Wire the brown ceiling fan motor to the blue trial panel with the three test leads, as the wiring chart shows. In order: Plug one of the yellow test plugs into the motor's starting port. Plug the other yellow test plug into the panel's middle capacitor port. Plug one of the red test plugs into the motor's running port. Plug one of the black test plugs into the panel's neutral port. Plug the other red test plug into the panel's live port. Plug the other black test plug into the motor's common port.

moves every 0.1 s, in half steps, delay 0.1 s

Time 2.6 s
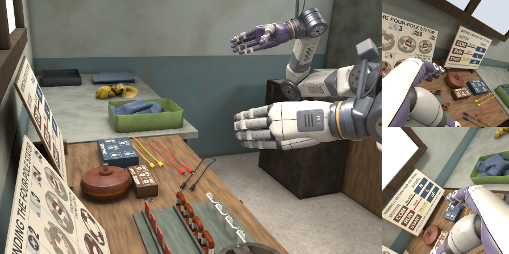C519 R546530541429532437437512577096t515488623i521606624m504606625r487607622l472604602e607576603 L538553414481539590598500521096t515512623i521394624m504394625r487393622l472396602e632590358

hold
Rm500498500
Ri498500500m500481499r500489501l500498501
Ri496500500m500456485r500458494l502476507
Ri495500500m502446462r502437467l506446496
Rm502461457r503451448l507440468
Ri498500500m502484471l505464455
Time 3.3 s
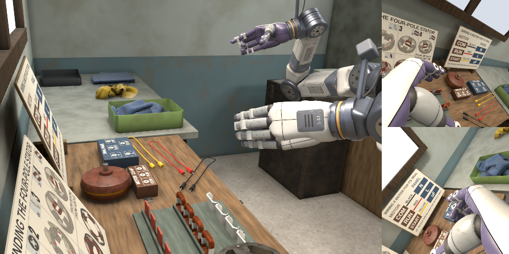C519 R546530541429532437437512577075t515488623i517605624m505552598r489548601l476560605e607576603 L538553414481539590598500521096t515512623i521394624m504394625r487393622l472396602e632590358

Rl501491466
Rm500499494l500501485
Rt500501500i500499500m500500495r500501495
Rt500512501i500489501l500500497
R500496500t500515501i500487501
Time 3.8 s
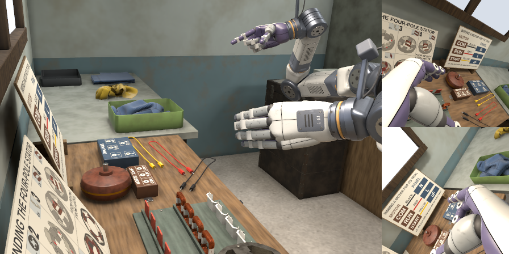C519 R546530541429532437437512577069t515489623i515604624m506543575r490540568l479539561e607576603 L538553414481539590598500521096t515512623i521394624m504394625r487393622l472396602e632590358

Rt500513498i500485494
Rt500511492i500486486
Rt501512484i501488484
Rt501510486i501490490
Rt500511490i501490496
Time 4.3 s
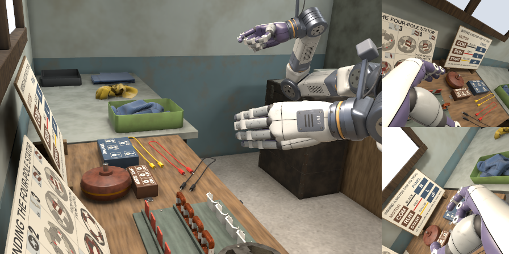C519 R546530541429532437437512577033t516513613i516578610m506544574r490540566l478539559e607576603 L538553414481539590598500521096t515512623i521394624m504394625r487393622l472396602e632590358

Rt501511496i501490499
Rt501511499i501489500
Rt501509500i501495500
Ri501496500
Rt500504500 B500499501
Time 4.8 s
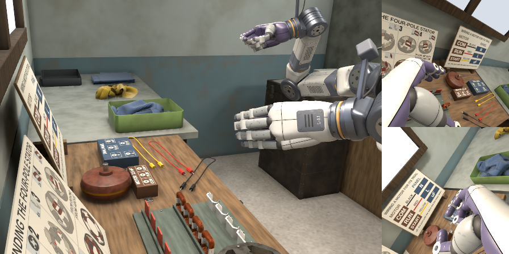C519 R546530541429532437437512577012t517527607i518565608m506543574r490540566l478539559e607576603 L538553414481539590598500521096t515512623i521394624m504394625r487393622l472396602e632590358

Rt500497499i501494498r500500499 B500496503
Rt500495500i500499500r499500500 B500489508
Rt500501499i500497499r499500500 B500482513
Rt501510496i501492496m500500498r500501498l501501498 B500474518
Rt500504500i499501500m500500501r501500500l501500500 B499468523
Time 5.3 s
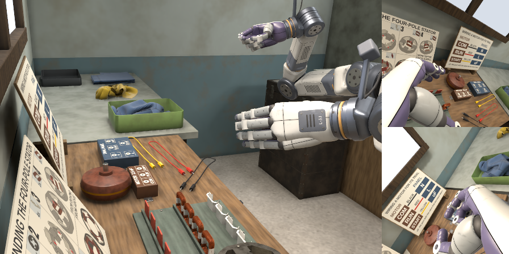C519 R542530542431532435435512575008t517529606i518560607m506543574r489540566l478539559e600576608 L539553415478539590597500523096t515512623i521394624m504394625r487393622l472396602e634590364

Ri499504502m500500501 B499462528
B498456532
B496450535
B495445539
B493441541
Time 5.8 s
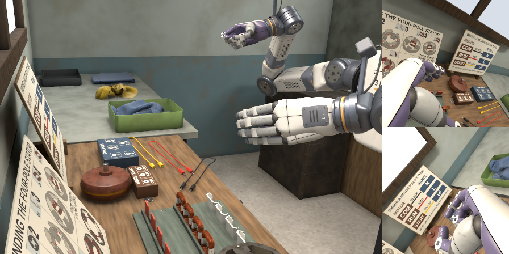C519 R528530549439532427427512567006t517532606i518562608m506543574r491540566l479539559e577576621 L540553422468539586594500535096t515512623i521394624m504394625r487393622l472396602e641590383

B490438544
B487434547
B485432549
B482431549
B479431549
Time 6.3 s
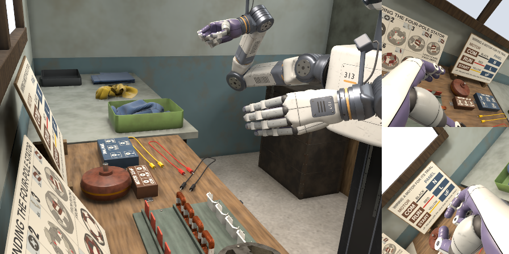C519 R513530557451532419417512555006t517532606i518562608m506543574r491540566l479539559e553576635 L544553434455539580587500549096t515512623i521394624m504394625r487393622l472396602e650590409

B476432550
B474434549
B473437547
B471440546
B470443545
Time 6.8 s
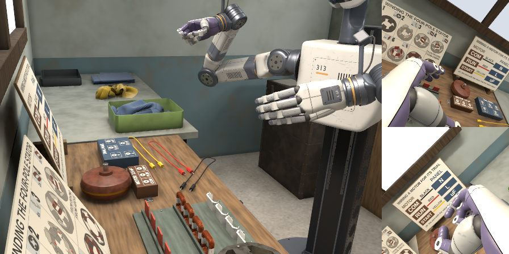C519 R497530569469532411408512537006t517532606i518562608m506543574r491540566l479539559e519576654 L553553454440539570576500565096t515512623i521394624m504394625r487393622l472396602e663590454

B471449541
B471453539
B474459535
B476464531
B477471527
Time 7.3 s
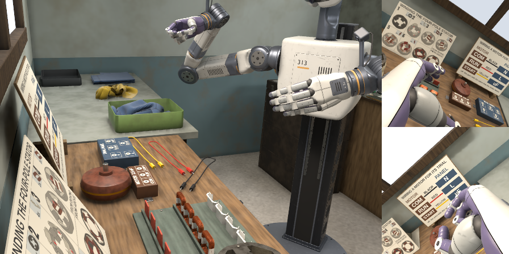C519 R490530576482532407403512523006t517532606i518562608m506543574r491540566l479539559e500576664 L562553471430539560565500576096t515512623i521394624m504394625r487393622l472396602e671590486

B481476522
B485480518
B489487513
B493492508
hold
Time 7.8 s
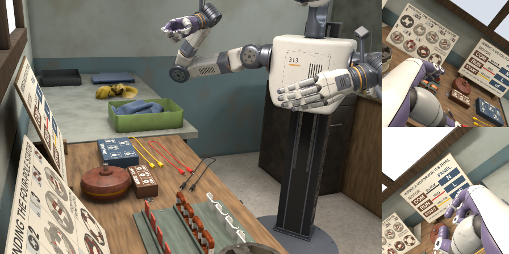C519 R488530580488532406402512516006t517532606i518562608m506543574r491540566l479539559e493576667 L566553479426539555560500580096t515512623i521394624m504394625r487393622l472396602e674590499

hold
hold
hold
hold
hold
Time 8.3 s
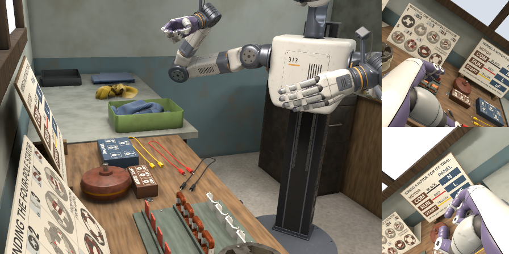C519 R488530579489532406402512516006t517532606i518562608m506543574r491540566l479539559e493576667 L567553479426539555560500580096t515512623i521394624m504394625r487393622l472396602e674590500

hold
R498502496
R496506492502498500500
R494512486504498498500e498500494
R494516480506496498500e496500492
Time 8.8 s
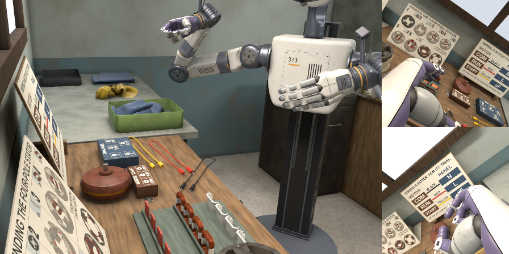C519 R488530579489532406402512515006t517532606i518562608m506543574r491540566l479539559e493576667 L567553480426539555560500580096t515512623i521394624m504394625r487393622l472396602e674590500

R492520474508496498500e494500488
R490524468510496498500e494496492
R488530464510496498500e494500488
R486538462512494498500e496502488
R486544458514492496500e494504486
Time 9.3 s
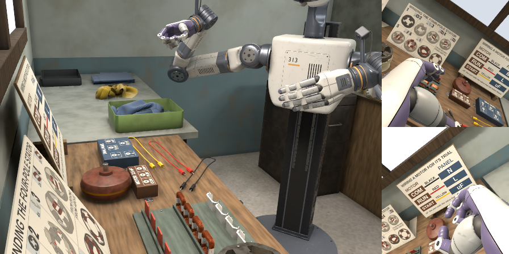C519 R485537571494540409402513512006t517532606i518562608m506543574r491540566l479539559e491576664 L567553480426539555560500580096t515512623i521394624m504394625r487393622l472396602e674590500

R486550454516492498500e494500484
R488554450518494498500e490498482
R486560450520494498500e490496482
R488566450520492500500e494496484
R488572452520492500500e494498486
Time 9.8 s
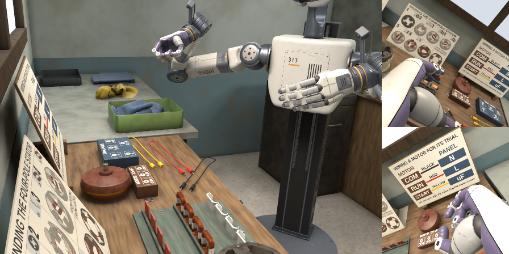C519 R482551559500554416401513508006t517532606i518562608m506543574r491540566l479539559e490575660 L567553480426539555560500580096t515512623i521394624m504394625r487393622l472396602e674590500

R490578454522492502500
R490582458524492502500e492498484
R490586462524492502500e494496484
R492588468524492504500e494496486
R494590472524490504500e494492488
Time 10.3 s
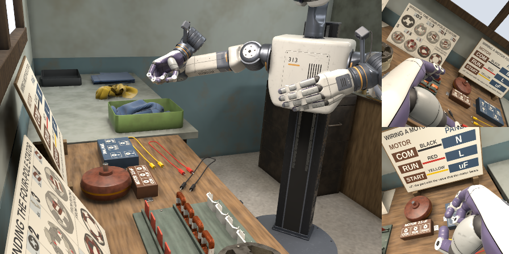C519 R480570550505568427401511504006t517532606i518562608m506543574r491540566l479539559e488574656 L567553479426539555560500580096t515512623i521394624m504394625r487393622l472396602e674590500

R494590478524490506500e494490490
R494586484524492506500e496496486
R494586490524492506500e496496488
R494582494524492506500e496496486
R492578500522492506500e496494492
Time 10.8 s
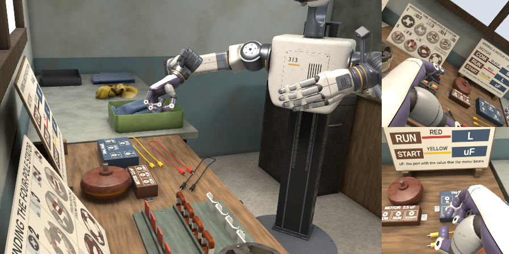C519 R478593545506582443400506498006t517532606i518562608m506543574r491540566l479539559e487573653 L567553480426539555560500580096t515512623i521394624m504394625r487393622l472396602e674590500

R494572502520494506500e496494492
R494566506518494506500e496492494
R494558508516494506500e498496494
R494548508514494504500e498496496
R496540508512496504500e498496496
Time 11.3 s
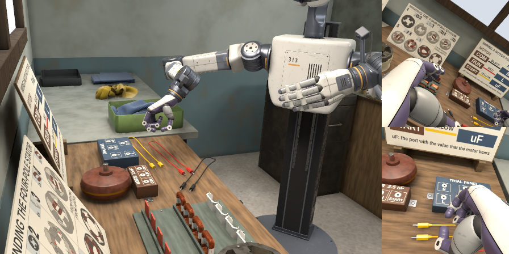C519 R477611546505591458400502492006t517532606i518562608m506543574r491540566l479539559e486571651 L567553480426539555560500580096t515512623i521394624m504394625r487393622l472396602e674590500

R496532508510496504500e498496496
R496524506508496502500e498496498
R498516504
R500508502502500500500
hold
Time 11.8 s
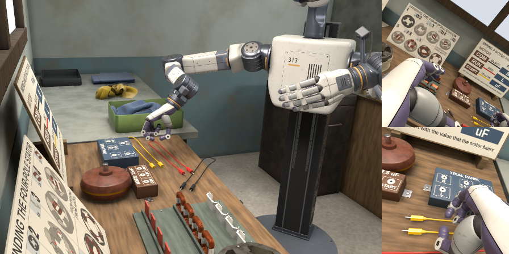C519 R476619548504594466401500489006t517532606i518562608m506543574r491540566l479539559e486571650 L567553480426539555560500580096t515512623i521394624m504394625r487393622l472396602e674590500

hold
R502512492
R506528482
R508548472
R510558466
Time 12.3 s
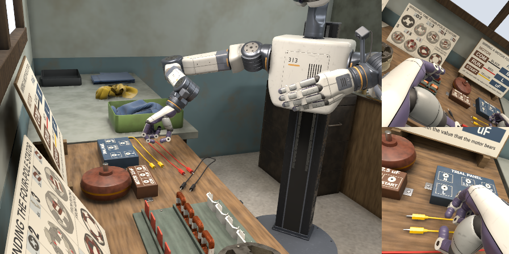C519 R476623546504594466401500489006t517532606i518562608m506543574r491540566l479539559e486574647 L567553480426539555560500580096t515512623i521394624m504394625r487393622l472396602e674590500

R508558472
R506552482
R504538492
R502524498
R500514500
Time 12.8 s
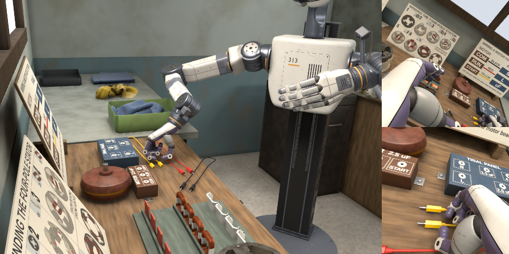C519 R478635541504594466401500489006t517532606i518562608m506543574r491540566l479539559e487581642 L567553480426539555560500580096t515512623i521394624m504394625r487393622l472396602e674590500

R500510500
R500506500
hold
hold
Rt500505500i501495500
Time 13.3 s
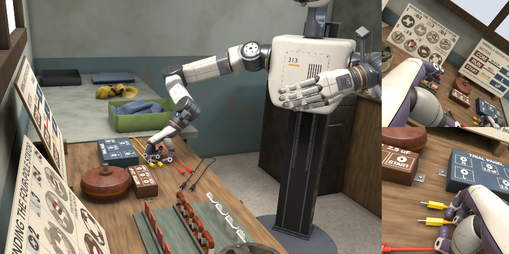C519 R478637541504594466401500489006t517532606i518562608m506543574r491540566l479539559e487581642 L567553480426539555560500580096t515512623i521394624m504394625r487393622l472396602e674590500

hold
Ri500495500
Ri500494500
Rt500501500
Rt500499500i500499499
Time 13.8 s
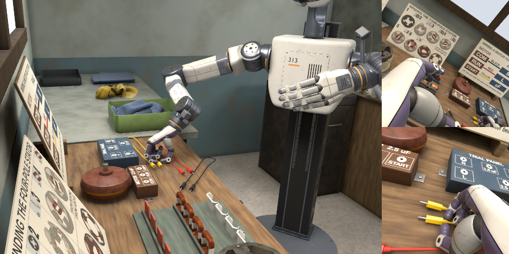C519 R478637541504594466401500489000t517536607i518557609m506543574r491540566l479539559e487581642 L567553480426539555560500580096t515512623i521394624m504394625r487393622l472396602e674590500

Rt501501499i501497498m500500499
Ri501496498m500500497r500500498l500501498
Rr500500497l500500498
Rt500501499m500500497l500500497
Rt500502499m500500497r499501498l500501498
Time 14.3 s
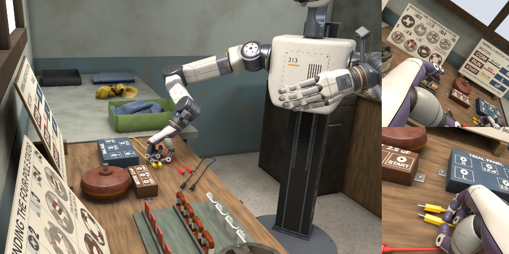C519 R478637541504594466401500489000t518536606i519553608m506543571r491540564l479539557e487581642 L567553480426539555560500580096t515512623i521394624m504394625r487393622l472396602e674590500

Rr499501498
Ri500498499l500501499
Rm500500499r500501498
R500496500t500505498i500495498
R500486500t500508496i501493496m500501498r500501498l500500498
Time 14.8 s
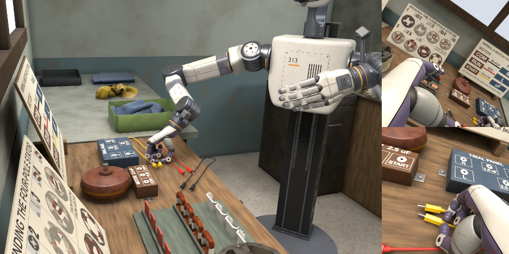C519 R478637541504594466401500489000t518536606i519553608m506543568r490541561l478540555e487581642 L567553480426539555560500580096t515512623i521394624m504394625r487393622l472396602e674590500

R500470498504498504500t501509496i502492496m500500497r500501497
R500454494510492512500m500500497l501501498
R500446488520482520500t501505497i501495497m500500497r500501497l501501498
R498446480528476528500t501506497i498495497l500501498e492484458
R498448474534472534500m500501498e494488448
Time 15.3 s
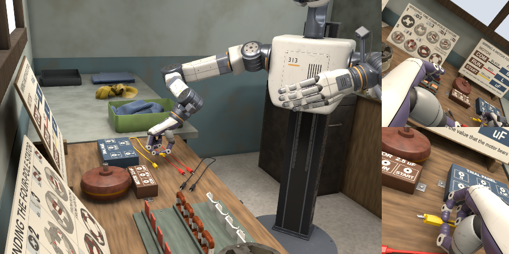C519 R477626539495597478403490478000t517537606i521552608m506544564r490543557l479541552e486579637 L567553480426539555560500580096t515512623i521394624m504394625r487393622l472396602e674590500

R498446470536470538500e496492444
R500446470538468538500i500494497e496488446
R500446472538468538500i500495497
R498446472538468538500
R498446472540466540500
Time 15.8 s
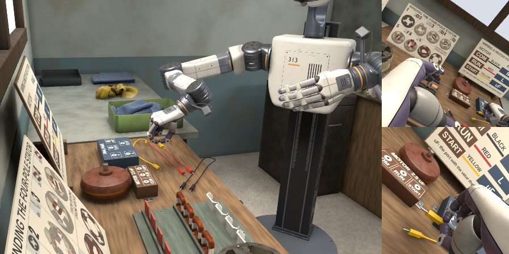C519 R476612533465594504420472447000t517537606i519552608m506545563r490543556l478542551e485575624 L567553480426539555560500580096t515512623i521394624m504394625r487393622l472396602e674590500

R498452468538466540500
R496464462538466540500
R494480454538468540500t501507496i501493496
R490494446538468538500t501508496e508488450
R487504442538468538500t502510495i502491495e508486452
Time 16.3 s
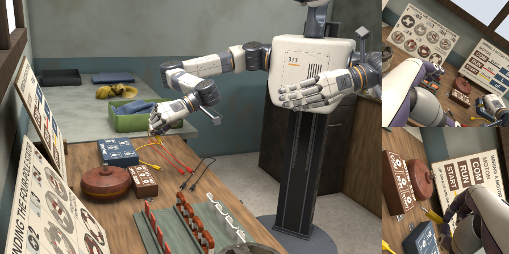C519 R474604525435575517446472420000t517537606i519552608m506545563r490543556l478542551e486572615 L567553480426539555560500580096t515512623i521394624m504394625r487393622l472396602e674590500

R485506442538468538500t501511494i502490494
R486508444538466540500t502512494i503489493
R486508448538466538500t502513493i503488492
R478514462534470534500
R468522480530474530500
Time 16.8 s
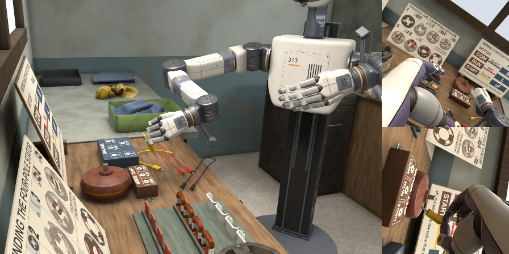C519 R469604511411543515479490403000t517537607i519552608m506545563r490543556l478542551e488570604 L567553480426539555560500580096t515512623i521394624m504394625r487393622l472396602e674590500

R462526496520480522500
R462524504510488510500
R472518504t501509495i502491494
R484508502500500500500t501506497i501494496r500501499
hold
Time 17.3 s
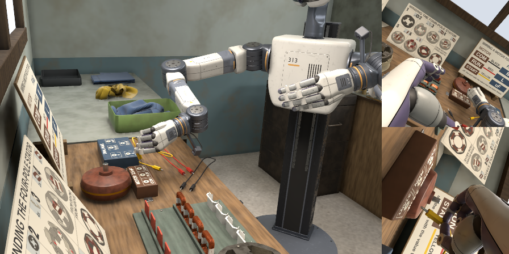C519 R461609509405529509491500400000t517537607i519552608m506545563r490543556l478542551e488570605 L567553480426539555560500580096t515512623i521394624m504394625r487393622l472396602e674590500

hold
R502500500
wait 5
R500504500500500502500
R498508502502498506500e500496498
R498512502502498508500
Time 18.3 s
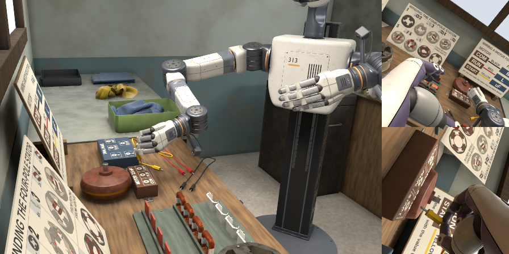C519 R461609509404528509490500400000t517537607i519552608m506545563r490544556l478542551e488570605 L567553480426539555560500580096t515512623i521394624m504394625r487393622l472396602e674590500

R496512504502500508500
R496514504500500508500
R496512504500500508500
R498512502500500506500
R500512500
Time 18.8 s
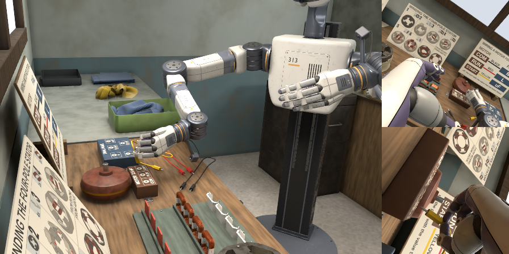C519 R460612510403522509491500400000t517537607i519552608m506545563r490544556l478542551e488571605 L567553480426539555560500580096t515512623i521394624m504394625r487393622l472396602e674590500

R502510500
R504508500
R506504500500500494500
R510500498500500490500
R512498498500500488500t501507496i501493496
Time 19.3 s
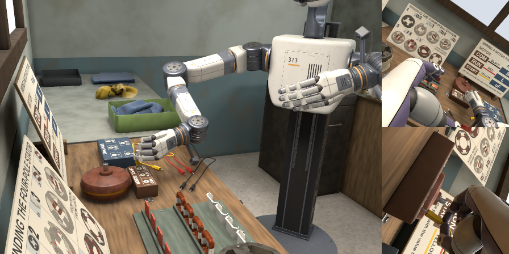C519 R461614510403523509491500400000t517537607i519552608m506545563r490544556l478542551e489572605 L567553480426539555560500580096t515512623i521394624m504394625r487393622l472396602e674590500

R514500496500500488500i501494496
R510502496498500488500t501507497
R506508498
R502512500
R500512502t502508496i502493495
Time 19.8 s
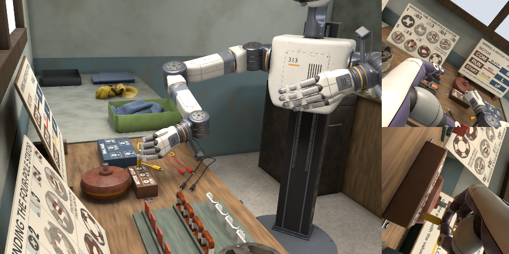C519 R463614509405531508491500400000t516537607i519552609m506545563r490544556l478542551e488572605 L567553480426539555560500580096t515512623i521394624m504394625r487393622l472396602e674590500

R498500500t503509495i502491494
Rt503510495i502490494
hold
hold
R502498500
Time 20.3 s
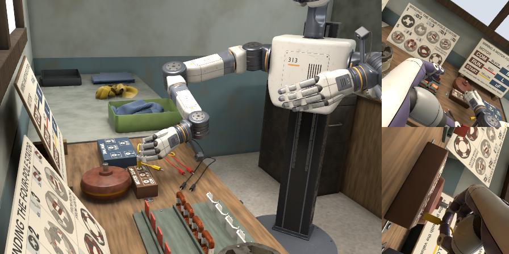C519 R463615509405531509491500400000t517537607i519552609m506545563r490544556l478542551e488572605 L567553480426539555560500580096t515512623i521394624m504394625r487393622l472396602e674590500

hold
Rt501508496i502492495
R500502500500500498500t501506497i502493496
R500508500500500488500i501494496
R500516502498500476500i499493495
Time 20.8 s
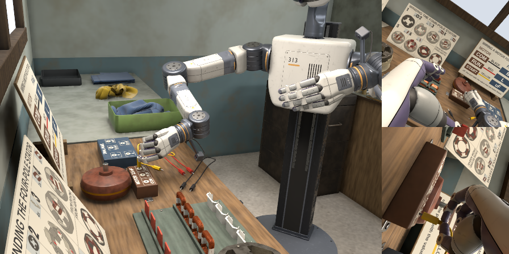C519 R463614509405531508491500400000t518537607i522553610m506545563r490544556l478542551e488572605 L567553480426539555560500580096t515512623i521394624m504394625r487393622l472396602e674590500

R498524502498500478500t501507496
R500534502t502508496i500492495
R498540502t503509495i501492495
R500548502i501491495
R496546502
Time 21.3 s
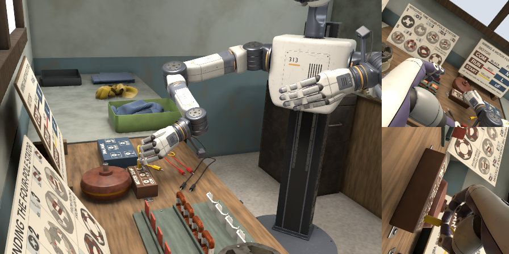C519 R464618509410542508491499400000t516537607i522549606m506545563r490544556l478542551e488574606 L568553480426539555560500580096t515512623i521394624m504394625r487393622l472396602e674590500

R494538500i499497499
hold
R494528500504500498500
R494512498
R494496498
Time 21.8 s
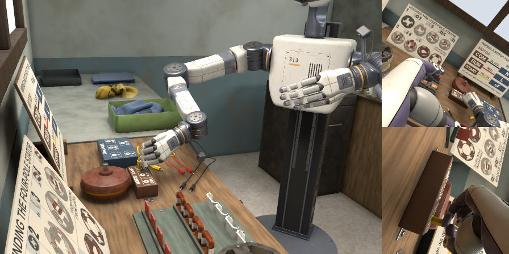C519 R464620510409542508491499400000t509539604i521545604m506545563r490544556l478542551e489574606 L568553480426539555560500580096t515512623i521394624m504394625r487393622l472396602e674590500

R494488498
R494484498t508508498i500498500
R496484498
hold
Rt507504499i500499499m500500501r500499501
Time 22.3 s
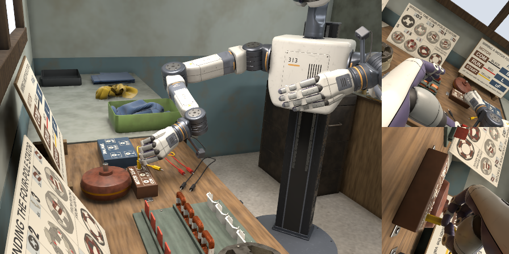C519 R464617510410542508491500400000t512542605i521545605m506545563r490544556l478542551e488573607 L567553480426539555560500580096t515512623i521394624m504394625r487393622l472396602e674590500

Rt506504499m500500502r500499502l501500501
Rt506505498i500498498
Rt506506498i500497498
Ri500496497m500500499r500500499
Rl500500499
hold
Rr499501499
Rm500500499
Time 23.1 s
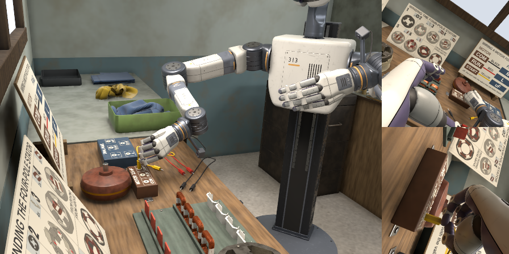C519 R464617510410542508491500400000t512542605i521546606m506545563r490543556l478542551e488573607 L567553480426539555560500580096t515512623i521394624m504394625r487393622l472396602e674590500

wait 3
R498500500
hold
Rt506506498
Rt506505498i500497498
Rt506502499i500500499m500500502r500499501l500500501
Rt505496501i499507501m500499506r500498503
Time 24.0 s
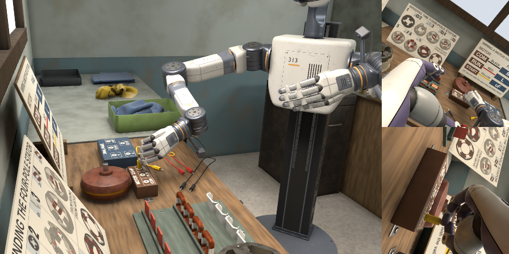C519 R464617510410542508491500400000t512542605i521546606m506545563r490543556l478542551e488573607 L567553480426539555560500580096t515512623i521394624m504394625r487393622l472396602e674590500

Rt504490503i498515502m500501508r501497507l501498504
Rt504489502i498515502m500499509r500498508l501498507
Rt505490502i498509501m500500506
Rt503495500m500499503l500499504
Rt501499500r500500501
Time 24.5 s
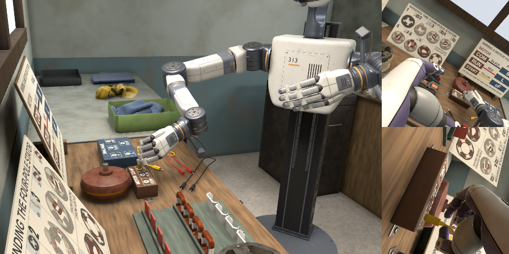C519 R463617510410542508491500400007t517530607i518562608m506544574r490540565l479539558e488573607 L567553480426539555560500580096t515512623i521394624m504394625r487393622l472396602e674590500

Rt500501500
R510498498e500494496
R520494498e500492494
R536486502500496496500
R546476512500492490500
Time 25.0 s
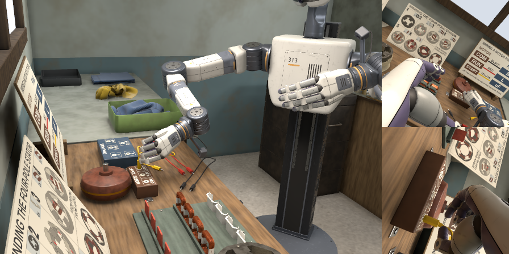C519 R467616510410543508492500400007t518531607i518562608m506543574r490540566l478539560e488572606 L567553479426539555560500580096t515512623i521394624m504394625r487393622l472396602e674590500

R538462538502484480500
R519454568504476470500
R495482588504470466500
R479524594502468464500
R473552582502472466500
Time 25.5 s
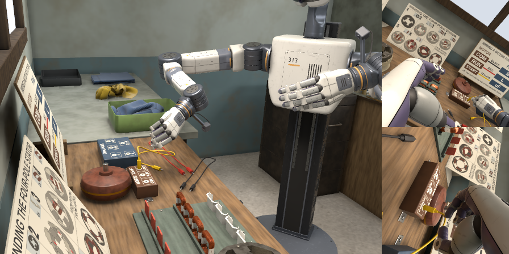C519 R472611523420560494510503401007t518531607i518562608m506543574r490540566l478539560e483565623 L567553480426539555560500580096t515512623i521394624m504394625r487393622l472396602e674590500

R477554562502478470500
R486548534502484480500
R492540516500490488500
R496526504500496494500
hold
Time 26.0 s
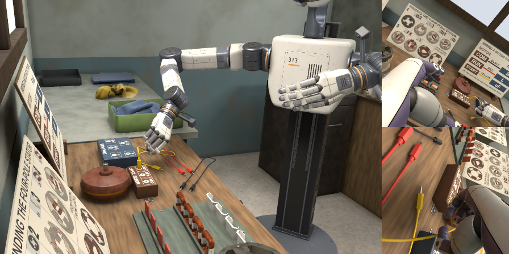C519 R468624533435574483526500403007t518531607i518562608m506543574r490540566l478539560e483564643 L567553480426539555560500580096t515512623i521394624m504394625r487393622l472396602e674590500

R500502500
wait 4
R498500500
hold
hold
hold
R502514486
R504528472e498510464
R506544470e498514462
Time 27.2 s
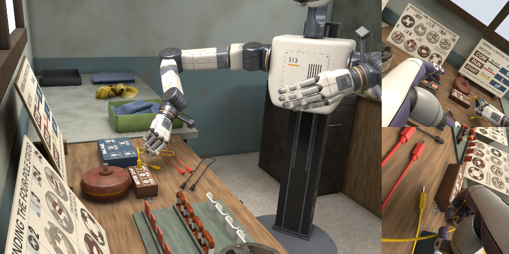C519 R468625532435574483525500403007t518531607i518562608m506543574r490540566l478539560e483565640 L567553480426539555560500580096t515512623i521394624m504394625r487393622l472396602e674590500

R504550478
R502546490
R500528496
R500512500
R504504500
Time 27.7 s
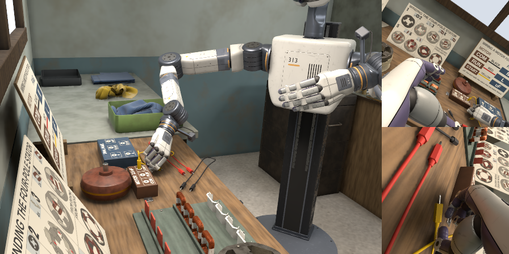C519 R468635528435574483525500403007t518531607i518562608m506543574r490540566l478539560e483568635 L567553480426539555560500580096t515512623i521394624m504394625r487393622l472396602e674590500

R510500502500502500500
R516500506500504500500
R524500510500508500500t500500499
R528500512500514500500
R528500510500516500500
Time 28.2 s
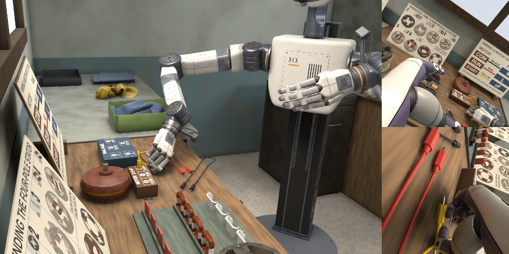C519 R471635529435574485523500403007t518531607i518562608m506543574r490540566l478539560e483569635 L567553480426539555560500580096t515512623i521394624m504394625r487393622l472396602e674590500

R524500506500514500500
R514496504
R504488502500504500500t500500501
R498478500498504494500
R496474498496508484500
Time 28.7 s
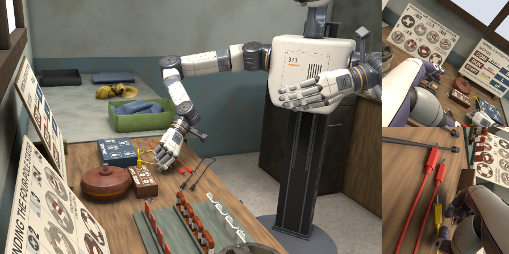C519 R476634531434575491513500401007t518531606i518562608m506543574r490540566l478539560e484570635 L567553480426539555560500580096t515512623i521394624m504394625r487393622l472396602e674590500

R494476498496514472500
R494480500494520464500
R494482504492524456500
R494486508492526452500
R492486512490526450500
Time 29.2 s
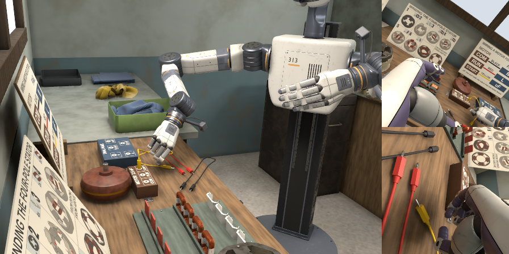C519 R476629531457590495497493400007t518531607i518562608m506543574r490540566l478539560e483567638 L567553479426539555560500580096t515512623i521394624m504394625r487393622l472396602e674590500

R494488514490526450500
R494488516490526450500
R496490514492526450500
R494492516492526450500
R494492516490526450500e502488522
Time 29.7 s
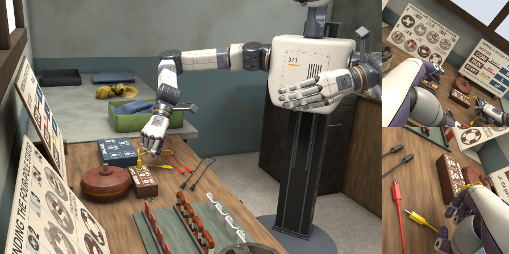C519 R476627535498600493471493405007t518531607i518562608m506543574r490540566l478539560e483565643 L567553480426539555560500580096t515512623i521394624m504394625r487393622l472396602e674590500

R494494514492522456500
R496494512492518464500
R498496510496514474500
R498496508498510482500
R500498504498504490500
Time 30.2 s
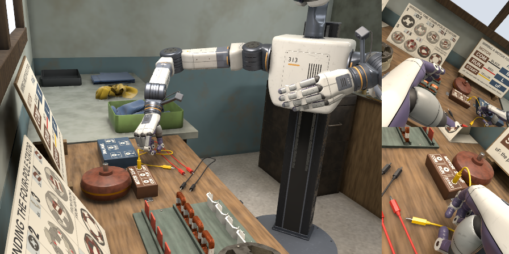C519 R476625537527595485454499411007t518531607i518562608m506543574r490540566l478539560e484563647 L567553480426539555560500580096t515512623i521394624m504394625r487393622l472396602e674590500

hold
hold
hold
R506508494500492500500
R512516488500484500500
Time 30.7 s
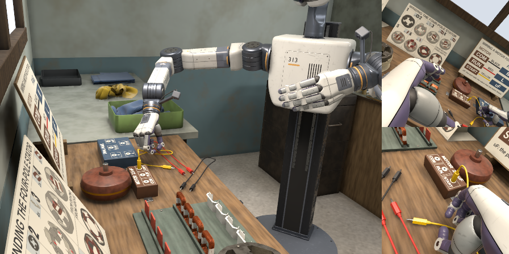C519 R476625538530594484453500412007t518531607i518562608m506543574r490540566l478539560e484563648 L567553480426539555560500580096t515512623i521394624m504394625r487393622l472396602e674590500

R518526480500474500500
R520532478500468500500
R518538480500470500500
R514540486502478500500
R506532494
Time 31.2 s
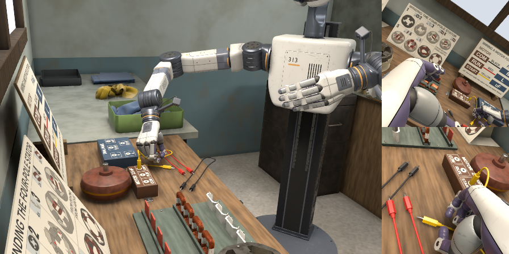C519 R480631534533594491473500404007t518531607i518562608m506543574r490540566l478539560e484568641 L567553479426539555560500580096t515512623i521394624m504394625r487393622l472396602e674590500

R502524498
R500514500
R502510500
R500508502
hold
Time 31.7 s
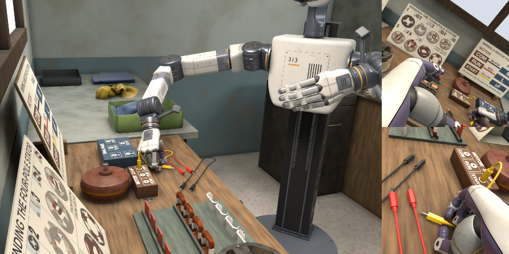C519 R481637533533594493477500403007t518531607i518562608m506543574r490540566l478539560e484570638 L567553480426539555560500580096t515512623i521394624m504394625r487393622l472396602e674590500

hold
Rt500505500i501495500
R500502500
Ri500495500
Ri500495500
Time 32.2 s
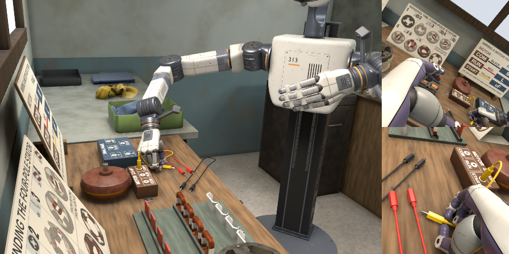C519 R481637533533594493477500403001t518535606i519558608m506543574r490540566l478539560e484570638 L567553480426539555560500580096t515512623i521394624m504394625r487393622l472396602e674590500

Ri500495500
Rt499502500i500498500
Rt500500499i501498499
Rt500503498i501495498m500500497r500501498l501501498
Rr500500497
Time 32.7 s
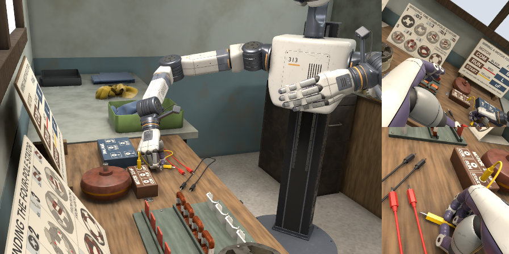C519 R481637533533594493477500403000t518536606i519554608m506543573r490540565l479539559e484570638 L567553480426539555560500580096t515512623i521394624m504394625r487393622l472396602e674590500

Rm500500497r500500497l501500497
Rt500504498m500500497r500500497l500500498
Rm500500497r500500497l500500498
Rm500500497r500500497l500500498
hold
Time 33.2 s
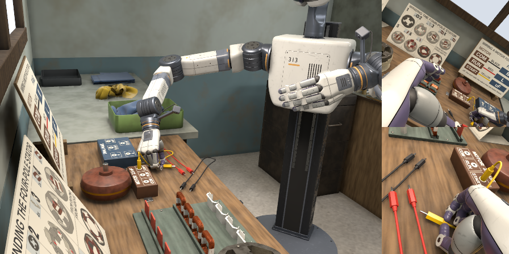C519 R481637533533594493477501403000t518536606i519554608m507543568r490540560l479539555e484570638 L567553480426539555560500580096t515512623i521394624m504394625r487393622l472396602e674590500

R500498500t500507496i501493496m500500497r500501498l500501498
R500488500t501511494i502490494
R498470502500498504500t501510495m500501497r500501498l500501498
R496450504500498512500t501506497i501494497r500501498l500501498
R492438508502498526500t501505498i501495498m500501498
R488434514504496540500t500506497i501495497r500501499l500501499
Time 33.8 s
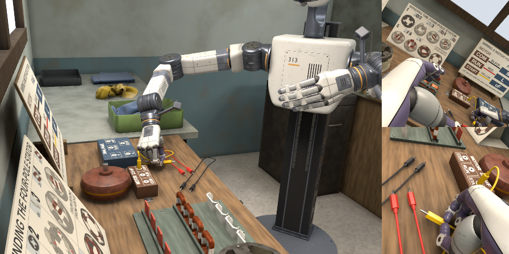C519 R480630534528596493478500402000t518537606i519552607m507544564r490541557l478541552e483567641 L567553480426539555560500580096t515512623i521394624m504394625r487393622l472396602e674590500

R482434520506494550500t500508496i501493496
R478434524508494556500t501509496i502492496r499501499e500466524
R476432524509494558500t501510495i502491495e500468520
R478432524509492558500t501511494i501490493
R474440526509494558500t502513493i499489493
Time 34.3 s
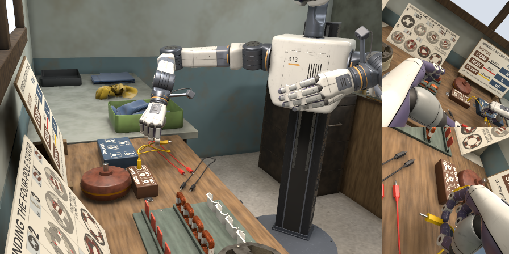C519 R475615539488599498483496402000t517537606i522552608m507545563r490542556l478542551e483560645 L567553480426539555560500580096t515512623i521394624m504394625r487393622l472396602e674590500

R470452530509494558500
R462470536507494558500
R452488544509492560500t502511494i501490493
R446502550509494560500t503512493i502489492
R444506552509494560500t502508496i501492495m500500499r500501499
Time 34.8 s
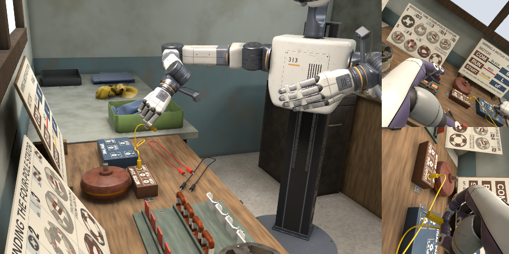C519 R464604547441581502491496401000t517538606i520552608m507545563r489543556l478542551e485558652 L567553480426539555560500580096t515512623i521394624m504394625r487393622l472396602e674590500

R446508550507494558500i501493496
R444510548507494558500t501506497i501494496
R444516540508494554500
R444524524506494544500t501507497i500493496
R448528512504496530500t501506497i501494496
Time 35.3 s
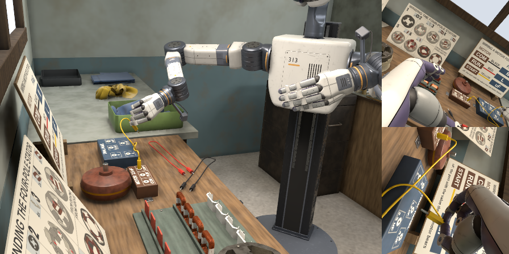C519 R447605560408539502498499400000t517537607i519552608m507545562r490543556l478542551e487559661 L567553480426539555560500580096t515512623i521394624m504394625r487393622l472396602e674590500

R456526504502498516500
R472516502
R486506500
hold
hold
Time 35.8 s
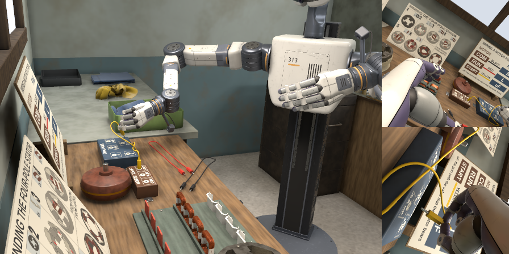C519 R439609561404529501499500400000t517537607i519552608m507545562r490543556l478542551e487560660 L567553480426539555560500580096t515512623i521394624m504394625r487393622l472396602e674590500

hold
R500504500500500502500
R498508500500500506500
R496512502500500508500
R494512502500500508500
R494512502500500508500
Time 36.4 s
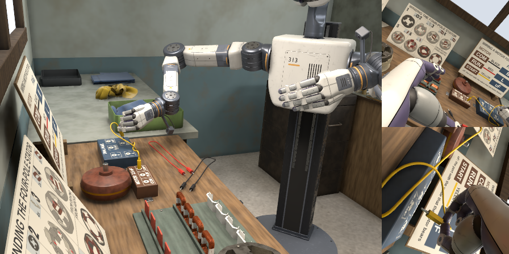C519 R439611561404526501499500400000t517537607i519552608m507545562r490543556l478542551e487561659 L567553480426539555560500580096t515512623i521394624m504394625r487393622l472396602e674590500

R496512500500500508500
R498512500500500506500
R500512500
R502510500
R504508500
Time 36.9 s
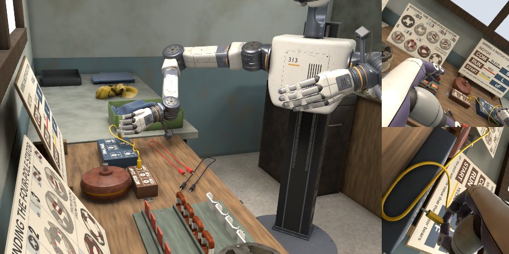C519 R438614561402521501499500400000t517537607i519552608m507545562r490543556l478542551e487563658 L567553480426539555560500580096t515512623i521394624m504394625r487393622l472396602e674590500

R508504500500500496500
R510500500500500492500
R512500500500500488500t502507496i502493496
R512500500500500488500t502508495i502492495
R514502500500500488500t502510495i502491494
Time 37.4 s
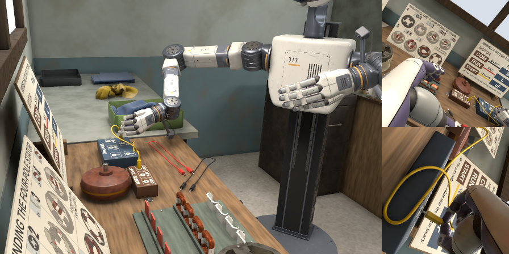C519 R440614561404526501499500400000t517537607i521553609m507545562r490543556l478542551e487562659 L567553480426539555560500580096t515512623i521394624m504394625r487393622l472396602e674590500

R498500500500500500500t502511494i499489492
R492500500t502512494i500488492
hold
hold
hold
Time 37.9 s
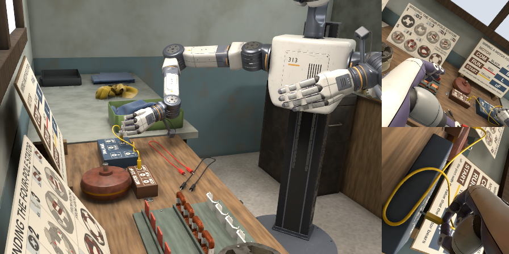C519 R440614561404527501499500400000t516538607i519552608m507545562r490543556l478542551e487562659 L567553480426539555560500580096t515512623i521394624m504394625r487393622l472396602e674590500

hold
R504504502500500482500t502511494
R508510502500500468500t502506497i501494496l500500499
R510522502500500472500
R506536502
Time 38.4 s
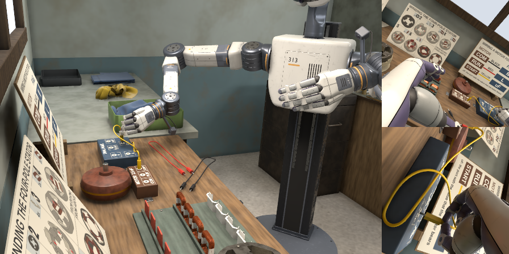C519 R441615561407537501499500400000t516538607i519552609m507545562r490543555l478542551e487561660 L567553480426539555560500580096t515512623i521394624m504394625r487393622l472396602e674590500

R502542500t503507496i502492495l501500500
R500546502t503508496
R500544502i502491495
R500548502t502509495i501490494
hold
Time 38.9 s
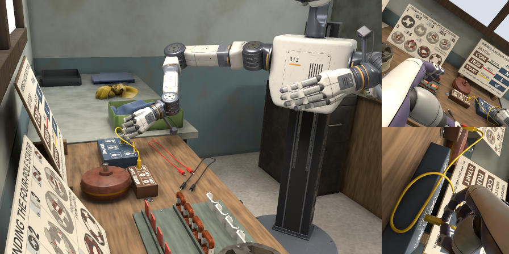C519 R441617561408540500499498400000t517536607i522553608m507545562r490543555l478542550e487562659 L568553480426539555560500580096t515512623i521394624m504394625r487393622l472396602e674590500

R502548504t502510496
R502530504i502492496
R502514504
R500506502
R502502504
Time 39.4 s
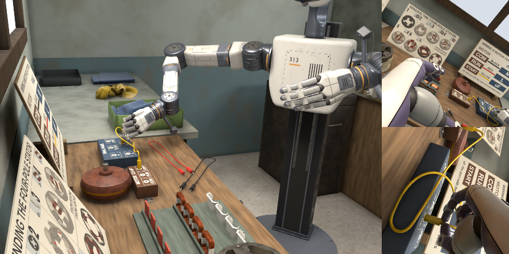C519 R441617561409541500499499400000t517537607i522553609m507545562r490543555l478542550e487561660 L568553480426539555560500580096t515512623i521394624m504394625r487393622l472396602e674590500

hold
hold
R502504502
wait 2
R500500500500500500500
hold
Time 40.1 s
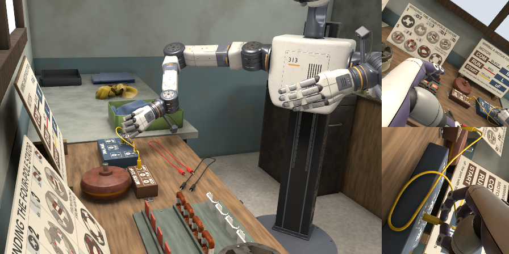C519 R441617561409542501499500400000t517537607i524553609m507545562r490543555l478542550e487561660 L567553479426539555560500580096t515512623i521394624m504394625r487393622l472396602e674590500

hold
hold
Rt501508495m500500501r500500501l500500501
Rt501504497i497496496m500499504r500498504
Rt500498499i494505498m500500507r500497508l501499504
Rt500494501i495509499m500499510r500498505l501497508
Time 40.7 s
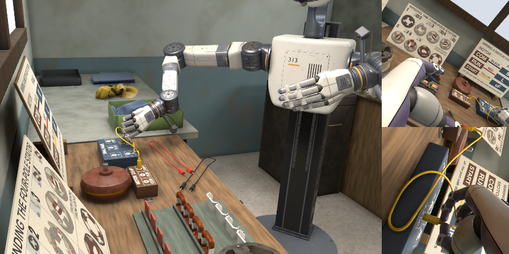C519 R441617561409542501499500400000t517537606i521554608m507544566r490541560l478542552e487561660 L567553480426539555560500580096t515512623i521394624m504394625r487393622l472396602e674590500

Rt500493502i496510500
Rt500496500i499505500m499500505r500500502
hold
Rm500500501r500500502
R504500500r500500502
R516500502r500500502
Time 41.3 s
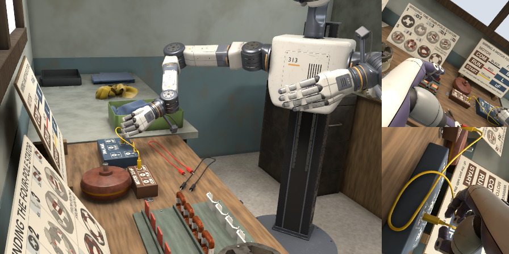C519 R442617561409542501499500400007t517531607i518563608m506544574r490540564l478539559e487561660 L567553480426539555560500580096t515512623i521394624m504394625r487393622l472396602e674590500

R534496500
R556488496498502496500
R566480487492510490500
R564478479482522478500
R558476473472530468500
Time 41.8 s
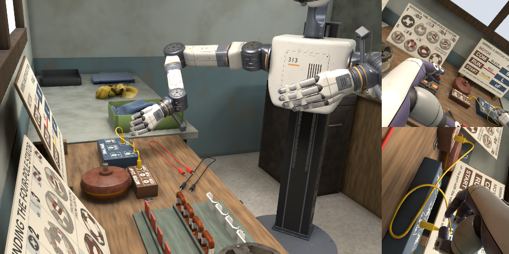C519 R453614560412547503495496400007t517531607i518563608m506543575r490540566l478539559e487562659 L567553480426539555560500580096t515512623i521394624m504394625r487393622l472396602e674590500

R554474472468534464500
R554474472466536462500
R554474472466538462500
R552478474468538462500
R552486472468536462500
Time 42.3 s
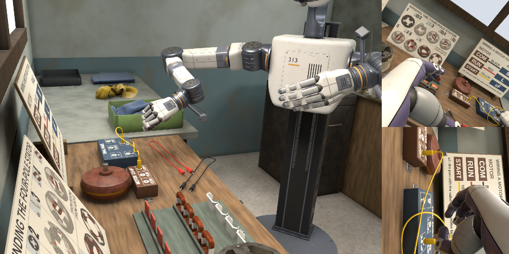C519 R468609554433574509461476411007t517531607i518563608m506543575r490540566l478539559e484565648 L567553480426539555560500580096t515512623i521394624m504394625r487393622l472396602e674590500

R550498474468536462500e494510452
R548510474466536462500
R548518472466538462500
R548524472466536460500
R548524472466536460500
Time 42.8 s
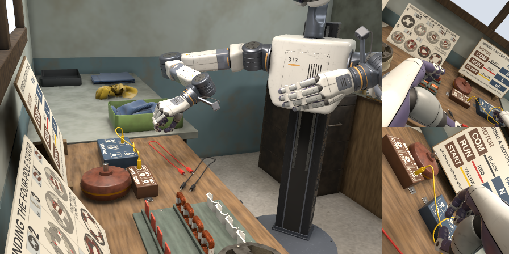C519 R480610547460592502430472434007t517531607i518563608m506543575r490540566l478539559e484568639 L567553480426539555560500580096t515512623i521394624m504394625r487393622l472396602e674590500

R548524474466536462500
R550526474468538462500
R550526474468538462500
R544526476468534464500e508528480
R536528482472530468500e506522490
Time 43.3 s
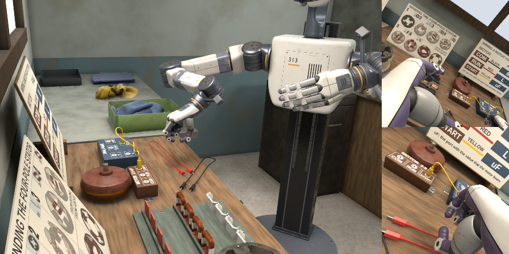C519 R495617539493598479405487471007t517531607i518563608m506543575r490540566l478539559e485577631 L567553480426539555560500580096t515512623i521394624m504394625r487393622l472396602e674590500

R524532488478522474500
R512534494486514484500
R504532498
R500518500498502498500
hold
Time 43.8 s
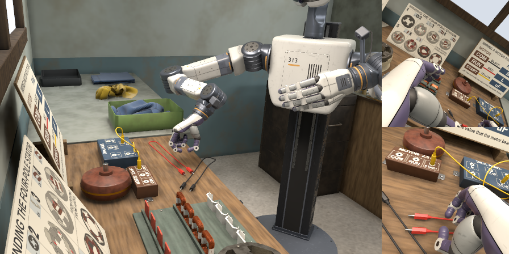C519 R500625536505594466401500486007t517531607i518563608m506543575r490540566l478539559e486581631 L567553480426539555560500580096t515512623i521394624m504394625r487393622l472396602e674590500

hold
hold
R506514490
R510530480500502500500
R512546476
R510548478
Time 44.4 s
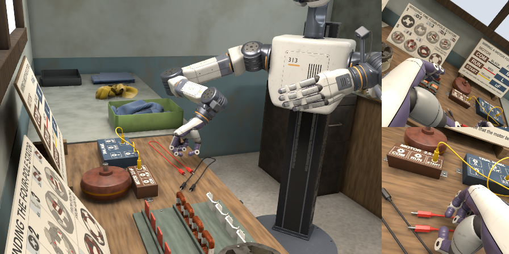C519 R501629534505594466401500487007t517531607i518563608m506543575r490540566l478539559e488585628 L567553480426539555560500580096t515512623i521394624m504394625r487393622l472396602e674590500

R506540488
R502526496
R500516500
R500510500
R500506500
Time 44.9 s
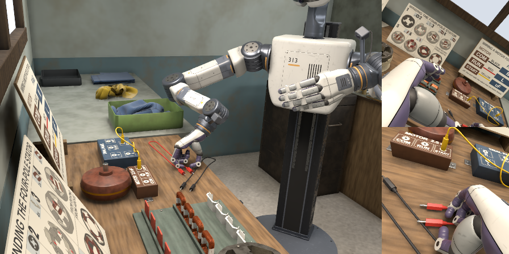C519 R502637532505594466401500487007t517531607i518563608m506543575r490540566l478539559e489588626 L567553480426539555560500580096t515512623i521394624m504394625r487393622l472396602e674590500

hold
hold
Rt500505500i500495500
hold
Ri501495500
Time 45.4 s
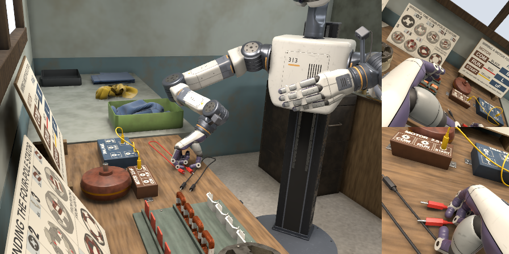C519 R502637532504594466401500487006t517532607i518562608m506543575r490540566l478539559e489588626 L567553480426539555560500580096t515512623i521394624m504394625r487393622l472396602e674590500

Rt500502500i501495500
Ri501495500
Rt500502500i500495500
Rt500498499i500499499
Rt500501498i500497498m500500499r500500499
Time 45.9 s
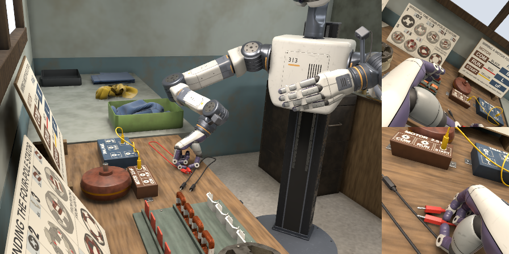C519 R502637532504594466401500487000t517537607i519555609m506543575r490540566l478539559e489588626 L567553480426539555560500580096t515512623i521394624m504394625r487393622l472396602e674590500

R500502500t501503498i501495498m500500497r500500497l501500497
hold
Rm500500497r500500497
Rt500504499m500500497r500500497l501500498
Rm500500497l500501498
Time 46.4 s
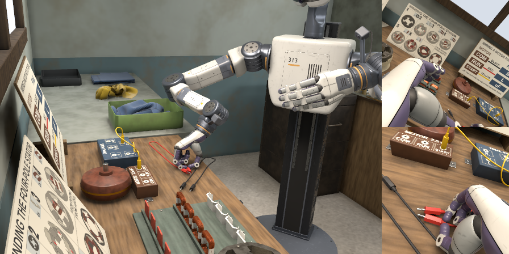C519 R502637532504594466401500487000t518536606i519553608m507543571r490540562l479539556e489588626 L567553480426539555560500580096t515512623i521394624m504394625r487393622l472396602e674590500

Rm500500497r500500497l500500498
Ri500496498m500500497l500501498
hold
Ri501496498m500501498r500501499l500501499
R500500500t501505497i501495497m500501498l500501499
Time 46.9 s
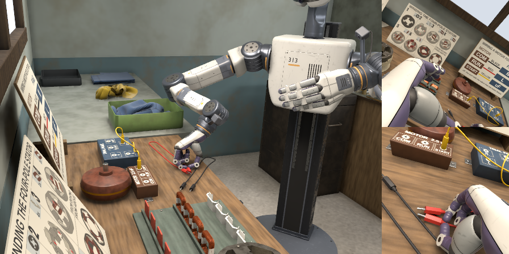C519 R502637532504594466401500487000t517537606i519553608m507544566r490540559l479540553e489588626 L567553480426539555560500580096t515512623i521394624m504394625r487393622l472396602e674590500

R500492500t501509495i502492495r500502499e496490496
R500478498502500502500t501512493i502489493r500501499
R498458494508496508500m500500499r500501498l500500499
R496446490514488514500t502512494m500500498
R490442482522480524500r500501499l500501499
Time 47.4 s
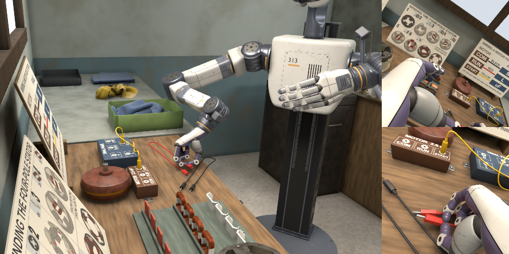C519 R502633531503595468401498486000t517537606i520552607m507545564r490542557l478541552e488586625 L567553480426539555560500580096t515512623i521394624m504394625r487393622l472396602e674590500

R484444474530474530500
R482442468536470536500
R482440466538468538500e499458438
R482440468538468540500
R482440468538468540500
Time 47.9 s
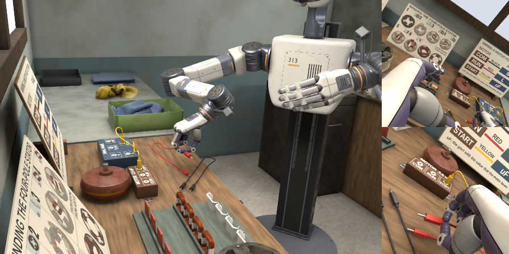C519 R497617525479598494412478458000t517538606i520552607m507545563r490543556l478542551e488576610 L567553479426539555560500580096t515512623i521394624m504394625r487393622l472396602e674590500

R482444468538468540500
R480450468538468540500
R472466460538466540500
R466486454538466540500e508466464
R460500450538468540500
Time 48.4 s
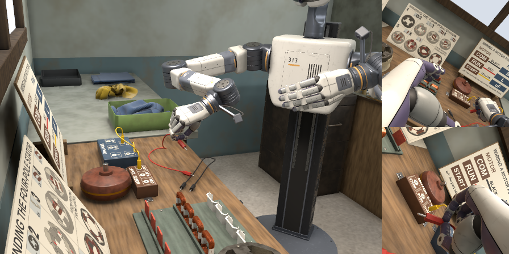C519 R490605517445582514438471427000t517538606i520552607m507545563r490543556l478542551e489567599 L567553480426539555560500580096t515512623i521394624m504394625r487393622l472396602e674590500

R460504448538468538500
R458506448538466538500
R458506448536466538500
R458508450536466540500
R456510454536468538500e508486482
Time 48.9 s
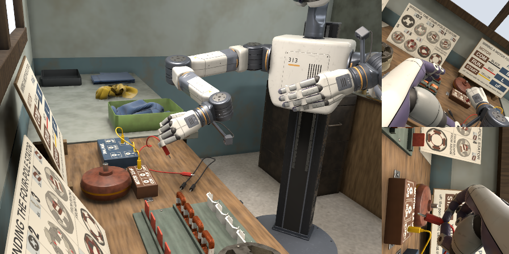C519 R478604504417553518470483406000t517538606i520552607m507545563r490543556l478542551e492563592 L567553480426539555560500580096t515512623i521394624m504394625r487393622l472396602e674590500

R454518470532470534500e502490494
R452526488524476526500e496494506
R454530502514486514500e492502516
R462524504e494510514
R478514502e496506510
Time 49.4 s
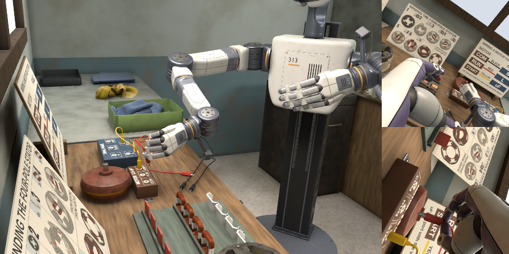C519 R466608499405529509490500400000t517538606i520552607m507545563r490543556l478542551e492563592 L567553480426539555560500580096t515512623i521394624m504394625r487393622l472396602e674590500

Re498502506
R500500500500500500500
hold
hold
R500502500500500502500
R500506496500500506500
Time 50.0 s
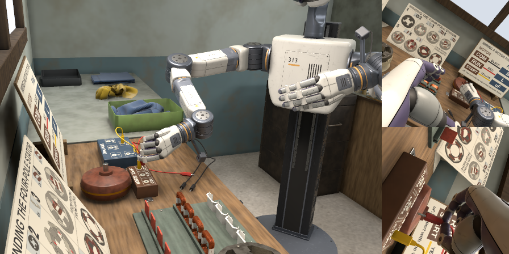C519 R465609499405529509491500400000t517538606i520552607m507545563r490543556l478542551e492563592 L567553480426539555560500580096t515512623i521394624m504394625r487393622l472396602e674590500

R500510494502500508500
R500512492502500510500
R500514494502500510500
R498514496500500508500
R500512496
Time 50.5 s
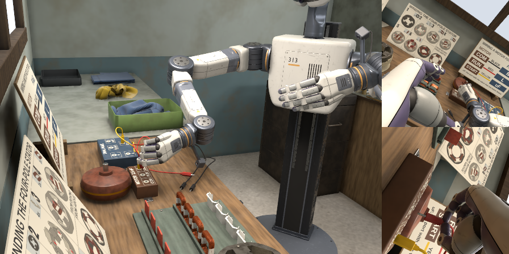C519 R464612497403522510490501400000t517538606i520552607m507545563r490543556l478542551e494566589 L567553480426539555560500580096t515512623i521394624m504394625r487393622l472396602e674590500

R500510498
R502510500
R502508504500500498500
R506504506500500494500
R508500508500500488500
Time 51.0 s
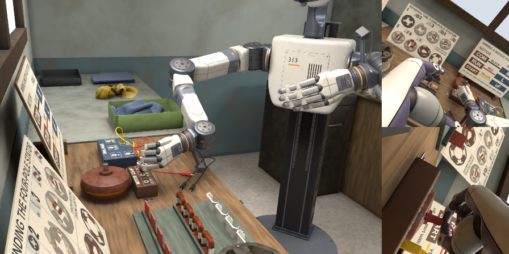C519 R465614497403521509490500400000t517538606i520552607m507545563r490543556l478542551e494567589 L567553480426539555560500580096t515512623i521394624m504394625r487393622l472396602e674590500

R508500510498498486500
R508502508498500486500
R504508506
R504512502i502488493r499501499
R500500500500500500500
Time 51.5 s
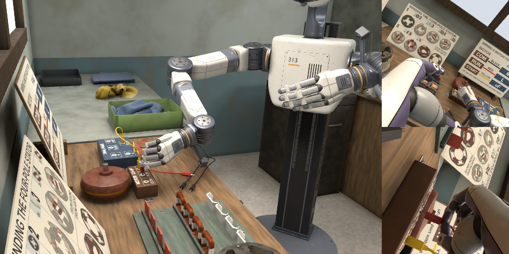C519 R466615499405530509490500400000t517538606i520552608m507545563r490543556l478542551e493566592 L567553480426539555560500580096t515512623i521394624m504394625r487393622l472396602e674590500

hold
hold
hold
hold
hold
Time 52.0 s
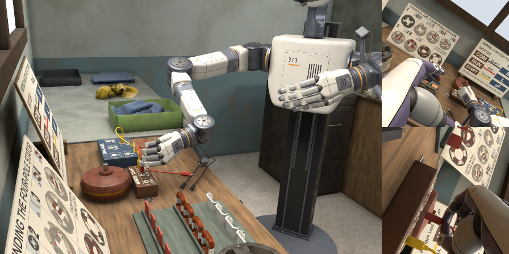C519 R466614499405530509491500400000t517538606i519552608m507544563r489544556l478542551e493566592 L567553480426539555560500580096t515512623i521394624m504394625r487393622l472396602e674590500

R502502500502500496500t502512493m500501500
R502506500500500484500t502508496i502493495m500501499l500500499
R502512500498500474500t501505498i501495497
R502524500500500478500t501506497i500494496l501500500
R500538502i499493495m500500501
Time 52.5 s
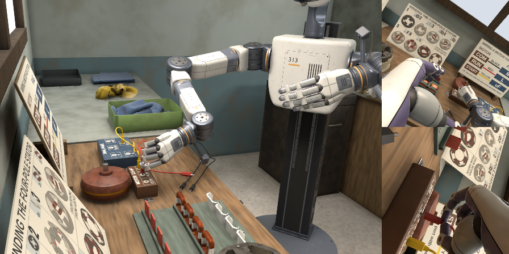C519 R467616499409541509490500400000t517538606i520553609m507545562r489544556l478542550e492566594 L567553480426539555560500580096t515512623i521394624m504394625r487393622l472396602e674590500

R500542500t502507497i501492495
R500548502
R500546502502498498500t503508496i502491495
R500550502
hold
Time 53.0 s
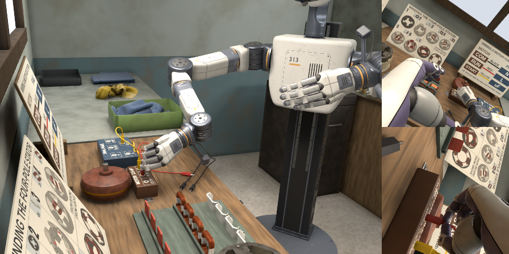C519 R467618499409542508490499400000t516538606i519553609m507545563r489544556l478542551e492567593 L568552480426539555560500580096t515512623i521394624m504394625r487393622l472396602e674590500

R500548502
R500534502
R500518502e498494502
R500508502e498490500
R502502502
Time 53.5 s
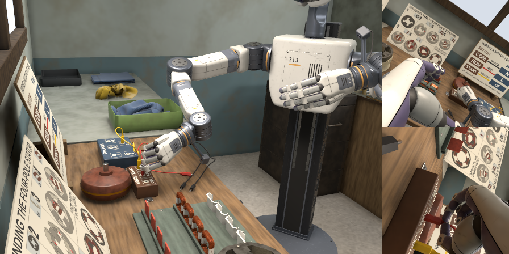C519 R467617499410543508491500400000t517537606i520553609m507545563r489544556l478542551e492566594 L567553480426539555560500580096t515512623i521394624m504394625r487393622l472396602e674590500

R502502502
hold
R500502500
hold
hold
Rt501507497i500492495m500499501r500499501l500499501
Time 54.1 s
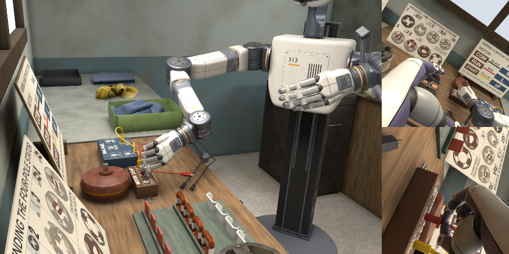C519 R467617499410543508491501400000t517537606i520553609m507545563r489544556l478542551e492566594 L567553480426539555560500580096t515512623i521394624m504394625r487393622l472396602e674590500

Rt501502498i500498496m500499505l500500503
Rt501496501i499506498m499500507r501496506l501498506
Rt501494500i499509499m499499509r500498509l501498505
Rt501493501i498509501m500499507r500499507
Rt500496500i499505501m500500502l500500502
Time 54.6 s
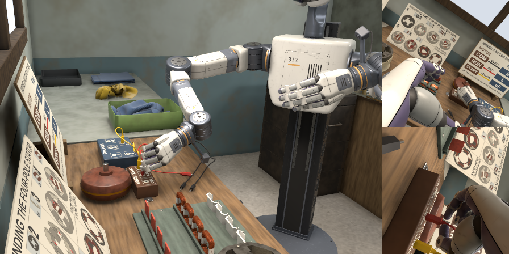C519 R467618499410543508491501400006t518532606i519561608m506544573r490540564l479540557e492566594 L567553480426539555560500580096t515512623i521394624m504394625r487393622l472396602e674590500

Rt500499500i499501500m500500501r500500502l500500502
hold
R506498500
R518496498l501500501
R534490496496504498500
R548486496490510496500l500499501
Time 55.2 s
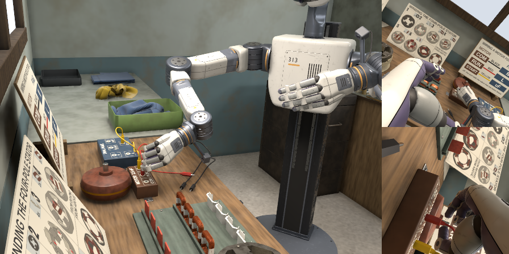C519 R469617499410543508491501400007t518531606i518563608m506543574r490540566l479540559e492566593 L567553480426539555560500580096t515512623i521394624m504394625r487393622l472396602e674590500

R550484498482520492500
R542482500472532488500
R534480502464540486500e520512470
R534480502460542484500e522512468
R532480504460544484500
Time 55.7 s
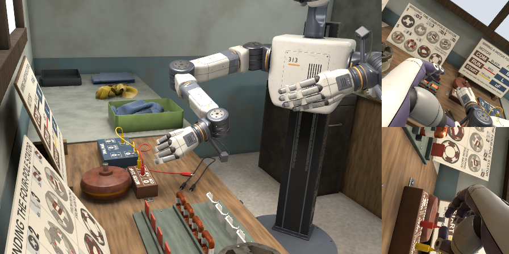C519 R480613499418554518467481407007t518531606i518563608m506543574r490540566l478539560e496569586 L567553480426539555560500580096t515512623i521394624m504394625r487393622l472396602e674590500

R532478506460544482500
R532478506460544482500
R532480506460544484500
R532484506460544484500
R532488506460542484500
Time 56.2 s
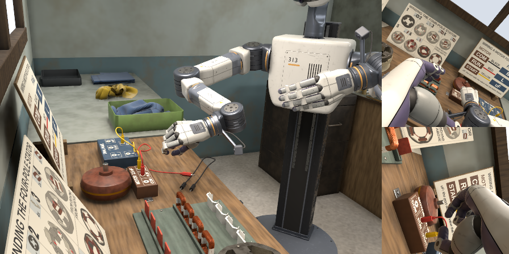C519 R489608501436573523432460438007t518531606i518563608m506543574r490540566l478539560e502574580 L567553480426539555560500580096t515512623i521394624m504394625r487393622l472396602e674590500

R530498508462542484500e522518480
R528508510462542484500e518508482
R528518510462540484500e508464478
R526520512462540484500e500430478
R526518514462544482500e500430482
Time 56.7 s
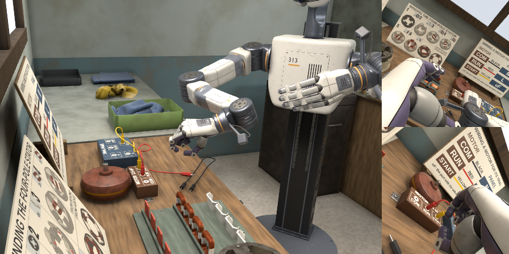C519 R496610503453587516413457476007t518531606i518563608m506543574r490540566l478539560e506574576 L567553480426539555560500580096t515512623i521394624m504394625r487393622l472396602e674590500

R528518514460546480500e506452482
R528520512460544482500e502472494
R528520514460544482500e500484498
R530522514460544482500e498484500
R530520514460544482500e496482502
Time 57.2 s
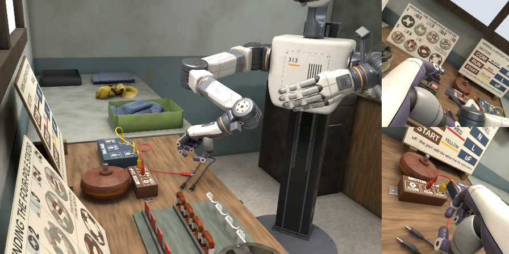C519 R505616506472596496408474528007t518531606i518563608m506543574r490540566l478539560e506562573 L567553479426539555560500580096t515512623i521394624m504394625r487393622l472396602e674590500

R526524514462540482500e492498508
R516524510466536484500e488514516
R508528506474528488500
R502530502484518492500
R500526500492510496500
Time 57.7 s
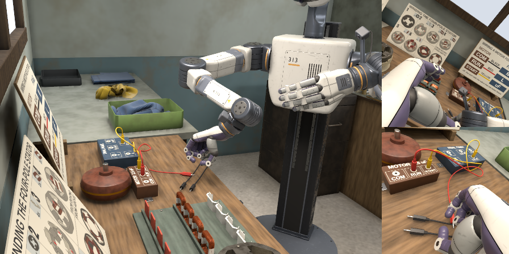C519 R510622507479595475419498559007t518531606i518563608m506543574r490540566l478539560e504564575 L567553480426539555560500580096t515512623i521394624m504394625r487393622l472396602e674590500

hold
R500504500
hold
hold
R494516488498500500500
R490532478
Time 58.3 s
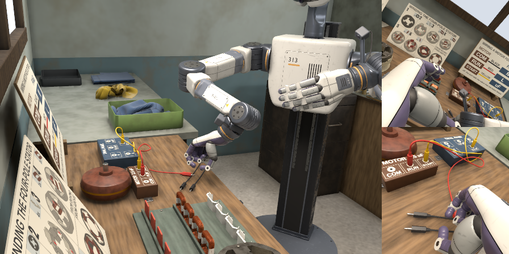C519 R510625507480594474421500562007t518531606i518563608m506543574r490540566l478539560e504566576 L567553480426539555560500580096t515512623i521394624m504394625r487393622l472396602e674590500

R490546476
R492550478500500502500
R494540488
R500528496
R500514500498500500500
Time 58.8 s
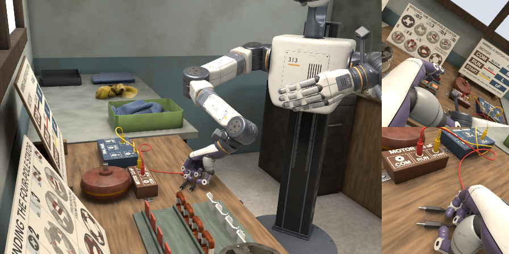C519 R508635502479594474421500562007t518531606i518563608m506543574r490540566l478539560e508572573 L567553479426539555560500580096t515512623i521394624m504394625r487393622l472396602e674590500

R500512500e502498496
Re500496498
hold
hold
hold
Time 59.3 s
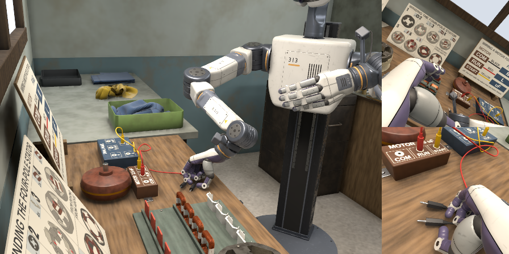C519 R508637502479594473421500562007t518531606i518563608m506543574r490540566l478539560e508572572 L567553480426539555560500580096t515512623i521394624m504394625r487393622l472396602e674590500

Rt500505500i501495500
hold
Ri501495500
Ri500495500
Rt500501500i500495500
Rt500497500i501494500
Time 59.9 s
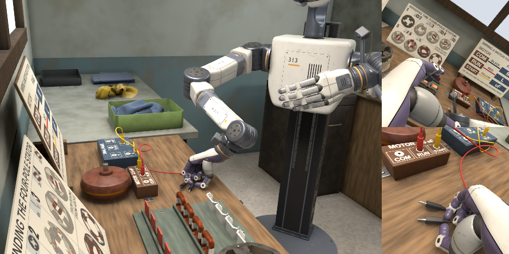C519 R507637503479594473422500562000t518536606i518557608m506543574r490540566l478539560e508572573 L567553480426539555560500580096t515512623i521394624m504394625r487393622l472396602e674590500

Ri501494499
Rt500497500i501494499
Ri501495499
Rt500501500i500499500
Rt500504499i500498498m500500499r500500499l501500499
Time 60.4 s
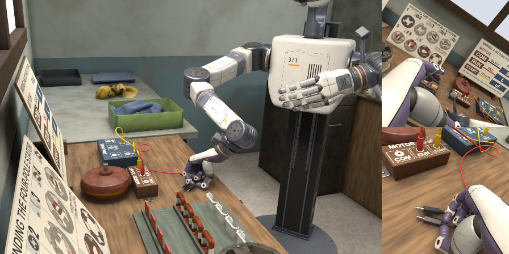C519 R508637503479594473421500562000t518533606i520551608m506543574r490540566l478539560e508572573 L567553480426539555560500580096t515512623i521394624m504394625r487393622l472396602e674590500

Rt500506498i500497497m500500497r500500497l501500497
hold
Rm500500497r500500497l501500497
Ri501496498m500500497r500500497
Rm500500497r500500497l501501498
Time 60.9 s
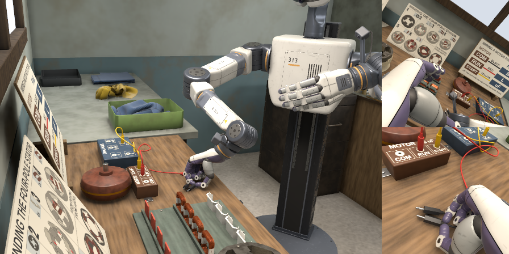C519 R508637502479594473421500562000t518535606i519551607m506544570r490540563l479539556e508572572 L567553480426539555560500580096t515512623i521394624m504394625r487393622l472396602e674590500

Rm500500497r500500497l500501498
hold
Rt501505498i501495498m500500497r500501498l500501498
R498492500t501509496i501492495m500501498
R498480500t501512494i501489493m500501498r500501498
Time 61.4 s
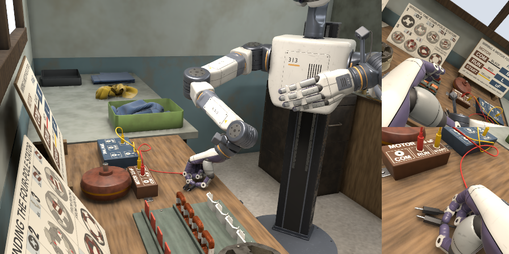C519 R508637503479594473421500562000t518535606i520551608m506544566r490540559l479540553e508571573 L567553480426539555560500580096t515512623i521394624m504394625r487393622l472396602e674590500

R492460502506496502500t501513493i501489492m500501498l500501499
R486444506512490506500t501511495i501490494r500501498
R476442510522480510500t501507497i501493496m500500498l500501499
R468446512532470514500t501506497i501494497
R460450514540464516500r499501499l500500499
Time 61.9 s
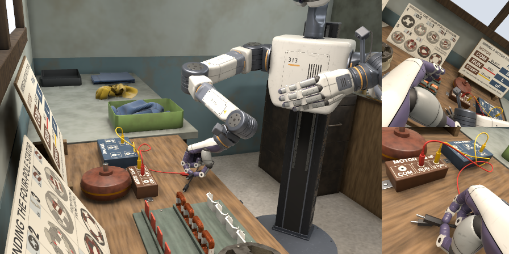C519 R504626504477595481416490554000t517535607i519550608m506545563r490542557l478542552e506564573 L567553480426539555560500580096t515512623i521394624m504394625r487393622l472396602e674590500

R460450516542462518500t501508496i501493495e492446502
R460450518542462520500t501509496i500492495r500501499e492436502
R460450516542462520500t502510495i500491494e496430504
R460452516544462518500t502511494i499491493e494438510
R460452516544462518500t502509496i500492495e492448514
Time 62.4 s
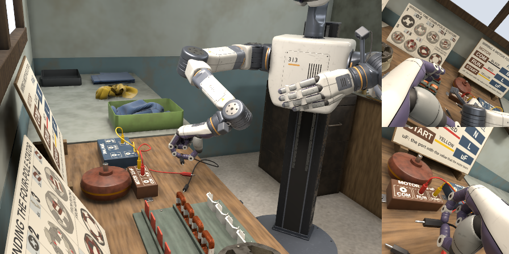C519 R494614509465594504408465519000t516536607i521550608m506545562r490543556l478542551e504552574 L567553480426539555560500580096t515512623i521394624m504394625r487393622l472396602e674590500

R458458520542462518500t502506498i501495497m500500502r500500501l501500501e488452520
R456466522542462518500t502505498m500499504r500499503l501499503
R450478524542462518500m500499505r500499504
R446494526542462518500l500499503e476484536
R442502529542462518500m500500502r500499502e474488540
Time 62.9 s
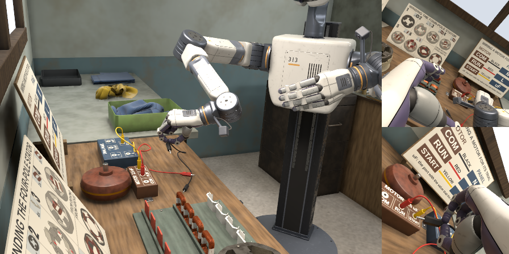C519 R481604515444580523418452469000t516536607i520550608m506544567r490542559l479541553e500540581 L567553480426539555560500580096t515512623i521394624m504394625r487393622l472396602e674590500

R440504531542462518500e470496546
R442504533542460518500e463510558
R442504533542460518500e457526570
R442506533542462518500e457532578
R440506533542462518500e459532588
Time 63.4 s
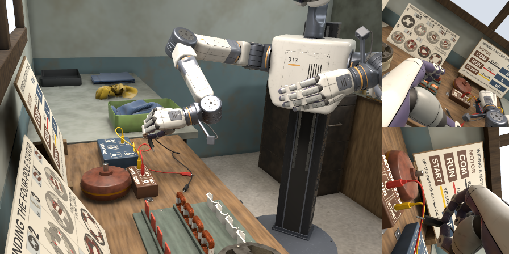C519 R466604523424559527443461428000t516536607i520550608m506544568r490541561l478540555e490543597 L567553480426539555560500580096t515512623i521394624m504394625r487393622l472396602e674590500

R440504535542460518500e463536594
R440504535542460518500e467536602
R440504535542460518500t501507497i500494496e475534600
R438506533540462518500e485516586
R438516527534468516500t502508496i501493495m500500499r500501499e491516568
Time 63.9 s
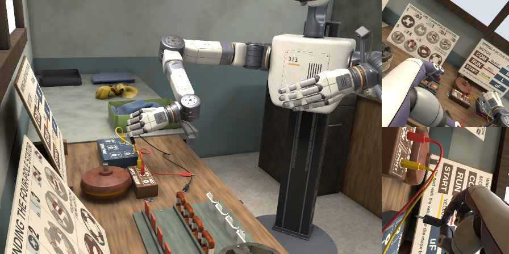C519 R452604530410540519473483405000t516536607i520550608m506544568r490541561l478540555e484549615 L567553480426539555560500580096t515512623i521394624m504394625r487393622l472396602e674589500

R440522519524476512500e494520550
R450526510512488506500t502509495i502492494m500500499r499501498l500500499e496518526
R460522506t502510495i502491494m500500498l500501498e500512508
R480512500500498500500m500501498r500501498e500504502
Rt502507497i501494496m500500497r500501498l501501498e500500502
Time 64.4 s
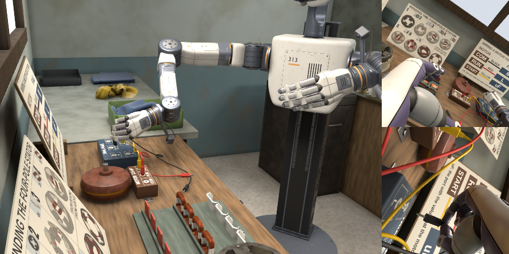C519 R438609534405529509490500400000t516536607i519550608m506544567r490542559l478541554e482553626 L567553480426539555560500580096t515512623i521394624m504394625r487393622l472396602e674590500

R500498500m500501498r500501498
Rm500501498l500500498
Rr500500499l500500499
R500504500
R502508496500500504500
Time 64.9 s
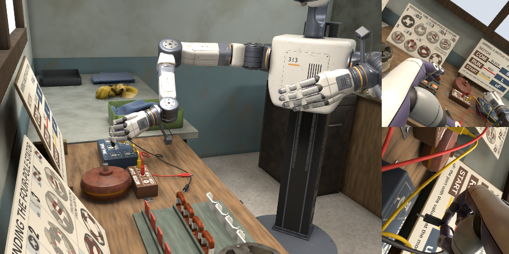C519 R437609534405529508491500400000t516536607i519550608m506545563r490543557l478541551e482553626 L567553480426539555560500580096t515512623i521394624m504394625r487393622l472396602e674590500

R502510494502500508500
R502512492502502510500
R502512494502502510500
R504512496
R502512498500500504500
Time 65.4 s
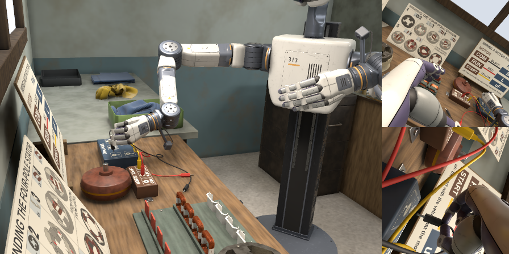C519 R437612532403522510490500400000t516536607i519550608m506545563r490543556l478542551e483556622 L567553479426539555560500580096t515512623i521394624m504394625r487393622l472396602e674590500

R502510500
R500510500
R502506502500500496500
R504502504498500490500
R504500508498500486500
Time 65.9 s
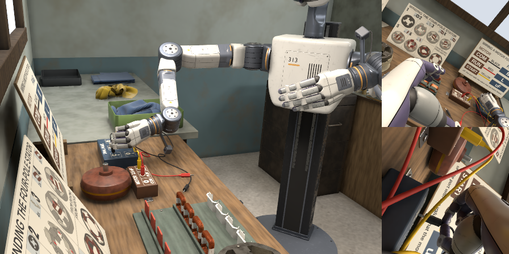C519 R438614532403523510490500400000t516536607i519550608m506545563r490543556l478542551e483556622 L567553479426539555560500580096t515512623i521394624m504394625r487393622l472396602e674590500

R504502508498500486500
R504504504500500488500
R504510502
R502514502t502508496i502492495
R500500500500500500500t502510495i502490494
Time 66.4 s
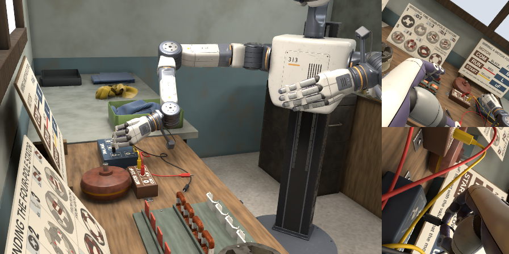C519 R439614533405531509490500400000t517536607i519551608m506545563r490543556l478542551e482556624 L567553480426539555560500580096t515512623i521394624m504394625r487393622l472396602e674590500

Ri502490493
hold
hold
hold
hold
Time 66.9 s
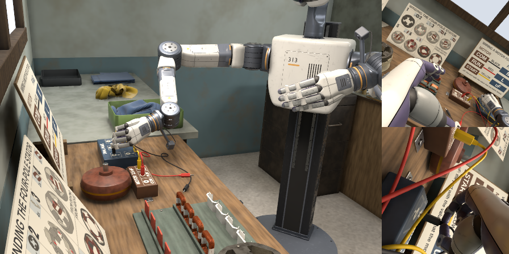C519 R439615533405531509490500400000t517536607i520551609m506545563r490543556l478542551e482556624 L567553480426539555560500580096t515512623i521394624m504394625r487393622l472396602e674590500

R500504502500498486500t501511494i502489492
R500510502498498476500
R502520504498498478500t501509495i501491494
R502530502t502508496i502492495m500500499
R500540502t502508496
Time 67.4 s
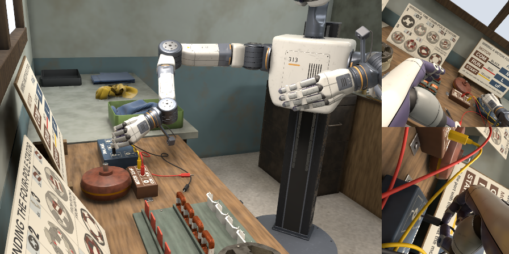C519 R439616533409542508491499400000t516536606i520551609m506545563r490543556l478542551e482555626 L567553480426539555560500580096t515512623i521394624m504394625r487393622l472396602e674590500

R500548502i501491493
R500544502t502509495
R500546502t503509496i502491494
Rt502509496
R502544504
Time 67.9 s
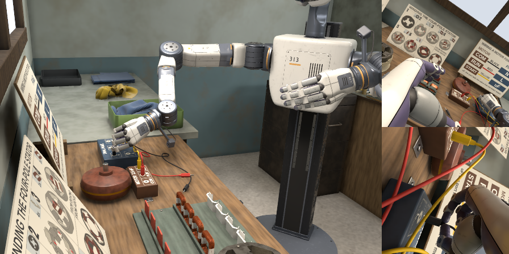C519 R439617533409541507491498400000t516535606i520551608m506545562r490543556l478542551e482557625 L568553480426539555560500580096t515512623i521394624m504394625r487393622l472396602e674590500

R502528504
R502512504
R500504502e500490502 Le502500500
R500496502
hold
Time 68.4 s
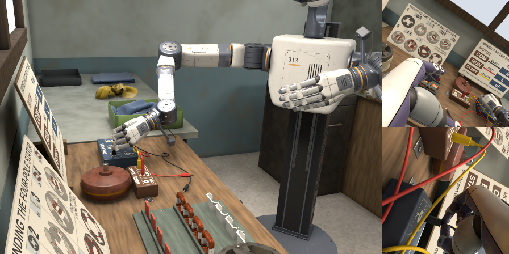C519 R439618533410543508491500400000t516536606i519551608m506545562r490543556l478542551e482556626 L567553480426539555560500580096t515512623i521394624m504394625r487393622l472396602e674590500

Rt502507497i502492495
Rt501505498i501494497m500500501
Rt501504498i501495497m500499502l500500501
Rm500499503r500500501
R500498500i501496497r500499502
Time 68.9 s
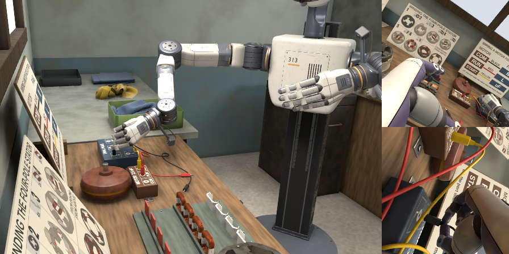C519 R439617534410543508491500400000t517535607i519551609m506545563r490543556l478542552e482555626 L567553479426539555560500580096t515512623i521394624m504394625r487393622l472396602e674590500

Rt501501499i500503498m500500502l500500501
Rt501497500i499509499m500499507r500498506l501499503
Rt500496501i498511500m500499505r500499504l501498506
Rt500496500i499508501m500500503
Rm500500502r500500502l500499504
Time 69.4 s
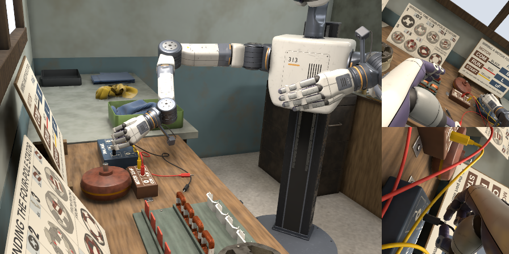C519 R439617534410543508491500400004t518533607i518561608m506543570r490541562l479540557e482555627 L567553480426539555560500580096t515512623i521394624m504394625r487393622l472396602e674590500

Rm500499503
Rm500500504r500500502
R508500500r500500502
R518496498
R536490496500500498500
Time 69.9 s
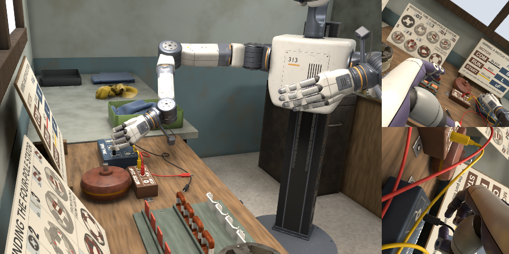C519 R440617534410543508491500400006t518531606i518563608m507543574r490541565l478539559e482555626 L567553480426539555560500580096t515512623i521394624m504394625r487393622l472396602e674590500

R556482492500500492500
R566476487502498478500
R564472483502496460500
R560466479502494446500e500464514
R560466479499494440500e502460508
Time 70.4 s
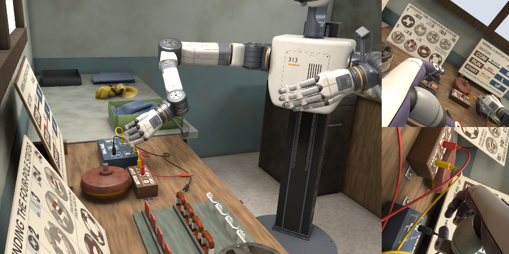C519 R454612531419559507493502400007t518531606i518563608m507543574r490541565l478539559e482550628 L567553479426539555560500580096t515512623i521394624m504394625r487393622l472396602e674589500

R562468477499494438500
R562478479501492438500
R560488475499492438500
R556510478499494438500
R554524476499494438500
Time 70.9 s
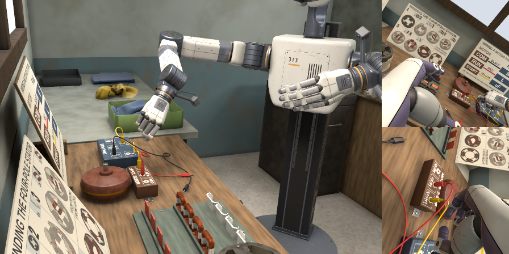C519 R469608526455589504501505400007t518531606i518563608m507543574r490541565l478539559e482545628 L567553479426539555560500580096t515512623i521394624m504394625r487393622l472396602e674590500

R554532474501492436500
R554534474501492436500
R556536476499494438500
R550536480499494442500
R538536484500496450500
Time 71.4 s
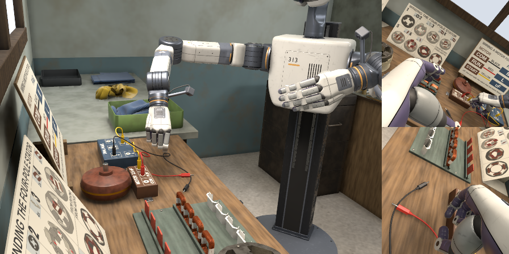C519 R487616519512599504510503401007t518531606i518563608m507543574r490541565l478539559e483553620 L567553479426539555560500580096t515512623i521394624m504394625r487393622l472396602e674590500

R524536490500496462500
R510538496500498478500e504528486
R502528498500500490500
R500516500
hold
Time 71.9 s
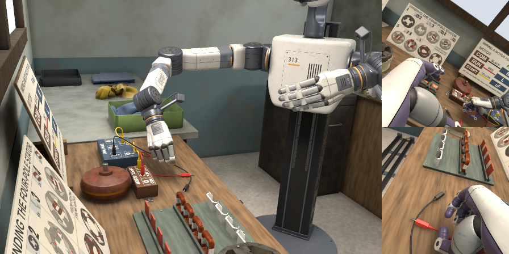C519 R492624517534594505513500401007t518531606i518563608m507543574r490541565l478539559e484560617 L567553480426539555560500580096t515512623i521394624m504394625r487393622l472396602e674590500

hold
hold
R510514500
R522530502
R528548502
R522550502
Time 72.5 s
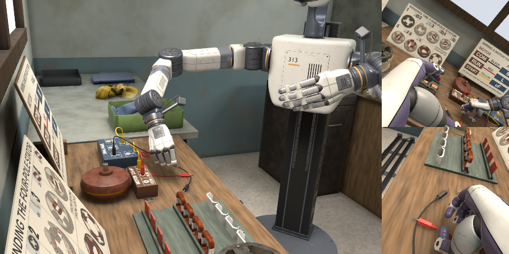C519 R494627518534594505513500401007t518531606i518563608m507543574r490541565l478539559e484561617 L567553480426539555560500580096t515512623i521394624m504394625r487393622l472396602e674590500

R512542500
R504528500
R500516500
R500512500
hold
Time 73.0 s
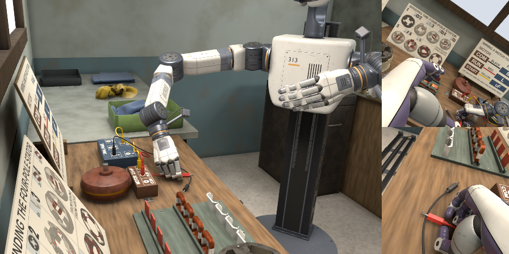C519 R497636518534594505513500401007t518531606i518563608m507543574r490541565l478539559e484565616 L567553480426539555560500580096t515512623i521394624m504394625r487393622l472396602e674590500

R500502500
hold
Rt500505500i500495500
hold
Ri501495500
Ri501495500
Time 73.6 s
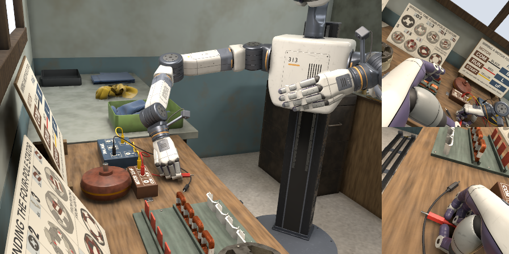C519 R497637518534594504513500401000t518536606i518558608m507543574r490541565l478539559e484566616 L567553480426539555560500580096t515512623i521394624m504394625r487393622l472396602e674590500

Rt500501500i501495500
Rt500497500i500499500
Rt500500498i500499498m500500499l501500499
Rt500502498i500498498m500500497r500500497l501500497
Rt500504498i500496498
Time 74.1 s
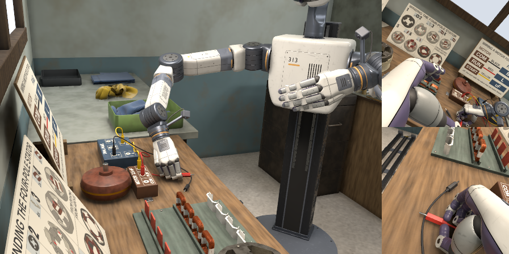C519 R497637518534594505513500401000t518535605i519555607m507543573r490541565l479539558e484566616 L567553480426539555560500580096t515512623i521394624m504394625r487393622l472396602e674590500

Rt500502500i500498500m500500497r500500497l500500497
Rm500500497r500500497
Rm500500497r500501498l500501498
Ri500498499l500501499
R500498500t500503499i500497499
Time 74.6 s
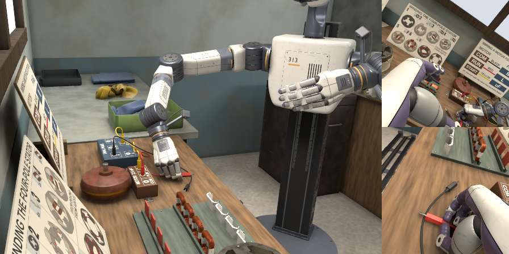C519 R497637518534594505513500401000t517536606i519554607m507543569r490541561l479540555e484566616 L567553480426539555560500580096t515512623i521394624m504394625r487393622l472396602e674590500

R500490500t501504498i501496498m500501498r500501498l500501499
R500478500500500502500t501505498i501495498m500500497l500501498e498484506
R496460502498500510500m500500497r500501497e494464510
R492444506498502520500m500500497l500501498
R486436510498502532500t501506498r499501498
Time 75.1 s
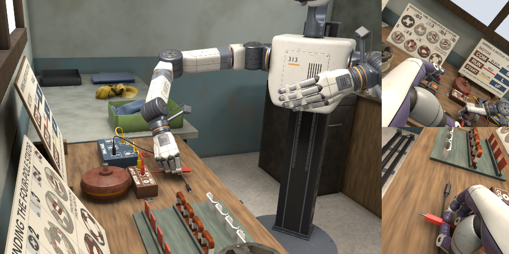C519 R496632518530595504512500401000t518536606i519553608m507544565r490542558l478541553e484562617 L567553480426539555560500580096t515512623i521394624m504394625r487393622l472396602e674589500

R480432514498502546500i501495497m500501498
R474434518498502554500t501508497i501493496
R472432518499504558500t501509496i502492496r500500499l500500499
R470432518499504558500t501510495i502491495
R468436518497504558500t501511494i501490494
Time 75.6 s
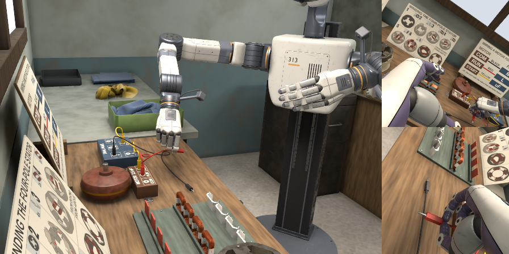C519 R488613522484599501509503400000t517537606i522552608m507545563r490543556l478542551e483545625 L567553480426539555560500580096t515512623i521394624m504394625r487393622l472396602e674590500

R462446520497504560500t502512493i499489493
R456460524499502560500e502482516
R446480528499502560500e500494518
R438496533497504560500e498508520
R434506535497504560500
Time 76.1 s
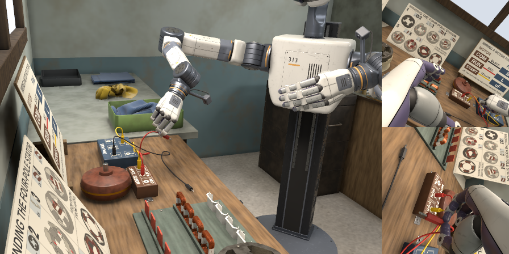C519 R474604529437578499504503400000t517538606i520552608m507545563r490543556l478542551e483542630 L567553479426539555560500580096t515512623i521394624m504394625r487393622l472396602e674590500

R432508535497504560500
R432510535499502560500
R432510533499502558500
R436518523498502550500e498542504
R440526513498502540500e498538496
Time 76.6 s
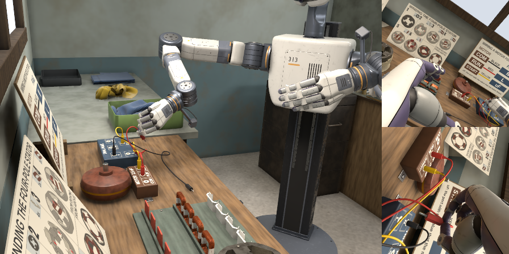C519 R456605537408539500501501400000t517538606i520552608m507545563r490543556l478542551e482550634 L567553480426539555560500580096t515512623i521394624m504394625r487393622l472396602e674590500

R450528504498502524500e498526494
R462522500t502511494i501490494e500508492
R480512500t502507496i501493496e498506498
Rt501506497i500495497e502502500
hold
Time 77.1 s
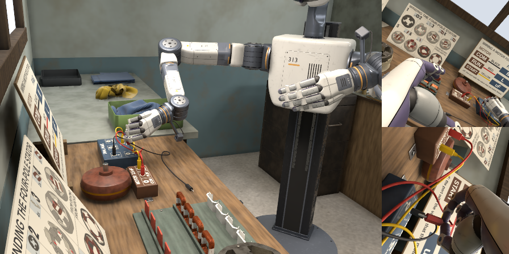C519 R448609537404529500500500400000t517537607i521552608m507545563r490543556l478542551e482553633 L567553480426539555560500580096t515512623i521394624m504394625r487393622l472396602e674590500

hold
Rt502506497i501494497
hold
R500504500500500502500
R498508498500500506500
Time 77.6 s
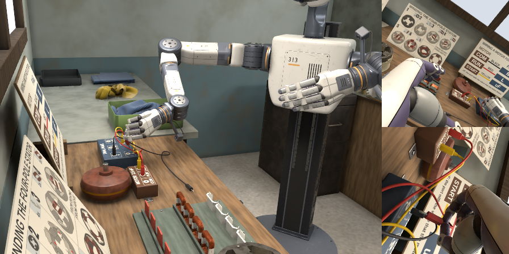C519 R448609537404529500500500400000t517537607i519552608m507545563r490543556l478542551e482553633 L567553480426539555560500580096t515512623i521394624m504394625r487393622l472396602e674590500

R498512498500500510500
R498514496500500510500
R500514496500500510500
R500514496500500508500
R500512498
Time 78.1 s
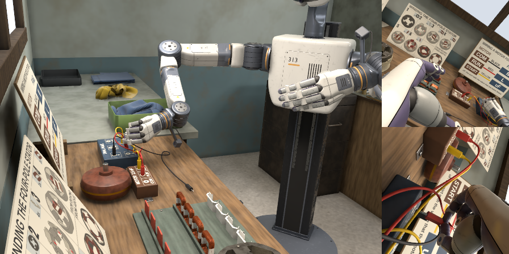C519 R447612536402522500500500400000t517537607i519552608m507545563r490543556l478542551e482555630 L567553480426539555560500580096t515512623i521394624m504394625r487393622l472396602e674590500

R500512500500500502500
R502510502
R504506502500500498500
R506502504500500492500
R508502506500500488500
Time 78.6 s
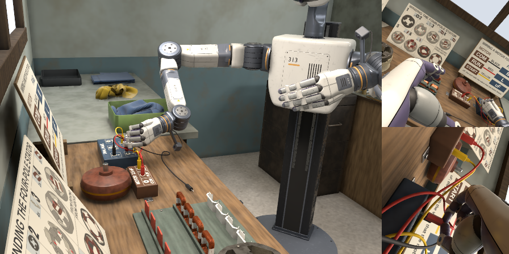C519 R448614537403523500500500400000t517537607i519552608m507545563r490543556l478542551e482557629 L567553480426539555560500580096t515512623i521394624m504394625r487393622l472396602e674590500

R510502506500500486500
R510502506500500486500
R508506504t501508496i501493495
R502512500t502509495i502491494
R500514500t502511494i502490493
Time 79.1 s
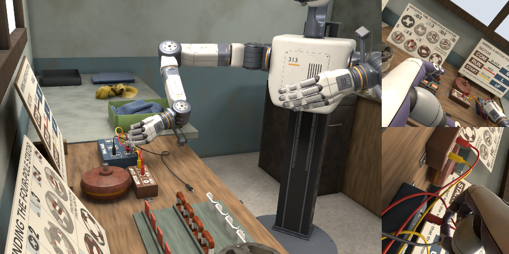C519 R450615538405530500500500400000t516537607i519553609m507545563r490543556l478542551e482556631 L567553480426539555560500580096t515512623i521394624m504394625r487393622l472396602e674590500

R500500500t503513493i503488492
R500494500
hold
hold
hold
hold
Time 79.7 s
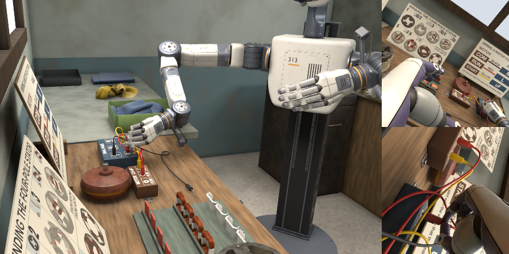C519 R450615538405531500500500400000t517538607i519552609m507545563r490543556l478542551e482556631 L567553480426539555560500580096t515512623i521394624m504394625r487393622l472396602e674590500

R500502500500500486500
R500508500500500474500t502511494i503489493
R500518502500500478500t502509495i502491494
R502528502t502508496i502492495
R502540502i502491494
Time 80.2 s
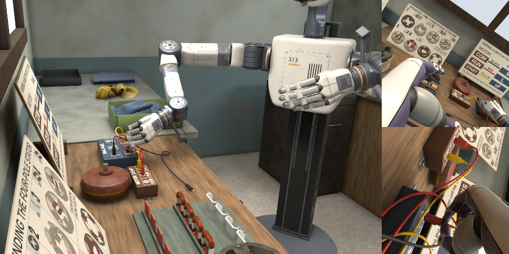C519 R450616538409541500500499400000t516538607i519553609m507545563r490543556l478542551e482555633 L567553480426539555560500580096t515512623i521394624m504394625r487393622l472396602e674590500

R502548502502500496500t502509495
R500552504
R500556506
hold
R500544506
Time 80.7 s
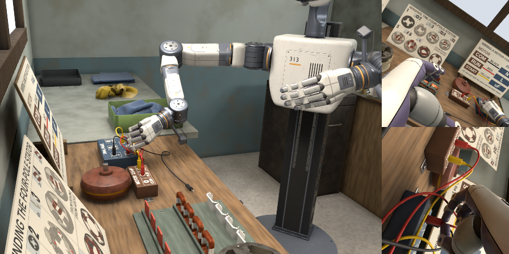C519 R450617537409541499499497400000t516536607i521552608m507545563r490543556l478542551e482556632 L568553480426539555560500580096t515512623i521394624m504394625r487393622l472396602e674590500

R500530506
R500514506
R500506506e500492502
R500498504
R500498504
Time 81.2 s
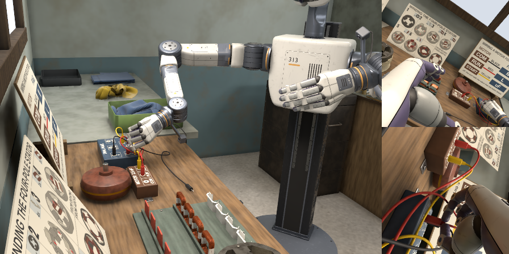C519 R450617537410543500500499400000t516537607i521553609m507545563r490543556l478542551e482555633 L567553479426539555560500580096t515512623i521394624m504394625r487393622l472396602e674589500

hold
hold
hold
Rt501508496i499492495m500500501r500500501l500499501
Rt501503498i499498497m500499505r500499504l501498502
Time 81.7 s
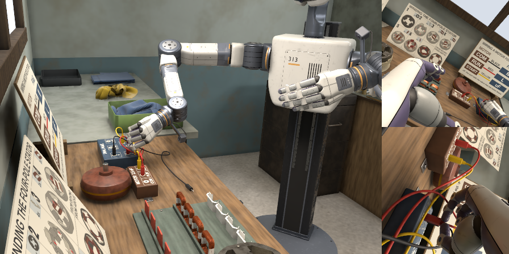C519 R450617538410543500500500400000t517537607i521553609m507545563r490543556l478542551e482555633 L567553479426539555560500580096t515512623i521394624m504394625r487393622l472396602e674589500

Rt501496500i499507499m500498508r500498508l501499505
Rt501493501i499510499m499499509r500499506l501499505
Rt500493501i498509500r500500502
Rt500497499i499504500m500501503r500500502
Rr500500502l500500502
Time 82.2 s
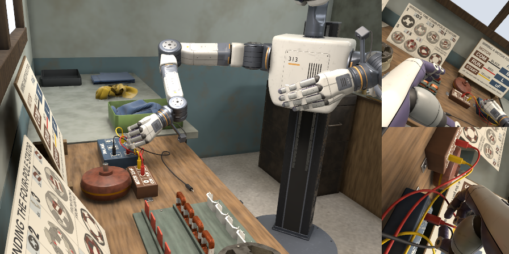C519 R450617538410543500500500400006t518531607i518562608m506543573r490541563l479540556e482555633 L567553480426539555560500580096t515512623i521394624m504394625r487393622l472396602e674589500

Rm500500501
R506498500r500500502l500500502
R518496500r500499501
R538490496498502498500r500499501
R556484492496504494500l501499501
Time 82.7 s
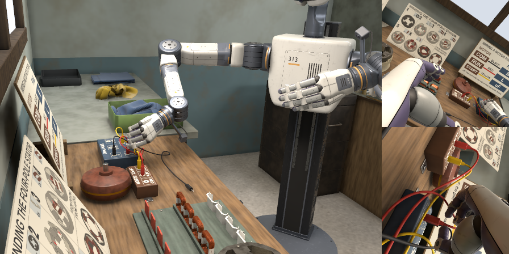C519 R451617538410543500500500400007t518531606i518563608m506543574r490541566l478540559e482555633 L567553480426539555560500580096t515512623i521394624m504394625r487393622l472396602e674589500

R564478481490512484500
R558474471482520470500e500488464
R554470464476528458500
R552470462474530454500
R552472464474530452500
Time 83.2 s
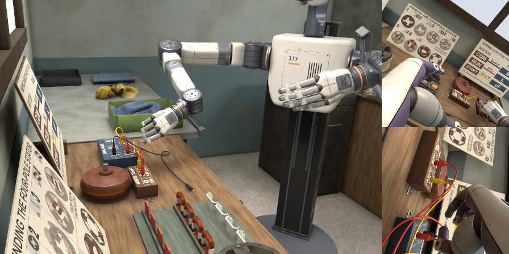C519 R467611532422563506483488402007t518531606i518563608m506543574r490540566l479539560e482553625 L567553480426539555560500580096t515512623i521394624m504394625r487393622l472396602e674589500

R550472464472530452500
R548482464472532452500e504494468 Le500500498
R546500462472532452500e504502466
R542512460472530454500e504510468
R542522460472530452500e504516474
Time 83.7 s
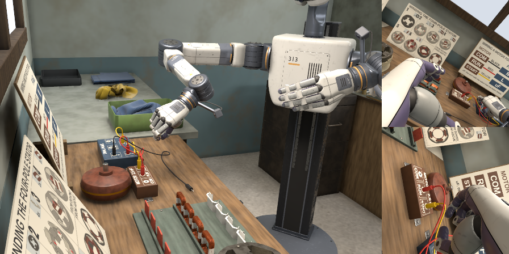C519 R480608524453588505454480414007t518531606i518563608m506543574r490540566l479539560e483552619 L567553480426539555560500580096t515512623i521394624m504394625r487393622l472396602e674589500

R540526462472530454500
R542528462472532452500
R542528462472530454500
R544528462470530452500
R538530468472528456500
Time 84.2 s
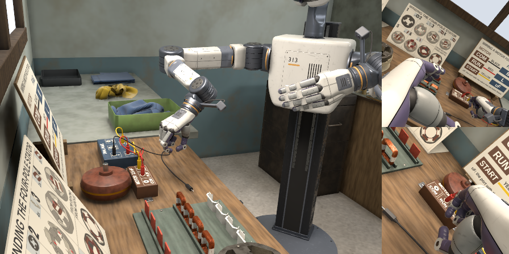C519 R493615512495599486423488437007t518531606i518563608m506543574r490540566l479539560e485560612 L567553480426539555560500580096t515512623i521394624m504394625r487393622l472396602e674589500

R530532474478524462500
R518534484484518472500e504524496
R508536494490510484500e502514500
R502530500494506492500e500508504
R500516502498502498500e500508504
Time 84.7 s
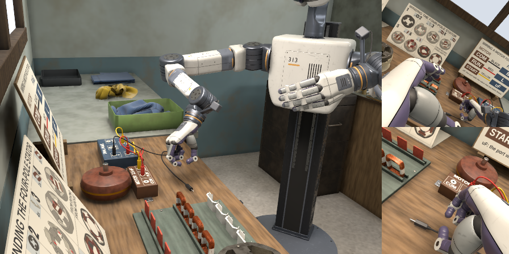C519 R499623507516594471413500451007t518531606i518563608m506543574r490540566l479539560e485566611 L567553480426539555560500580096t515512623i521394624m504394625r487393622l472396602e674589500

hold
hold
hold
R504516488
R510532478500502500500
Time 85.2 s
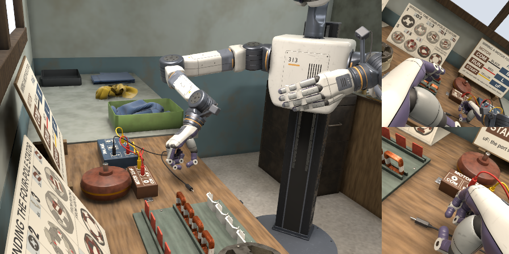C519 R499625507517594470412500452007t518531606i518563608m506543574r490540566l479539560e485566611 L567553480426539555560500580096t515512623i521394624m504394625r487393622l472396602e674589500

R512548474
R510550478
R506542488
R502526496
R500516500
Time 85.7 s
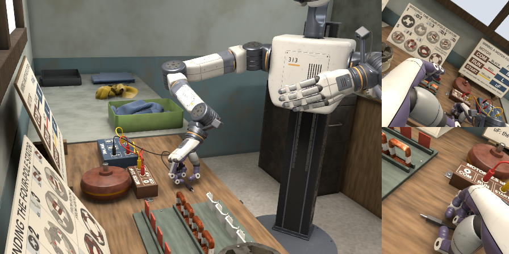C519 R501635502516594470412500453007t518531606i518563608m506543574r490540566l479539560e488572605 L567553479426539555560500580096t515512623i521394624m504394625r487393622l472396602e674589500

R500510500
R500506500
hold
hold
Rt500505500i501495500
hold
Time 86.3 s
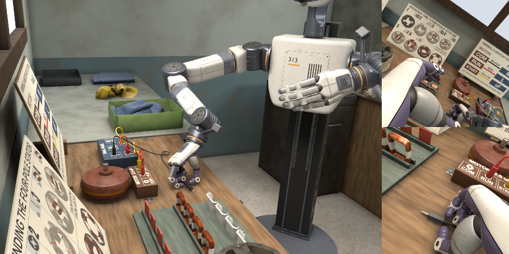C519 R502637502516594470412500453007t518531606i518563608m506543574r490540566l479539560e489573605 L567553480426539555560500580096t515512623i521394624m504394625r487393622l472396602e674589500

Ri500495500
Ri500495500
Ri500495500
Rt499502500i500498500
Rt500499499i500499499m500500499r500500499l500500499
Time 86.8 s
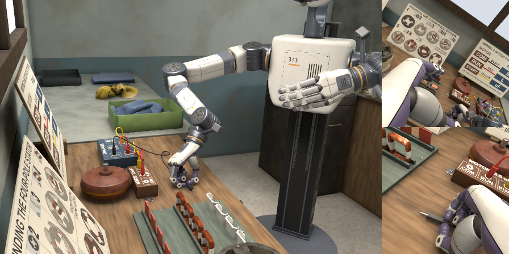C519 R502637502516594470412500453000t518536606i519555608m506543574r490540566l479539560e489573605 L567553480426539555560500580096t515512623i521394624m504394625r487393622l472396602e674589500

Rt500501498i500498498m500500497r500500497l500500498
Rl501500497
Ri500498500m500500497r500500497
Rt500502500m500500497r500500497l500500498
Rm500500497l500501498
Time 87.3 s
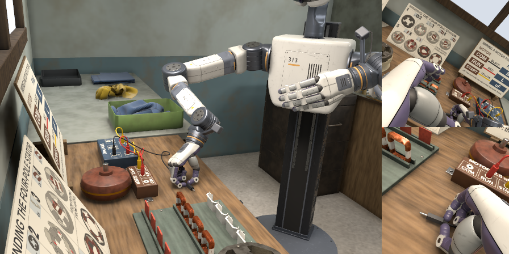C519 R502637502516594470412500453000t518535605i519555607m506543571r490540563l479539557e489573605 L567553480426539555560500580096t515512623i521394624m504394625r487393622l472396602e674589500

Rr500501498
Rl500501499
R500496500t501505498i501496498m500501499r500501499
R500486500i501495498m500500497r500501498l500501498e498488498
R498468498504498506500t501506498m500500497r500501497e496476496
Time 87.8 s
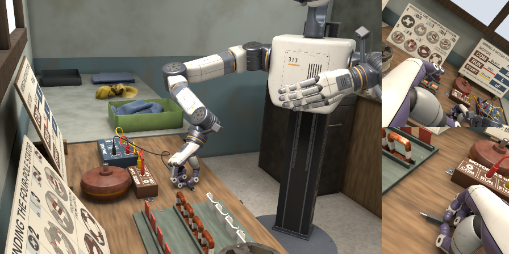C519 R502637502516594470412500453000t518536606i519554608m506544568r490541561l479540555e488573605 L567553480426539555560500580096t515512623i521394624m504394625r487393622l472396602e674589500

R498454496510494516500i501495498m500500497l500501498e498468486
R498446492518486526500t500505498m500501498r500501498l500501498
R494444488524480536500i501495497m500501498
R490444484528476542500r499501498
R488442484532474546500
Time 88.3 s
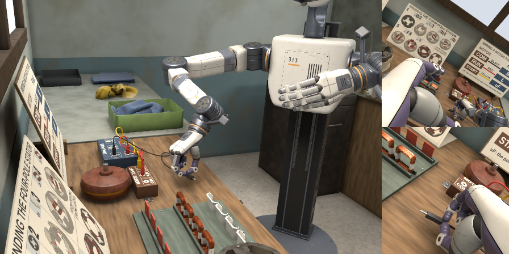C519 R500626501503598481417491445000t518537606i519553608m506545564r490542557l478542552e489565600 L567553480426539555560500580096t515512623i521394624m504394625r487393622l472396602e674589500

R486440484534474548500e520448448
R486440484534474550500e522444450
R486440484532474550500
R486444484532474550500
R480456482532474550500
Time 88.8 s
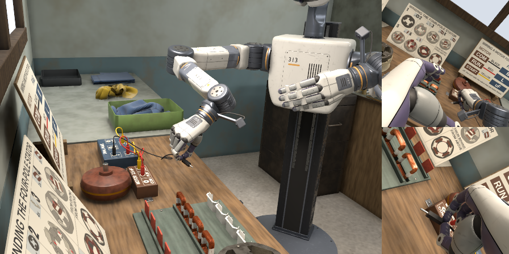C519 R495611498463593505438479424000t518537606i519553608m506545563r490543556l478542551e493553589 L567553480426539555560500580096t515512623i521394624m504394625r487393622l472396602e674589500

R468476476534472550500
R458494472534474548500t501506497i501494497e524480468
R450502468532474548500t501507496i501493496
R450504468532474548500t501508496i501492496
R448508472532472550500t501509495i501491494
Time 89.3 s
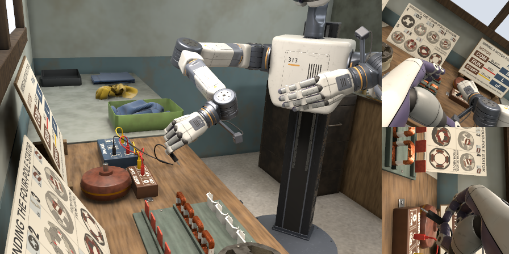C519 R484604491423562515469485406000t518537606i519553608m506545563r490543556l478542551e500547579 L567553479426539555560500580096t515512623i521394624m504394625r487393622l472396602e674590500

R450516480530474546500t501511494i502490493
R452524492524478538500t501512493i501489492
R456528500518484526500i499489493e494522506
R462526504510490514500t502508496i501492496e488530512
R470518504t501505497i501495497m500500499l500500499e492520508
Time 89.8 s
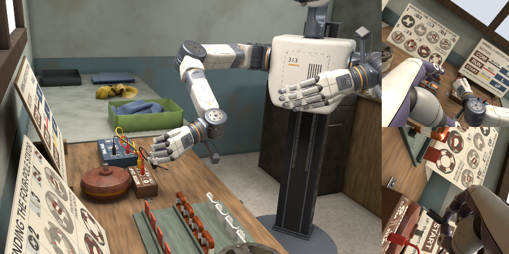C519 R472607488406532510489499401000t517538606i519553608m506545563r490543556l478542551e502550577 L567553479426539555560500580096t515512623i521394624m504394625r487393622l472396602e674589500

Re496508504
Rt501506497
Ri500494497
R500500500
hold
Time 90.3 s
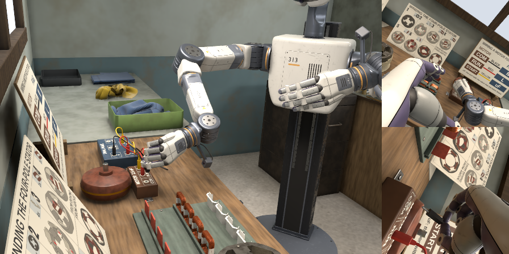C519 R468609488405529509491500400000t517537606i519552608m506545562r490543556l478542550e500553579 L567553480426539555560500580096t515512623i521394624m504394625r487393622l472396602e674589500

hold
R500502500500500502500
R500504502500500504500
R498508504500500506500
R496512506500500508500
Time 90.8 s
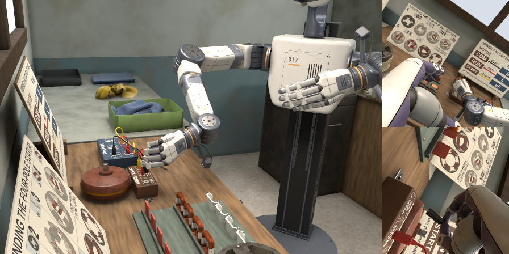C519 R468610488404528509491500400000t517537606i519552608m506545562r490543556l478542550e501554578 L567553480426539555560500580096t515512623i521394624m504394625r487393622l472396602e674589500

R494512506502500510500
R496512504502500510500
R496510504500500508500
R498512504
R498512502
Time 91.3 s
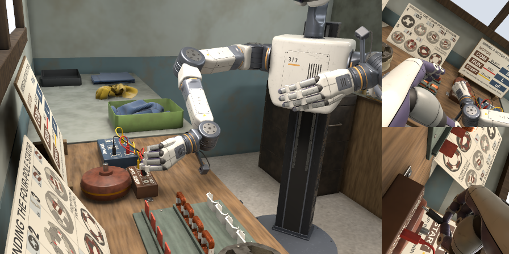C519 R467612489403521509491500400000t517537606i519552608m506545562r490543556l478542550e501556578 L567553480426539555560500580096t515512623i521394624m504394625r487393622l472396602e674589500

R500512500
R504508498
R508502496500500496500
R512500496500500492500
R512500496500500488500t501508496i501493495
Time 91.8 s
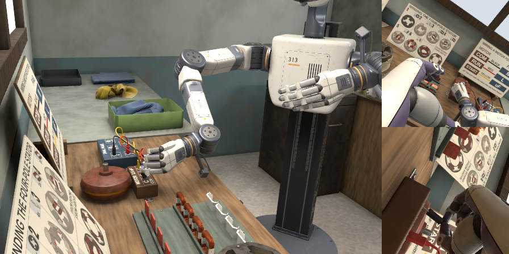C519 R468614489403521509491500400000t517537606i519552608m506545562r490543556l478542550e502557577 L567553480426539555560500580096t515512623i521394624m504394625r487393622l472396602e674589500

R512500496498500488500t502510495i502492494
R512502496498500488500i502491494
R508506498500500492500t501507497i501493496
R504510498t502508496i502492495
R502514500t502510495i502491494
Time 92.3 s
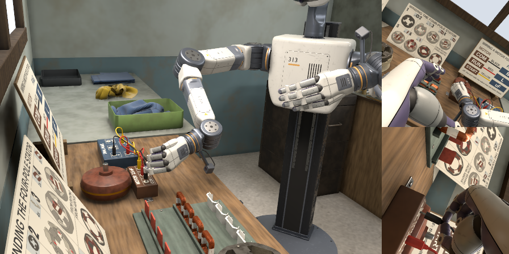C519 R470614489405530509491500400000t517538606i519553609m506545562r490543556l478542550e501557578 L567553480426539555560500580096t515512623i521394624m504394625r487393622l472396602e674589500

R500502500t502511494i502489492
Rt502512494i501488491
hold
Rt502511494
hold
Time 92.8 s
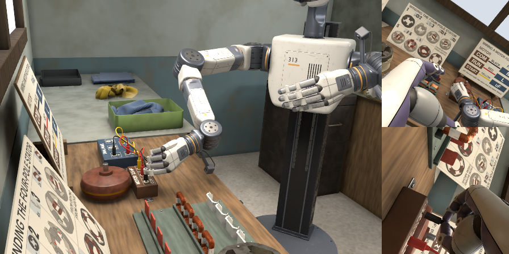C519 R470615489405531509491500400000t517538606i519553609m506545562r490543556l478542550e501557578 L567553480426539555560500580096t515512623i521394624m504394625r487393622l472396602e674589500

R500496498
Ri503488492
R502500498498500490500i502489493
R504506500496500476500t501510494i502490493
R504516500498500476500t501508496i502491495
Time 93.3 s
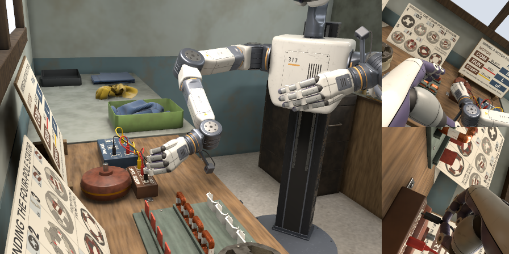C519 R470615488407535509491500400000t517538607i520553609m506545562r490543556l478542550e500556579 L567553480426539555560500580096t515512623i521394624m504394625r487393622l472396602e674589500

R502528500t501507496i500492494
R500540500t501508496i499490493
R500548502502500498500
R500548502
R500552504
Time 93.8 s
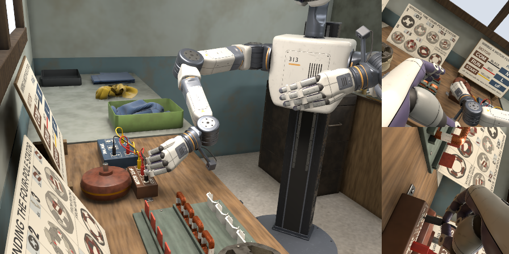C519 R471617488409541508490498400000t515538606i519554609m506545562r490543556l478542550e500558579 L568553480426539555560500580096t515512623i521394624m504394625r487393622l472396602e674589500

R500552504
hold
R500532502
R500514502e500494498
R500504502e498488502
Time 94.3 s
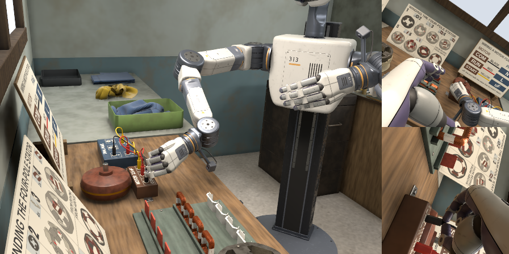C519 R471618488410542508490498400000t515538607i519553608m506545562r490543556l478542550e500558579 L568553480426539555560500580096t515512623i521394624m504394625r487393622l472396602e674590500

R500496502e498488502
R500494502
Rt503508496i502492496
Rt502506497i501494497
Rt501505498i500495497m500500502r500500501l501500501
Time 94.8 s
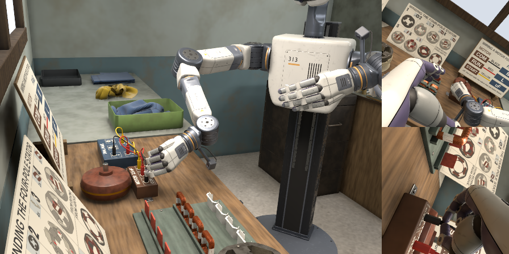C519 R471617488410542508491500400000t517537607i520553609m506545562r490543556l478542550e500556580 L567553480426539555560500580096t515512623i521394624m504394625r487393622l472396602e674589500

R500500500r500500502l501499502
Rt501504497i501496497
Rt500501498i500500498m500499504r500500502l501498502
Rt500496500i499506499m500499504r501497504l501498506
Rt500494500i499510499m500499508r501497505l500499504
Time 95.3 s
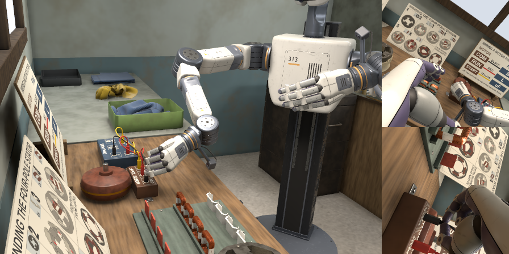C519 R471617488410542509491500400000t517537606i519553608m507544566r490542558l479540553e500556580 L567553480426539555560500580096t515512623i521394624m504394625r487393622l472396602e674589500

Ri499508500r500499506l500500503
Rm500500505l500500502
R504500500r500500502
R514498498r500500501l500500502
R528490498r500500501
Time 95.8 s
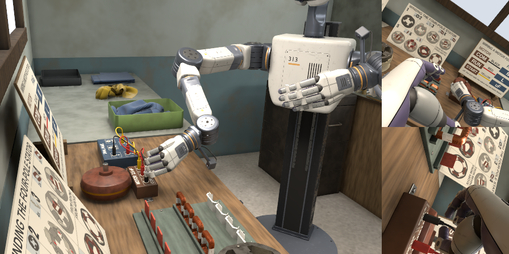C519 R471617488410542509491500400006t517531607i518562607m507543574r490540565l478539558e500556580 L567553480426539555560500580096t515512623i521394624m504394625r487393622l472396602e674589500

R542478496500498498500
R550460496500496494500t500492500i499508500
R548430496500494490500t499488501i498512500e494452510
R542406502500492484500i499510500e486436524
R544398516500488482500t499495499e478434540
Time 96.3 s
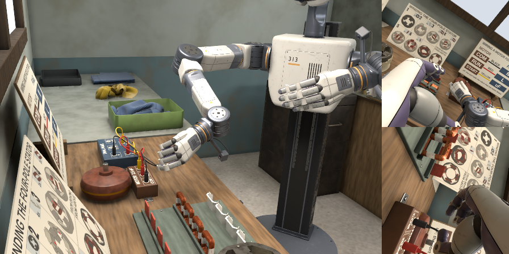C519 R482606487412546505494500400021t517522607i517572608m507543574r490540566l478539559e499548581 L567553479426539555560500580096t515512623i521394624m504394625r487393622l472396602e674590500

R552410534500486480500e472442554
R561430557500488480500e471458560
R565448571500488480500e473466562
R561464571500490484500e477474558
R549472560500492488500
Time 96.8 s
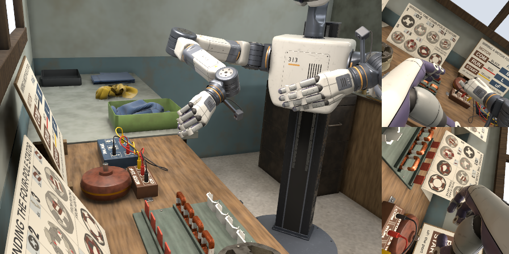C519 R497588499420560495505500400025t516519606i517574608m507543574r490540566l478539559e492537596 L567553480426539555560500580096t515512623i521394624m504394625r487393622l472396602e674589500

R536482542502496492500
R522488526
R512496512
hold
hold
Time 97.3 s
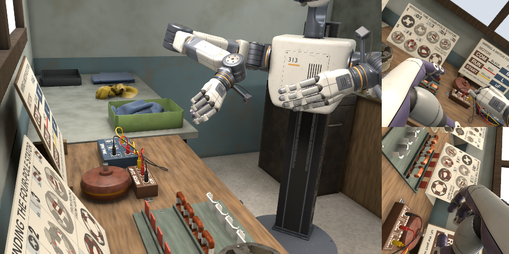C519 R504584507423564493508500400025t516519606i517574608m507543574r490540566l478539559e490535600 L567553480426539555560500580096t515512623i521394624m504394625r487393622l472396602e674589500

hold
hold
hold
hold
hold
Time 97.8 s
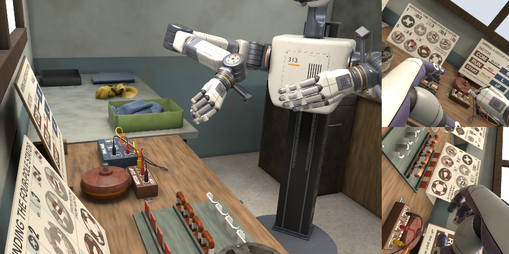C519 R503584507423564494508500400025t516519606i517574608m507543574r490540566l478539559e490535600 L567553480426539555560500580096t515512623i521394624m504394625r487393622l472396602e674589500

hold
hold
hold
hold
hold
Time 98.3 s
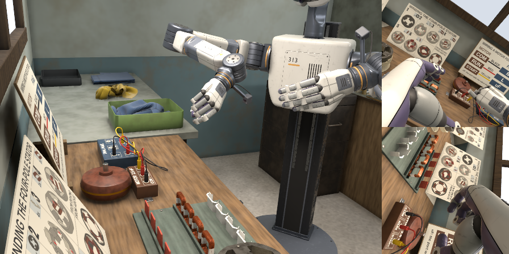C519 R503584507423564494508500400025t516519606i517574608m507543574r490540566l478539559e490535600 L567553480426539555560500580096t515512623i521394624m504394625r487393622l472396602e674589500

done
